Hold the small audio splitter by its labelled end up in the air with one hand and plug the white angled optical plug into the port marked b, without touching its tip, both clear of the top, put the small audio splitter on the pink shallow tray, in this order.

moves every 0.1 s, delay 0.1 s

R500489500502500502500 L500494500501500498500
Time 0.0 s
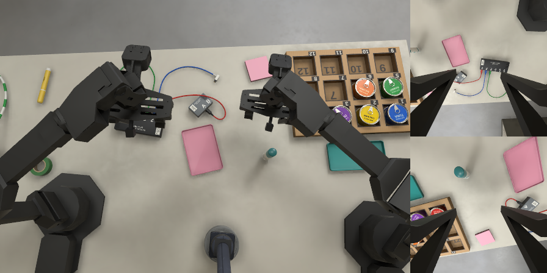C579 R534684294502600498400502508066 L461660287498600499400498509066

R501488502504498503500 L501499501501501498500
R504487504506495504500 L504506504500503499500
R507487506509490506500 L507515508499506499500
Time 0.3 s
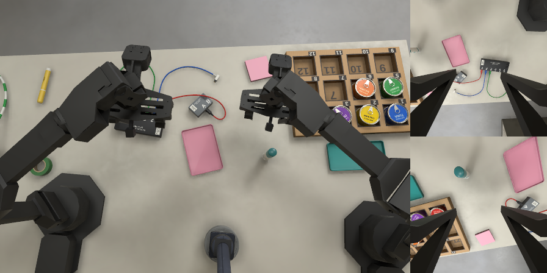C579 R534684295502600499400502508066 L461660287499600499400499509066

R509486507511486508500 L510524512497508500500
R511488509513483509500 L512530516497509500500
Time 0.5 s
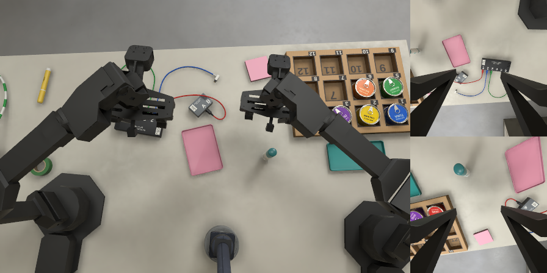C579 R534685295501600501400501503066 L462662287499600499401499512066

R512492511514482509500 L513534518497510501500
R511493511514481509500 L516534519497511500500
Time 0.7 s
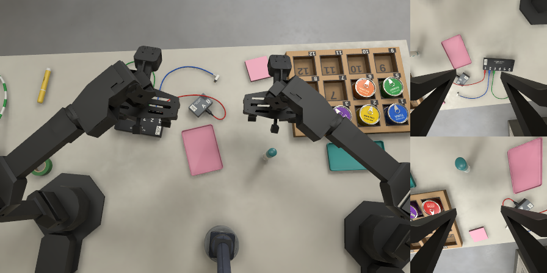C579 R535686296497600506400497493066 L464667289498600497402499517066

R510493510513481509500 L518533521498512499500
R509493509513481509500 L519533521498512499500
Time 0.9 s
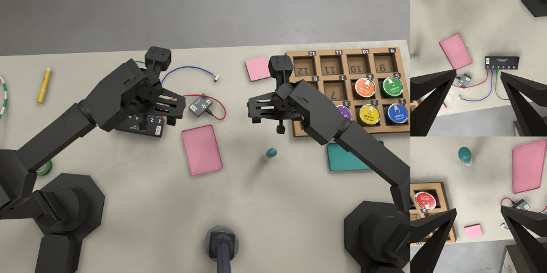C579 R537687298492599511402494481066 L466673292497600495403498524066

R509494509513482509500 L519533521498512499500
R509494509514482509500 L519533521498512499500
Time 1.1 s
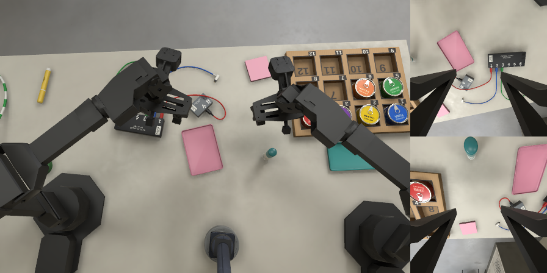C579 R538688299487598515405492470066 L469679295496600493405498531066

R509494509514481509500 L519532522498512499500
R509494509514481509500 L519532523498512499500
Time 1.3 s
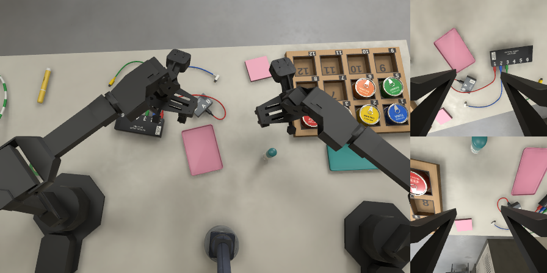C579 R539690300482596519409491459066 L472685298494599491407498537066

R509494510514481509500 L518532524498512499500
R510494511514482509500 L519531524498512499500
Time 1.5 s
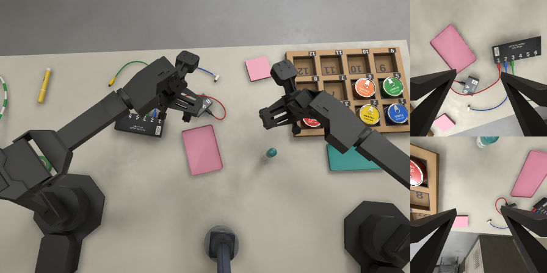C579 R540691301476594523415491448066 L474692301493599490410498544066

R510493511514482509500 L519531524498512498500
R510493511514482509500 L519531524499512499500
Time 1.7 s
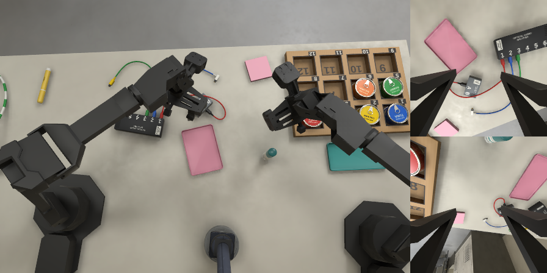C579 R542693302470592525422492438066 L477698304491599488414498551066

R509493510514482509500 L518532524499512499500
R508494510513483508500 L516529523500512500500
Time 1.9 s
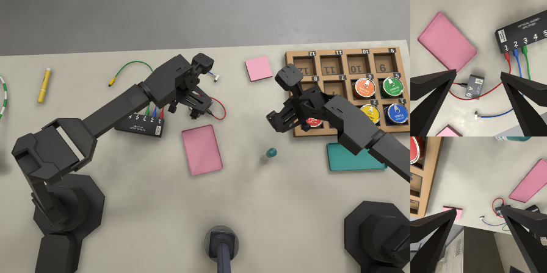C579 R543694304464589527430494429066 L479704307490599487418499557066

R507494509513485507500 L514524521499510500500
R505492508511487507500 L511517518500508499500
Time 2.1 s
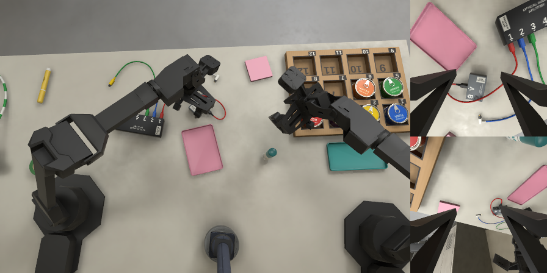C579 R544695305458586528439496421066 L482711310488598486422499562066

R504490507509490507500 L509510514500506499500
R503488506507494506500 L507504511
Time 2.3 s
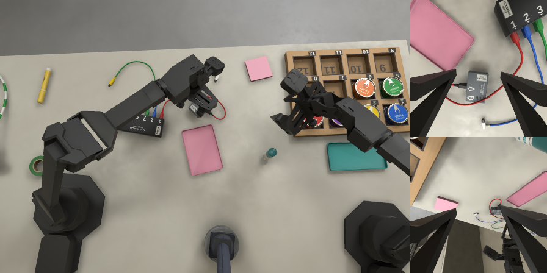C579 R545697306454584529446499416066 L484716312486598485425499566066

hold
R501486503
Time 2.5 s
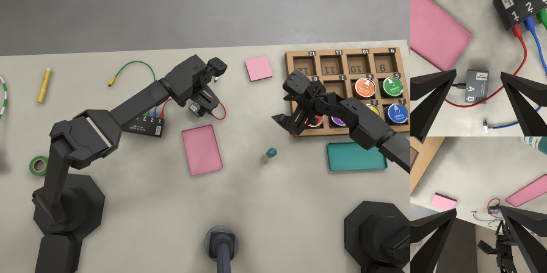C579 R546697307450582528451500413066 L484718313485598485427500568066

R500486502503500503500
hold
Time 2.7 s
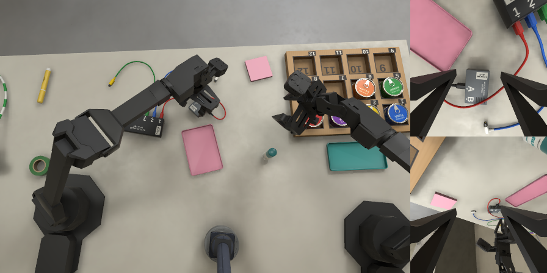C579 R546697307449581529451500413066 L485719313485598485427500569066

hold
hold
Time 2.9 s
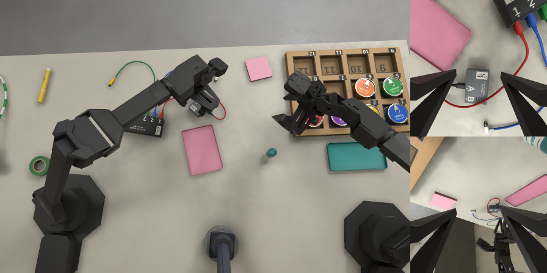C579 R546697307449581529451500413066 L485719313485598485427500569066

L508499506503501499500
L513507508505501500500
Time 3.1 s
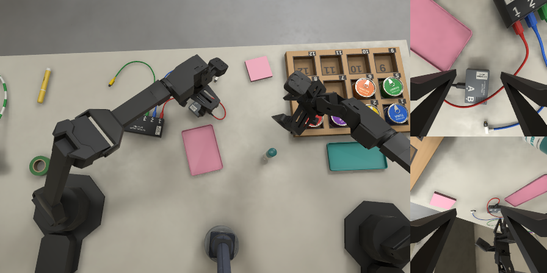C579 R546697307449581528452500413066 L485719313485598485427500569066

L515512508505502501500
L516512506
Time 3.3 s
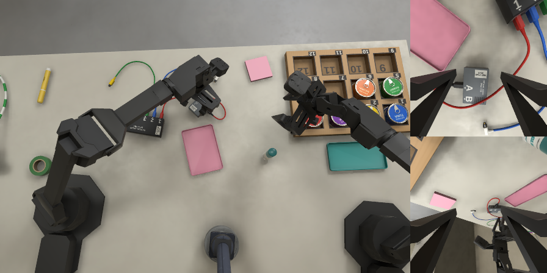C579 R546697307449581528452500413066 L486721315484598487427497569066

L514509504
L511507504
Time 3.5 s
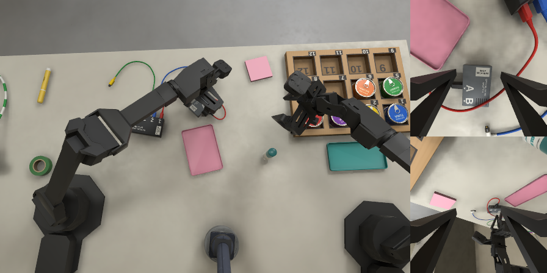C579 R546697307449581528452500413066 L487725315482598488428496570066

L508502504503500498500
hold
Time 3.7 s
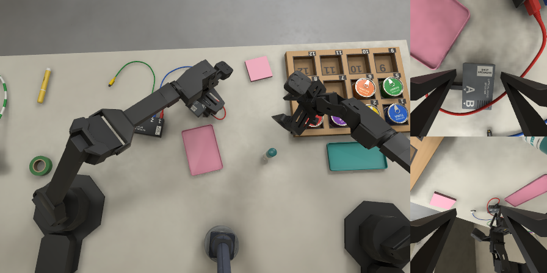C579 R546697307449581528451500413066 L488727316482598488429495570066

hold
hold
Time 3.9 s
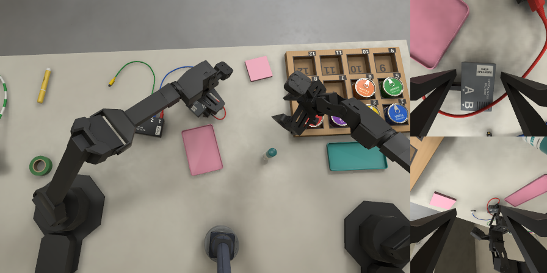C579 R546697307449581528451500413066 L488728316482598489429495570066

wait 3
L506492501502500498460
L506492501502500498460
L506492501502500498460
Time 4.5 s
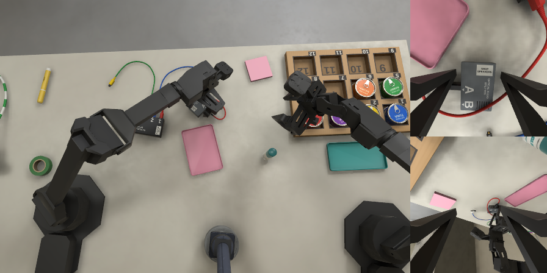C579 R546697307449581528451500413066 L488728316482598489429495570065

L506491501502500498460
L506491501502500498460
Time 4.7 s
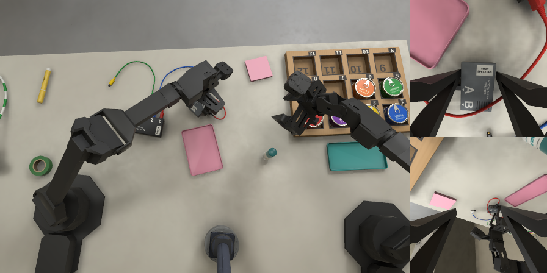C579 R546697307449581528451500413066 L488728316482598489428495570047

L506491501502500498490
L506491501502500498490
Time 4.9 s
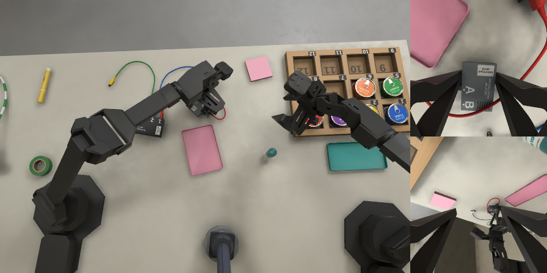C579 R546697307449581528451500413066 L488728316482598489428495570044

L506491501502500498490
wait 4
L510475499502499497500
L515463497502497495500
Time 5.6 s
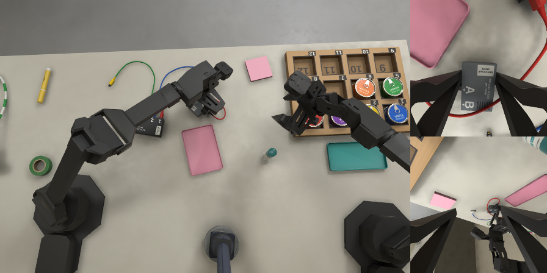C579 R546697307449581528451500413066 L488728316482598489428495569044

L518466496502491496500
L520476495502485496500
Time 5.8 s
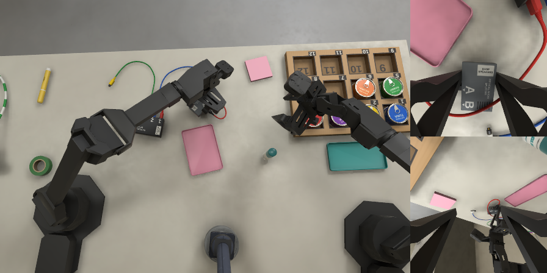C579 R546697307449581528451500413066 L489726316482598488427495568044

L520484496502481497500
R501486503 L520491496502478497500
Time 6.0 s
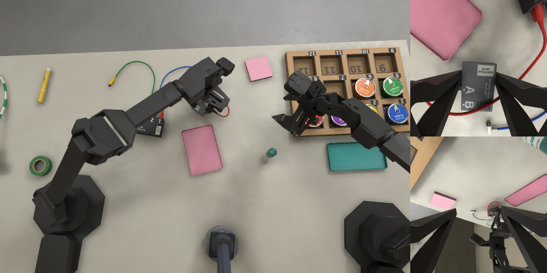C579 R546697307449581528451500413066 L492723315484598487421495561044

L521492496502477497500
L522491496503477496500
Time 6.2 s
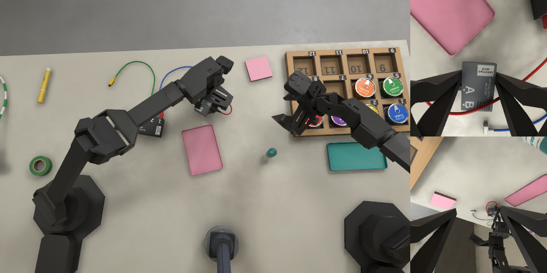C579 R546697307449581528451500413066 L494723314486598485413495549044

L522490495502477496500
L522490495502477496500
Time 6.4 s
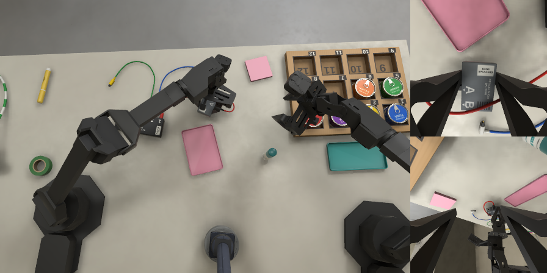C579 R546697307449581528451500413066 L496723314488598484407495537044

L521490495502477496500
L521490496503477496500
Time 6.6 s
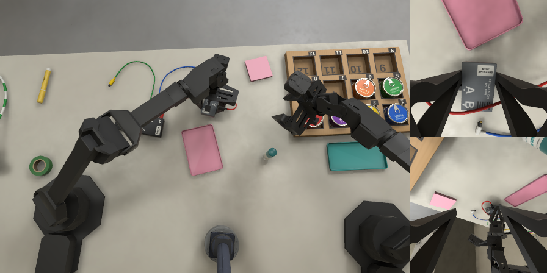C579 R546697307449581528451500413066 L498724313491598483403495524044

L521490495503477495500
L522490495502477495500
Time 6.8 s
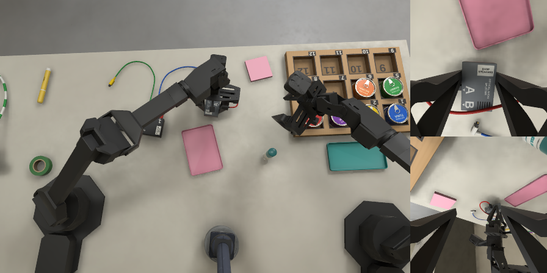C579 R546697307449581528451500413066 L500724313493598483401495510044

L521490494502476496500
L520490494502476496500
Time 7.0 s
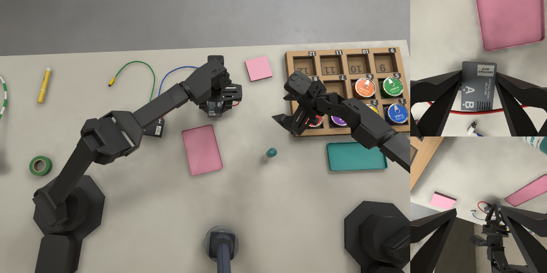C579 R546697307449581528451500413066 L503724312497599483400496497044

L521490495502477496500
L521489495502477496500
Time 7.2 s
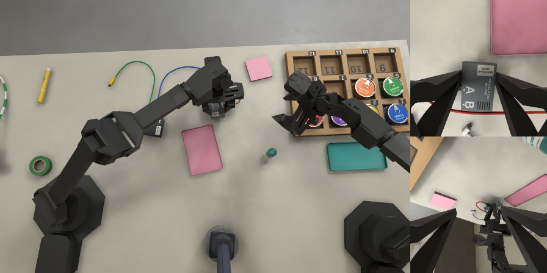C579 R546697307449581528451500413066 L505724311499599483402496482044

L521489495502477496500
L521489495503477496500
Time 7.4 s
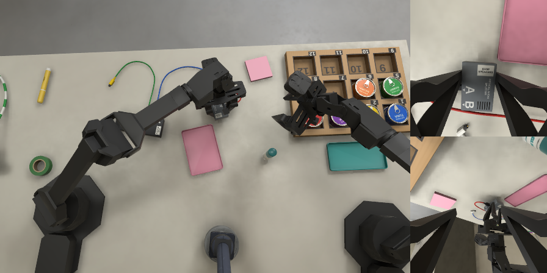C579 R546697307449581528451500413066 L507724311502599484405497469044

L520492494502477496500
L518494493502477497500
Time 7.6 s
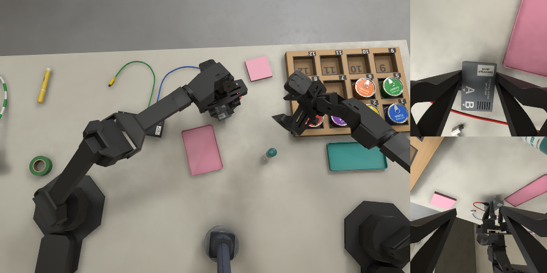C579 R546697307449581528451500413066 L509724310504599485410497456044

L517495493502477498500
L516493494502477498500
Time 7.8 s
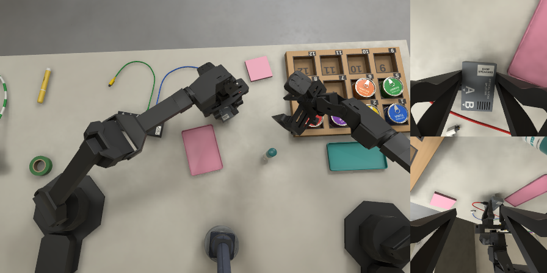C579 R546697307449581528451500413066 L511725310507599486417498444044

L519490496503477497500
L520488497503477496500
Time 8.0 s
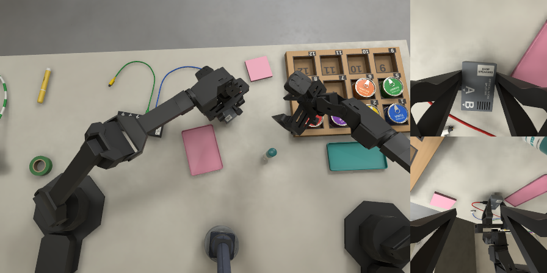C579 R546697307449581528451500413066 L513725309509599488426498433044

L520488497503478496500
L520488497503480495500
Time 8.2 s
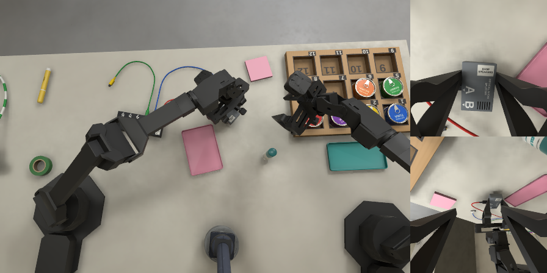C579 R546697307449581528451500413066 L515725308510599490436499424044

L515493497502485496500
L510499497502490498500
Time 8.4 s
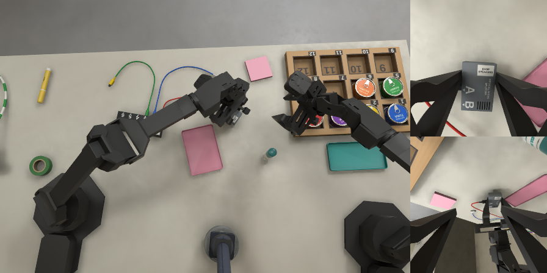C579 R546697307449581528451500413066 L517725308512599492445500417044

L506504498501494499500
L503508498
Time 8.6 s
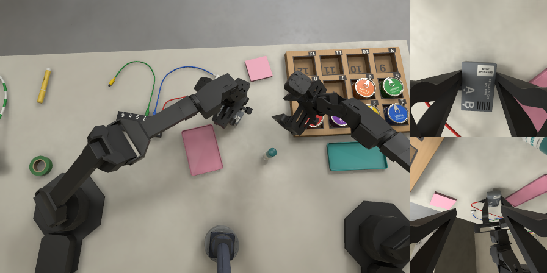C579 R546697307449581528451500413066 L518726308513599494449501414044

hold
L503499499
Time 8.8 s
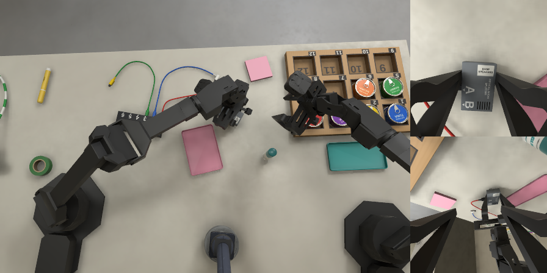C579 R546697307449581528451500413066 L518728308513599494451501413044

L504495499
hold
L504495499501500498514
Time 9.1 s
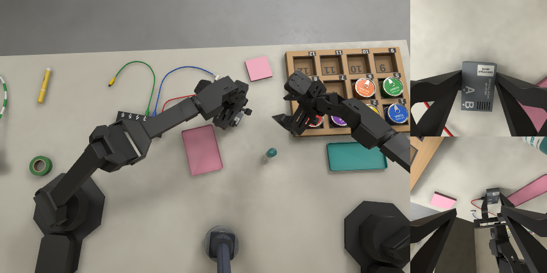C579 R546697307449581528451500413066 L518729308513599494451501413044

hold
hold
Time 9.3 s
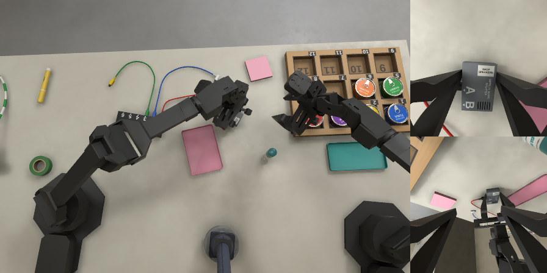C579 R546697307449581528451500413066 L518729308513599494451501413052

hold
hold
hold
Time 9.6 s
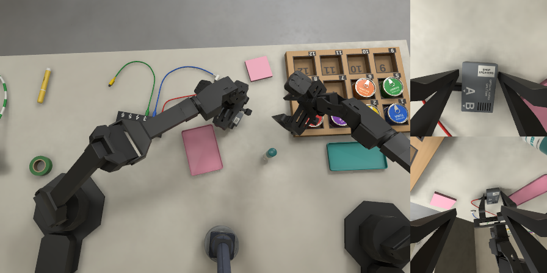C579 R546697307449581528451500413066 L518729308513599494451501413058

R493491503 L504473502501500497500
R484497504503500502500 L503455505502499495500
R475504504 L498444513503500493500
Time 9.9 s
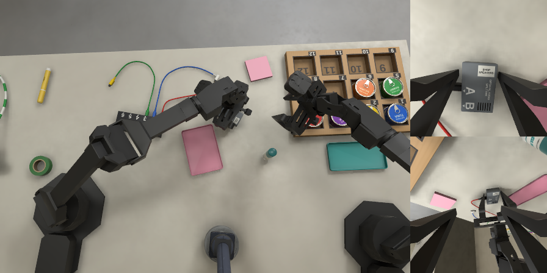C579 R546697307449581529451500413066 L518729308513599493451500413058

R467511502502499501500 L491440525504501491500
R462514501 L482448543505501488500
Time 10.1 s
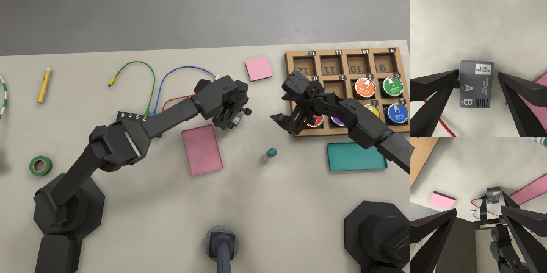C579 R544699307449581529451500413066 L518726307512599493451499413058

R459516501 L474465558506501486500
R458518501502499502500 L470483567505501486500
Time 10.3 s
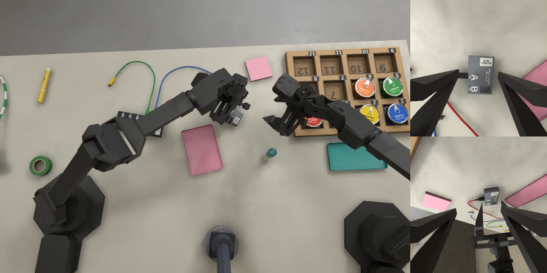C579 R539703307449581529451500413066 L516720311516599494449503414058

R458518501 L470493569505501486500
R461515503 L474489566506501486500
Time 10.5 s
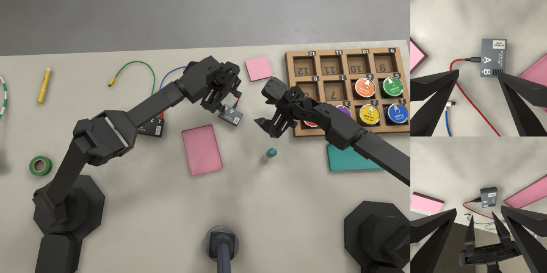C579 R533707306449581528451500413066 L511720321522597495448508415058

R466512504 L478487560506502486500
R472506504 L484488549505502488500
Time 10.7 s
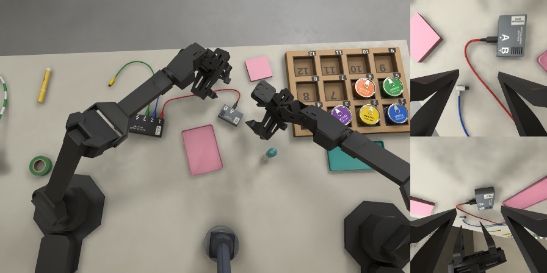C579 R527712306449581528452500412066 L506719332528596498448513416058

R478502504 L491488539504501490500
R484496504502500502500 L497487526
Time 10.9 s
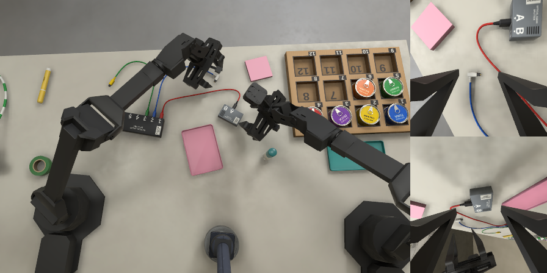C579 R523715306449581528452500412066 L502720340534594499447518417058

hold
hold
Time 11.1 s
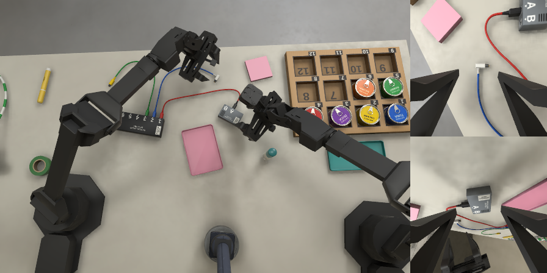C579 R521717306449582528452500412066 L500720344537593500448520417058

hold
hold
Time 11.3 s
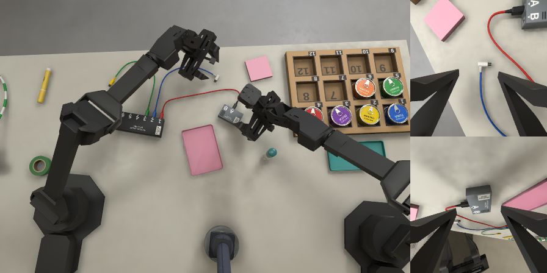C579 R521717306449582528452500412066 L500720345537593500449520417058

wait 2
R494499500504497500500 L506500502502499498467
R493508498506495499500 L508512500502498499500
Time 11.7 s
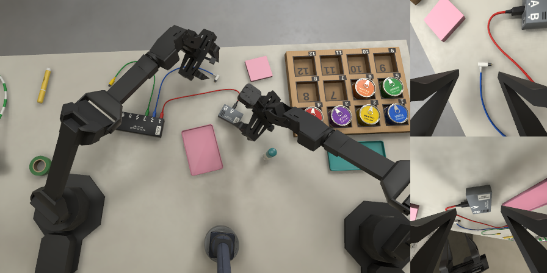C579 R521717306449582528452500412066 L500720345537593500449520417057

R488511501507494500500 L509520500502497500500
R484511504506495501500 L509521498501497500500
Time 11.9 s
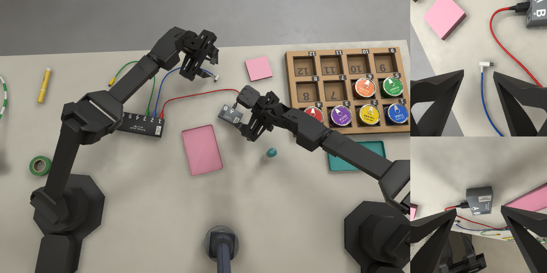C579 R520719307450581529454503411066 L501723346537593501450521416039

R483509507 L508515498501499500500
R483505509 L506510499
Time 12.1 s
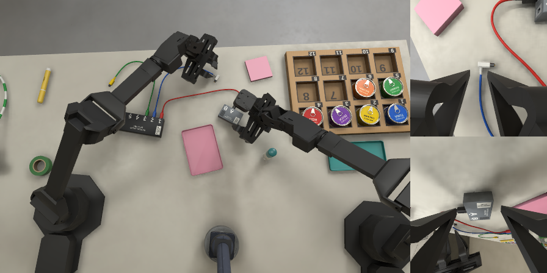C579 R519723306450581529457505410066 L502727345537593502451521415025

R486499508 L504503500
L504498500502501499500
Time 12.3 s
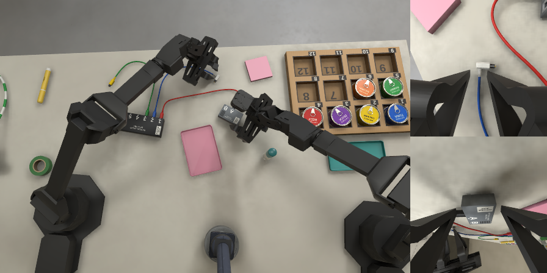C579 R517725308449581530457506410066 L502730345536593501451520415025

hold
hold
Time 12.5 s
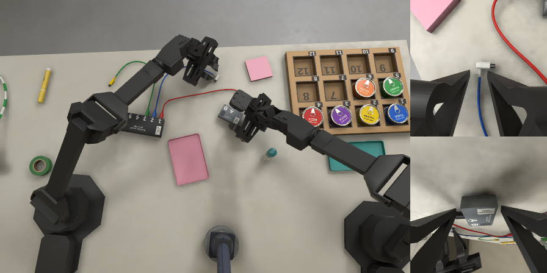C579 R517726308449581530457506410066 L502730345536593502451520415025

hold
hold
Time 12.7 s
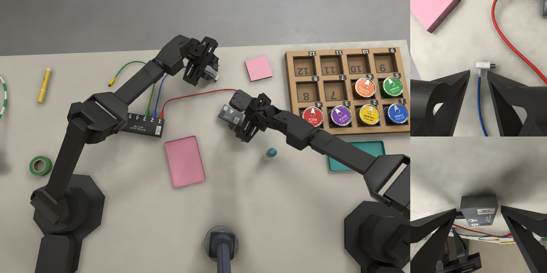C579 R517726308449581530457506410066 L502730345536593502451520415025

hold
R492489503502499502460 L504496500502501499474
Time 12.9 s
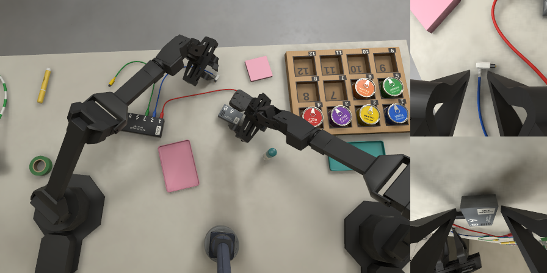C579 R517726308449581530457506410066 L502730345536593502451520415025

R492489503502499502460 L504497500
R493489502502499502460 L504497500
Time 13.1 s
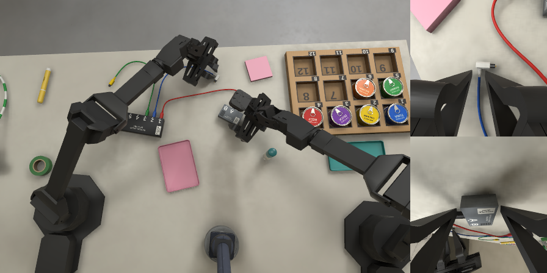C579 R517726308449581530457506410060 L502730345536593502451521415015

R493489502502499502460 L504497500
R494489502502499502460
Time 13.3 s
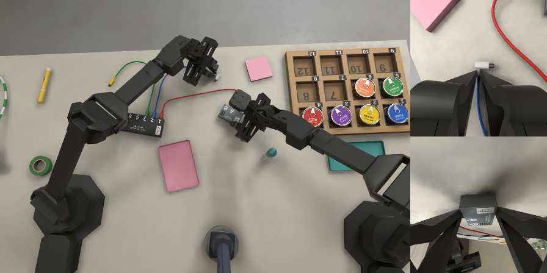C579 R516726308449581529457506410045 L502731346536593502451521415005

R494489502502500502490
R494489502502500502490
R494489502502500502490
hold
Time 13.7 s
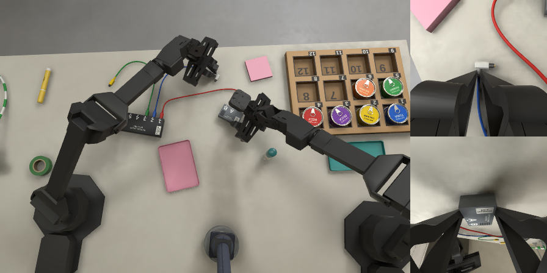C579 R516726308449581530457506410044 L502731346536593502451521415005

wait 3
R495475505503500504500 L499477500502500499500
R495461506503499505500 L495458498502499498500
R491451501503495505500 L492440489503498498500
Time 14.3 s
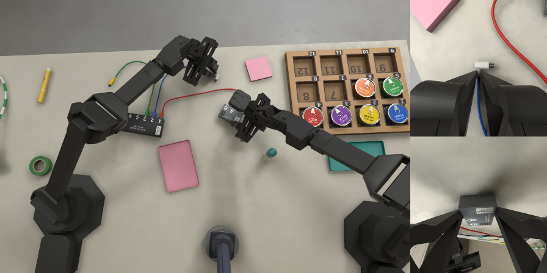C579 R516726308449581529457506410044 L502731345536593502451521415005

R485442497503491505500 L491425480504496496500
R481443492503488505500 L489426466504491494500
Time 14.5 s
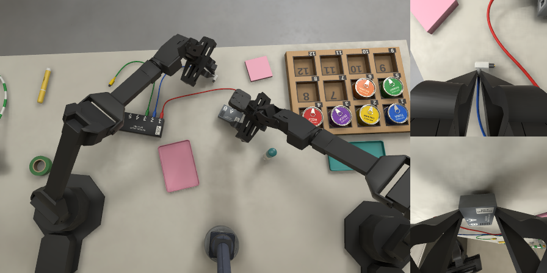C579 R516722307448581527460505409044 L500725343535594502452520415005

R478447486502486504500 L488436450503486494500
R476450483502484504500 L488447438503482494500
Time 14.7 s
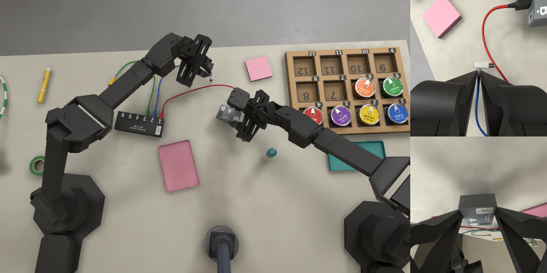C579 R514717306447581523466504406044 L497716339536593504457521412005

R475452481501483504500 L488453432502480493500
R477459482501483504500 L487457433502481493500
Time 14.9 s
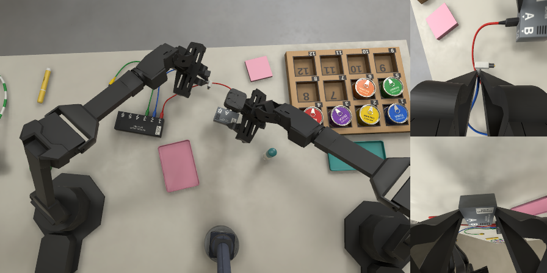C579 R512714302445582518474503404044 L495710329537592508468521408005

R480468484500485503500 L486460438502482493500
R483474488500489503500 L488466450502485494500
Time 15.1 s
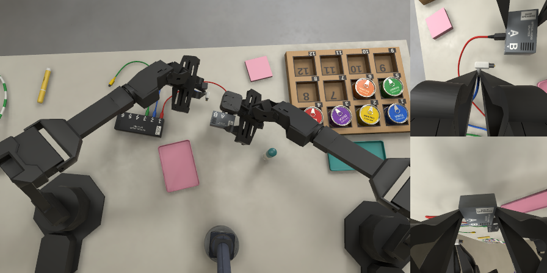C579 R509711299444582511483502401044 L493706318538592512480521404005

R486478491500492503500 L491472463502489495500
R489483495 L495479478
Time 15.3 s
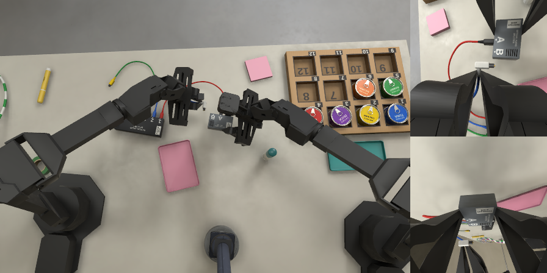C579 R507708297443582507489501401044 L491702309539591515489521403005

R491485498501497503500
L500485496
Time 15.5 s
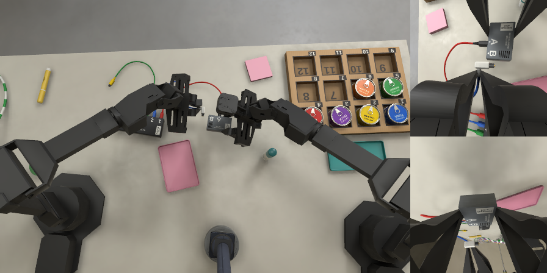C579 R507708297443582505491500400044 L490701306539591517492521403005

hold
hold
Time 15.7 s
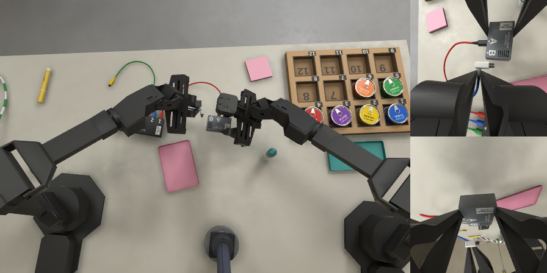C579 R507707296443582505491500400044 L489701306538591517492521403005

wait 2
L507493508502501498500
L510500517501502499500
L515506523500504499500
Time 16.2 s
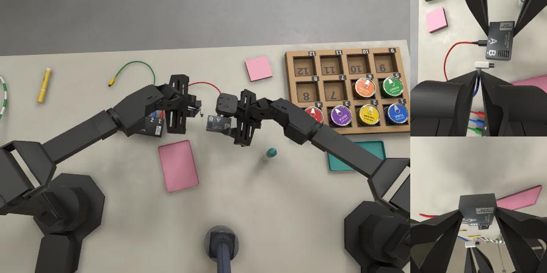C579 R506707296443582505491500400044 L489701306538591517492521403005

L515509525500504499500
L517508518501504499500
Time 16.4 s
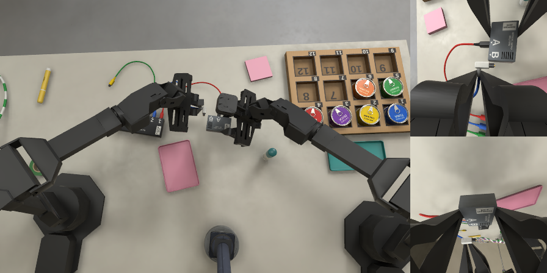C579 R506707296443582505491500400044 L491703308538591515489521403005

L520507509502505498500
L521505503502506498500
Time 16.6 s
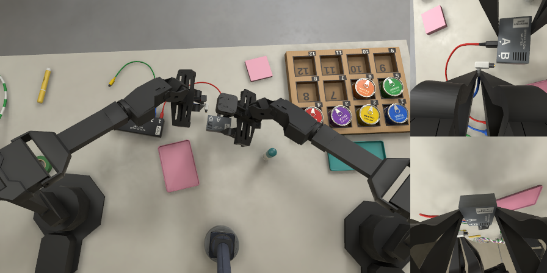C579 R506707296443582505491500400044 L493707311538592514487520403005

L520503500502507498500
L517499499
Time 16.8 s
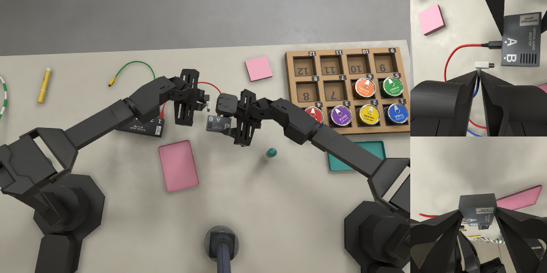C579 R506707296443582505491500400044 L495709312538592513484520403005

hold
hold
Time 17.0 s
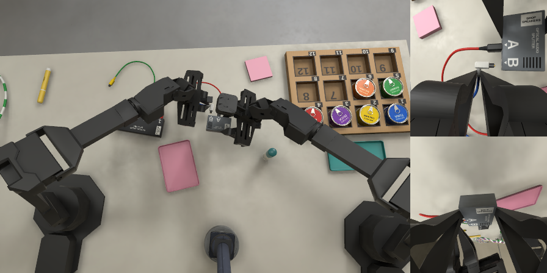C579 R506707296443582505491500400044 L496711312537592512481520404005

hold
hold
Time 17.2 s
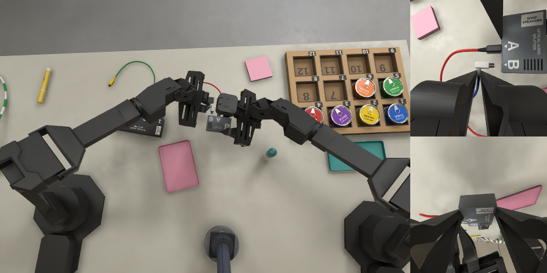C579 R506707296443582505491500400044 L497712311537592511481520404005

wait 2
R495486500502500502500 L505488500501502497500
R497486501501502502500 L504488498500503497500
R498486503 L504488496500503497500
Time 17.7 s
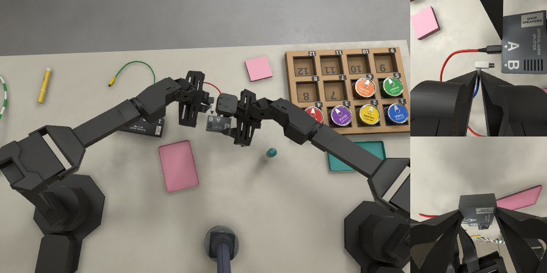C579 R506707296443582505491500400044 L497712311538592511480520404005

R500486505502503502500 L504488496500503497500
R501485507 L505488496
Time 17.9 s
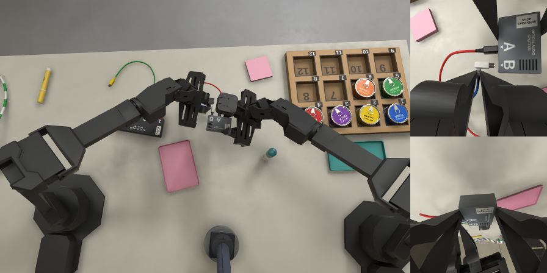C579 R507708296443582505490499400044 L497712310538592509479519404005

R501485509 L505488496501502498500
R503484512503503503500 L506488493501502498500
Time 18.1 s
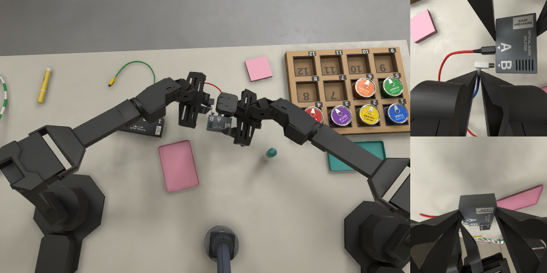C579 R507708297444583505489499401044 L498712310538592509478518404005

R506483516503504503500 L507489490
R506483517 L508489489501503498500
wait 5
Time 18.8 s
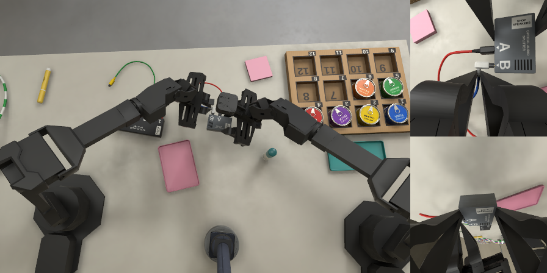C579 R507708297444583506489499401044 L498712310538592509477518404005

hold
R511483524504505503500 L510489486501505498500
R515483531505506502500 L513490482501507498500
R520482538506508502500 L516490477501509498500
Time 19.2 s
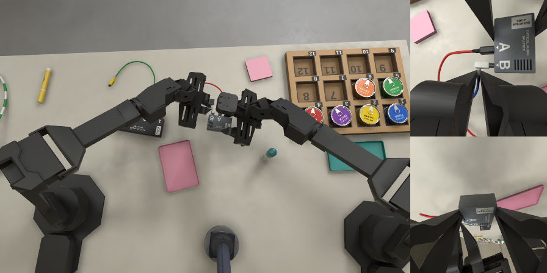C579 R507708297444583506489499401044 L498712310538592508477518404005

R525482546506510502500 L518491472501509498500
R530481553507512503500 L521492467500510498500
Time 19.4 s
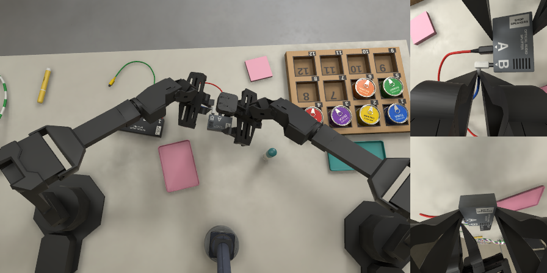C579 R507708297444583506490500401044 L498712310538592509475519405005

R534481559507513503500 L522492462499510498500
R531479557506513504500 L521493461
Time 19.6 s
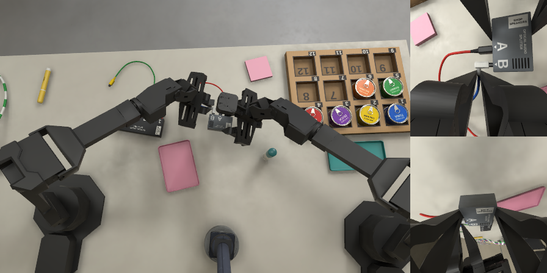C579 R508708297445583506489501401044 L498712310539592509475520405005

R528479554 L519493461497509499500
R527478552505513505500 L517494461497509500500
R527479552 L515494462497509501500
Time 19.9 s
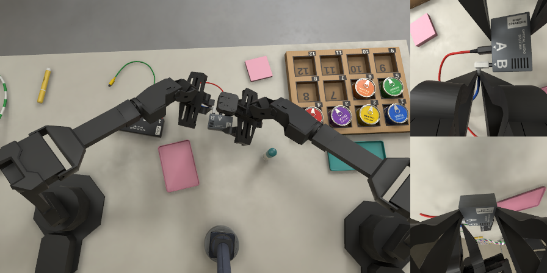C579 R508708298445583507489501401044 L498712310539592509475520405005

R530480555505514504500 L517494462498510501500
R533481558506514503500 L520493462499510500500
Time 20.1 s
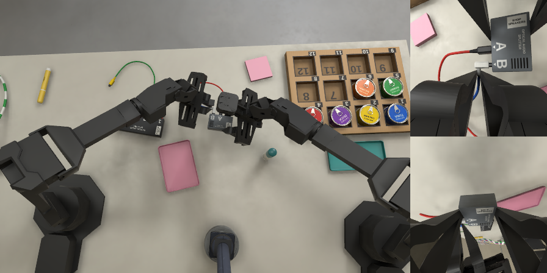C579 R508708297444583506489500401044 L498712310539592509474520405005

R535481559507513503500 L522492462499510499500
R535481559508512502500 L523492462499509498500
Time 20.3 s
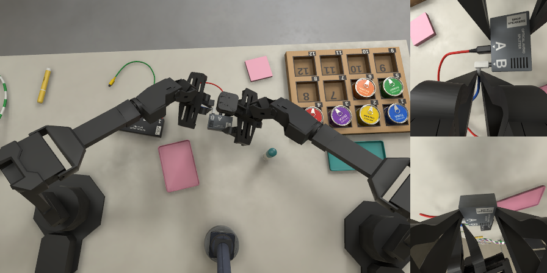C579 R508708297444583506489500401044 L498712310538592508474520405005

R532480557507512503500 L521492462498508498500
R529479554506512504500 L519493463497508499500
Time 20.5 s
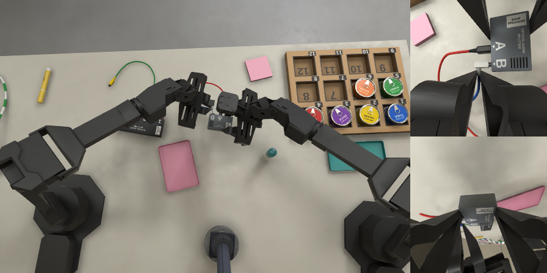C579 R508708297445583506489500401044 L498712310538592509474520405005

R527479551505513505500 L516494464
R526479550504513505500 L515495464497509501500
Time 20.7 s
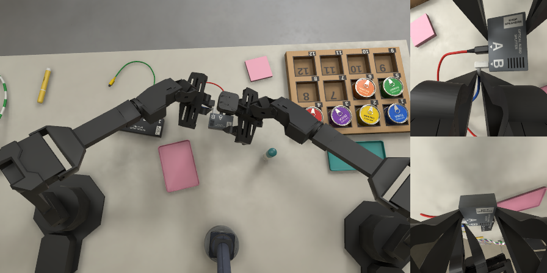C579 R508708298445583507489501401044 L498712310539592509474520405005

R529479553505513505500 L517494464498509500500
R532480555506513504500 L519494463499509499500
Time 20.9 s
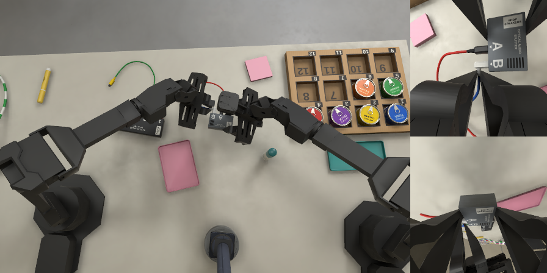C579 R508708298445583507489500401044 L498712309539592508474519405005

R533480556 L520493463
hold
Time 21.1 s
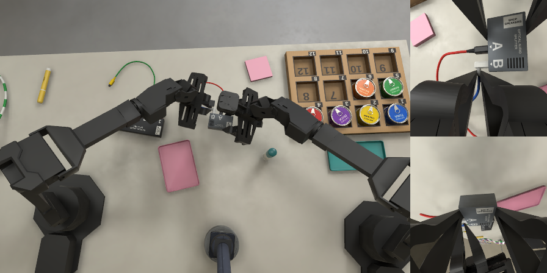C579 R508708298444583506489500401044 L498712309538592508474519405005

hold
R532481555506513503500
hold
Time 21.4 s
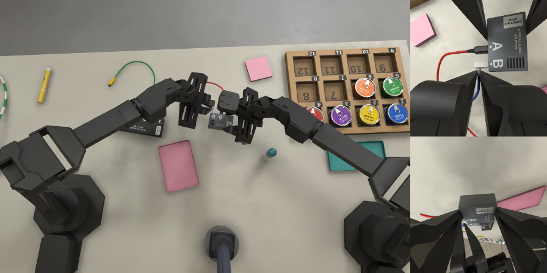C579 R508708298444583507489500401044 L498712310539592509474520406005

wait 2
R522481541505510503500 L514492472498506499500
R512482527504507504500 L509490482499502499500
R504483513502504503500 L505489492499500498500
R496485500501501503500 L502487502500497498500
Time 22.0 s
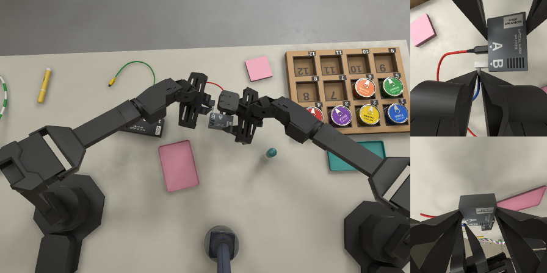C579 R508708298444583507489500401044 L498712310539592509475520405005

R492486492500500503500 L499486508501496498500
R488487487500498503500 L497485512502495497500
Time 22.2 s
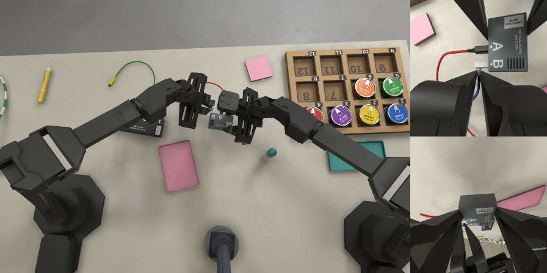C579 R508708298444583506488500401044 L498712309538592508476519405005

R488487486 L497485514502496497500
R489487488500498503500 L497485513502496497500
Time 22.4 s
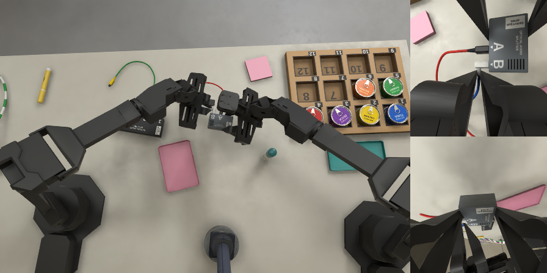C579 R508708298444583506488499401044 L498712309538592508477518404005

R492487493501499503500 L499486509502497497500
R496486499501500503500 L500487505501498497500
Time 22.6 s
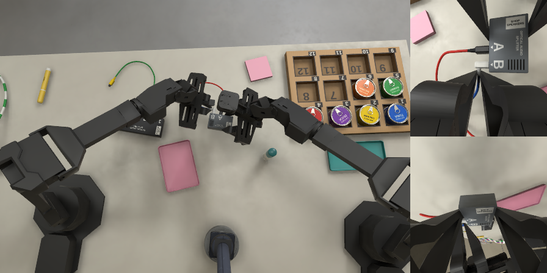C579 R508708298444583506488499401044 L498712309538592508477518404005

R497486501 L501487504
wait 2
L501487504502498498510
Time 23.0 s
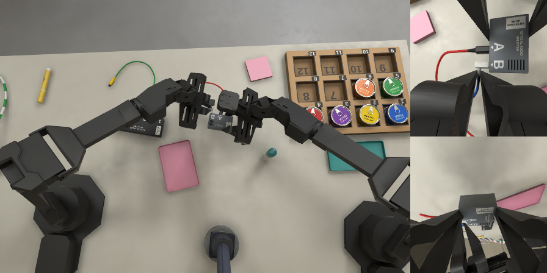C579 R508708298444582506487499401044 L498712309538592508478518404005

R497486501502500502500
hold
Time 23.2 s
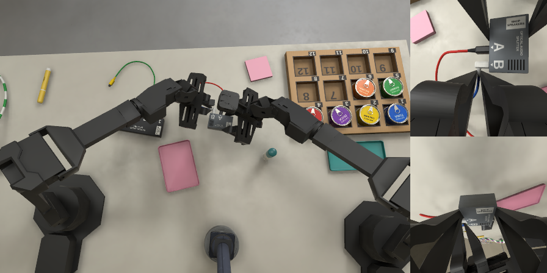C579 R508708298444582506487498401044 L498712309538592508478518404009

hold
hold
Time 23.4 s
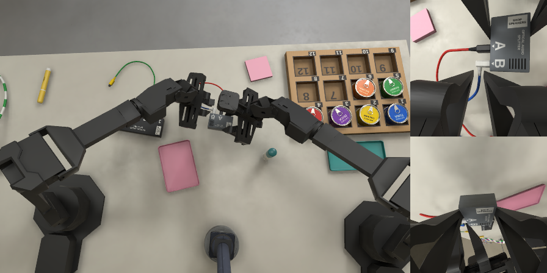C579 R508708298444583506487499401044 L498712310538592509479518404015

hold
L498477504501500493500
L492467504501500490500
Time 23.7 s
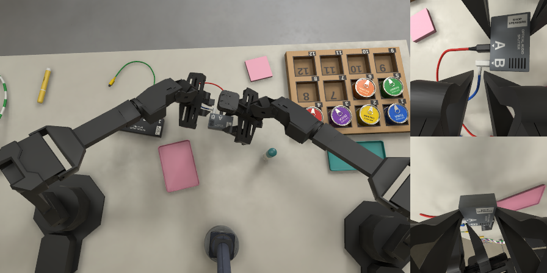C579 R508708298444583506487499401044 L498712310538592509479518404015

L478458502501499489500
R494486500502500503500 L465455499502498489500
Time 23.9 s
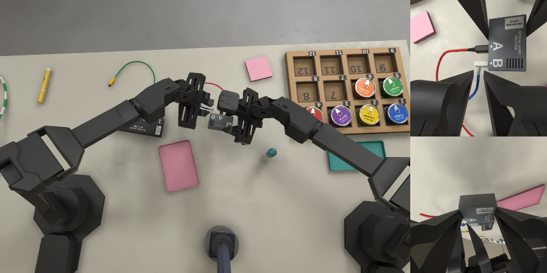C579 R508708298444583506487499401044 L497710309540591507478517404015

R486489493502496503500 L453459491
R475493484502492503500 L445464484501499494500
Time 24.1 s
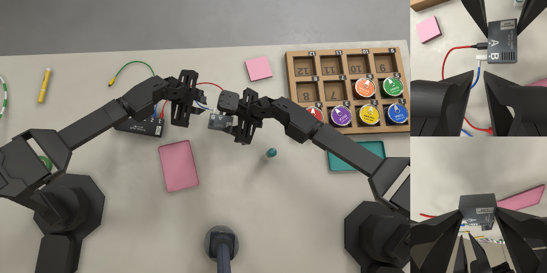C579 R508708298444583506487499401044 L492705309544589507479518404015

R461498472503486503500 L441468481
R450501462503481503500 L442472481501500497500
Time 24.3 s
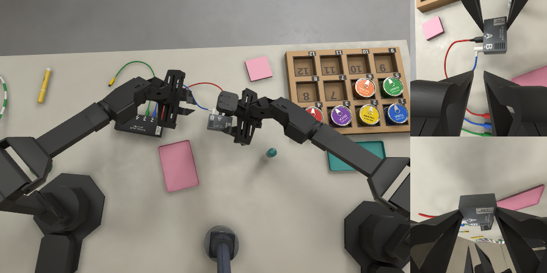C579 R507708297444583505490499401044 L484701306547588508480519404015

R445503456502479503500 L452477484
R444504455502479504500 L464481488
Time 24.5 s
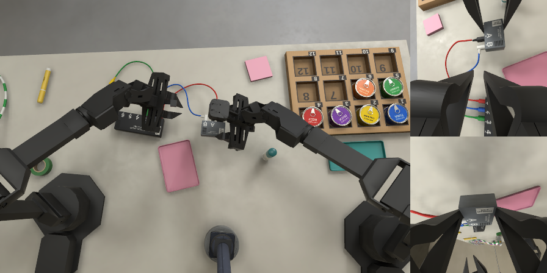C579 R500710292444583501499500400044 L475698303547588507480519404015

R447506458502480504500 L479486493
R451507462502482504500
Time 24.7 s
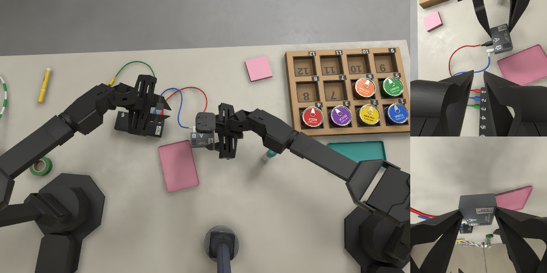C579 R492713284444582494510500401044 L468695301547588507480519404015

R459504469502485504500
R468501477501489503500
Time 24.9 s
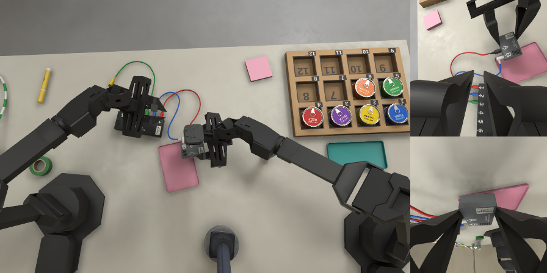C579 R485716278444582489521500402044 L466695300547588507480519404015

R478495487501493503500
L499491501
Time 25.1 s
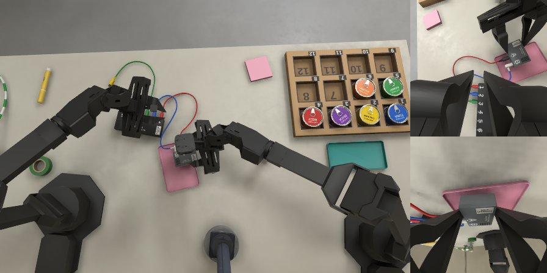C579 R480719273445582485528500404044 L466695300547588507480518404015

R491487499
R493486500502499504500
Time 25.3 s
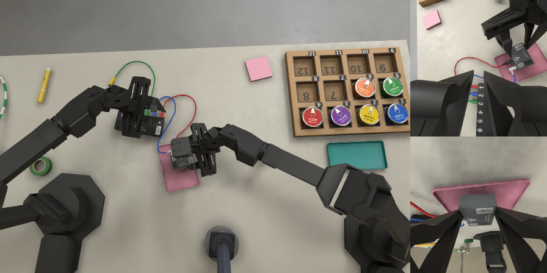C579 R479720272446582483530500405044 L466695300547588507480518404015

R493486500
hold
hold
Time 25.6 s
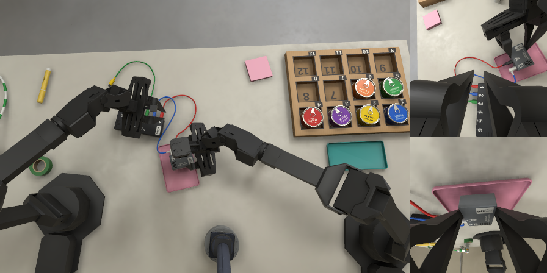C579 R478720272445582483530500405044 L466695300547588507480518404015

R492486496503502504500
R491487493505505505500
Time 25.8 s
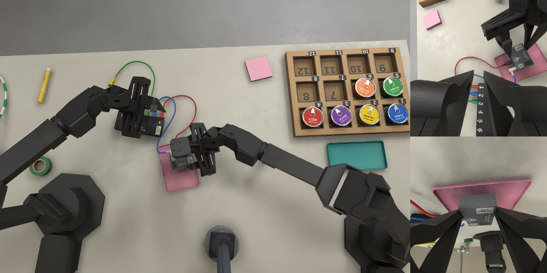C579 R478720272445582483530501405044 L466695300547588507480518404015

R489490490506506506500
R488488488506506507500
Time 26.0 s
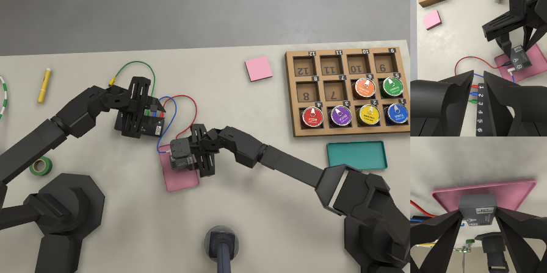C579 R478723272445582486527502404044 L466695300547588507480518404015

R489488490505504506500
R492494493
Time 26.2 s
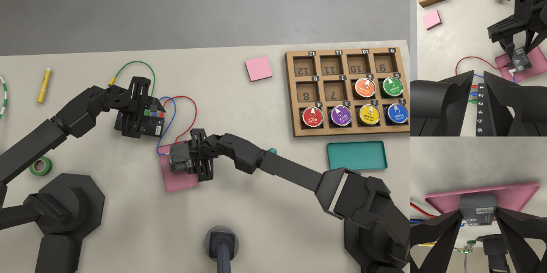C579 R477725270443582490524505403044 L466695300547588507480518404015

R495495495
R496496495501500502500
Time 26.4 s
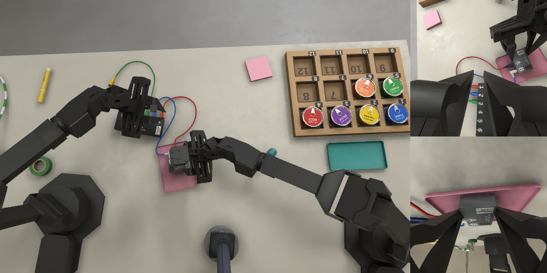C579 R476725269441581492522507403044 L466695300547588507480518404015

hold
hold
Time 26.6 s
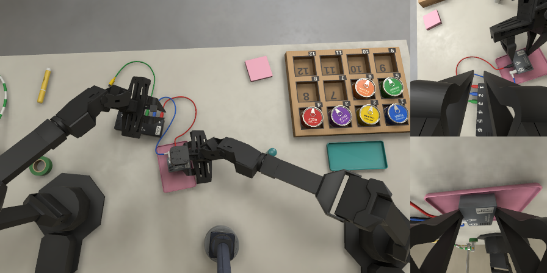C579 R476725270441580493521507402044 L466695300547588507480518404015

R498496495500498501516
hold
hold
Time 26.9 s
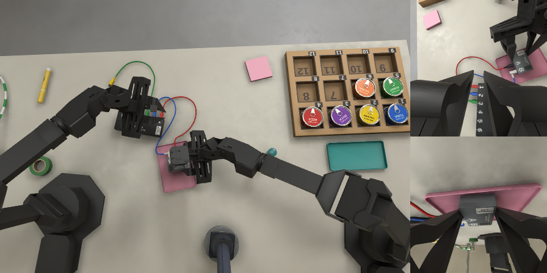C579 R476725269441580493521507403048 L466695299547588507480518404015

hold
hold
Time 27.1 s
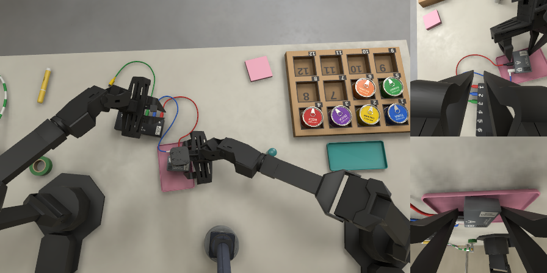C579 R476725269441580492522506403060 L466695299547588507480518404015

R497492497501500501500
hold
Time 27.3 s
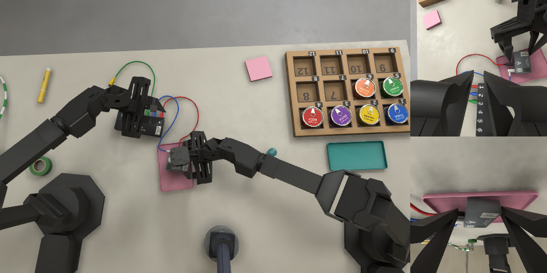C579 R476725269441580492522506403060 L466695299547588507480518404015

hold
hold
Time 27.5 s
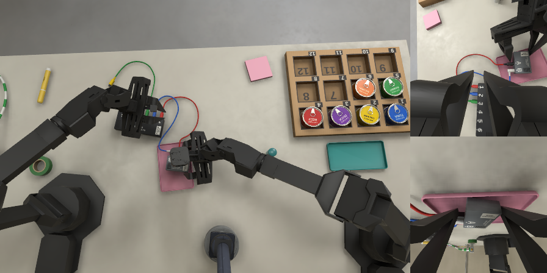C579 R476726269442581492522506403060 L466695299547588507480518404015

R497469504502501504500
R498448510503502505500
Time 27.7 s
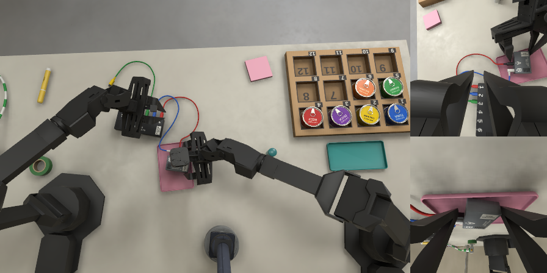C579 R476726269442581492522506403060 L466695299547588507480518404015

R500429511503502506500
R503413512
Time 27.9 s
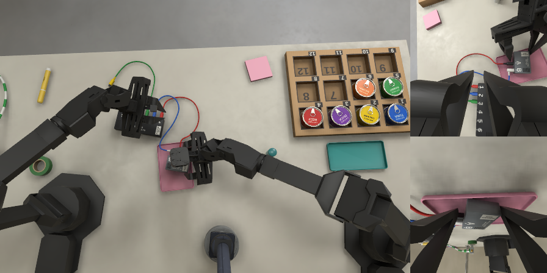C579 R477725269443582492522506403060 L466695299547588507480518404015

R513413510
R523421507502501505500
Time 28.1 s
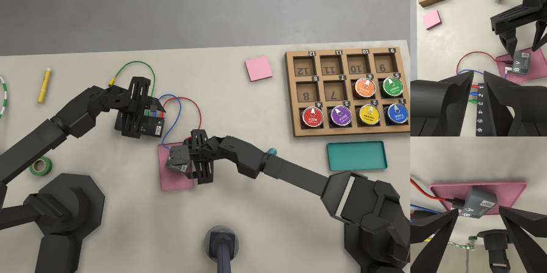C579 R477717269442581493521506403060 L466695299547588507480518404015

R527433504
R524447503
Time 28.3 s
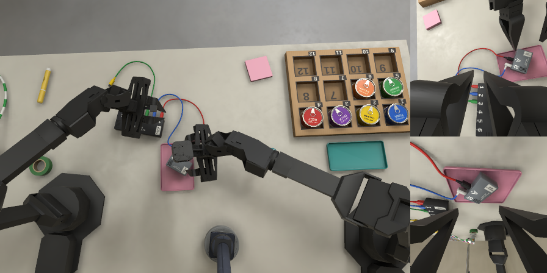C579 R480707270441580493521507403060 L466695299547588507480518404015

R516460502
R509470502502501503500
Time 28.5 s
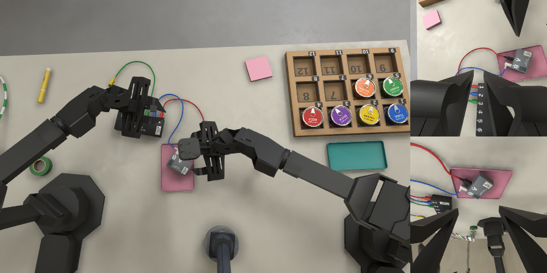C579 R484701270441580493521507403060 L466695299547588507480518404015

hold
hold
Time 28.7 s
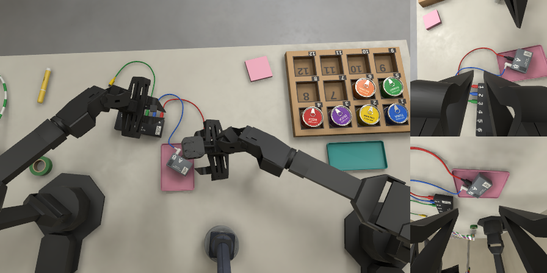C579 R486699271441581493521507402060 L466695299547588507480518404015

hold
hold
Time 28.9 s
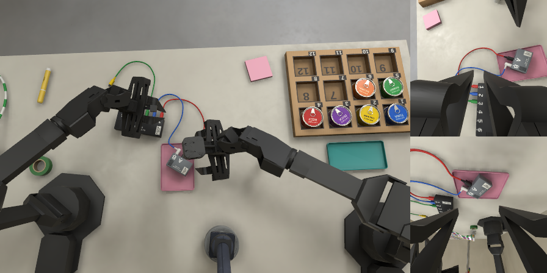C579 R487699271442581493521507402060 L466695299547588507480518404015

hold
hold
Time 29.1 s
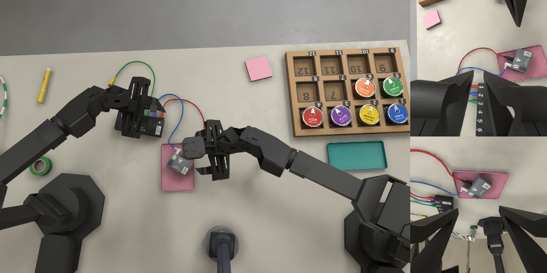C579 R487699271442581493521507402060 L466695299547588507480518404015

hold
hold
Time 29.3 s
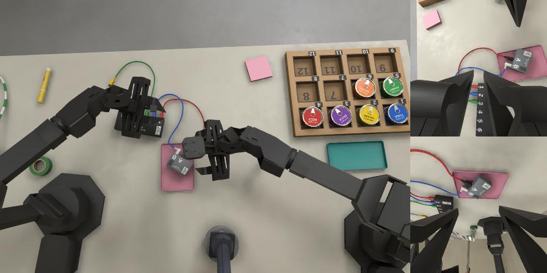C579 R487699271442581493521507402060 L466695299547588507480518404015

hold
hold
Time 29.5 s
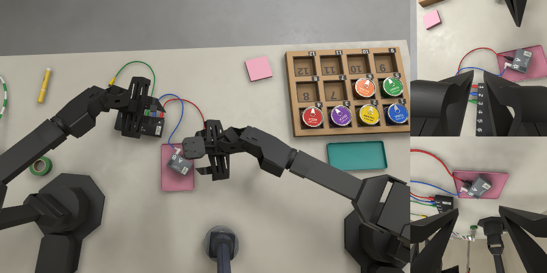C579 R487699271442581493521507402060 L466695299547588507480518404015

done
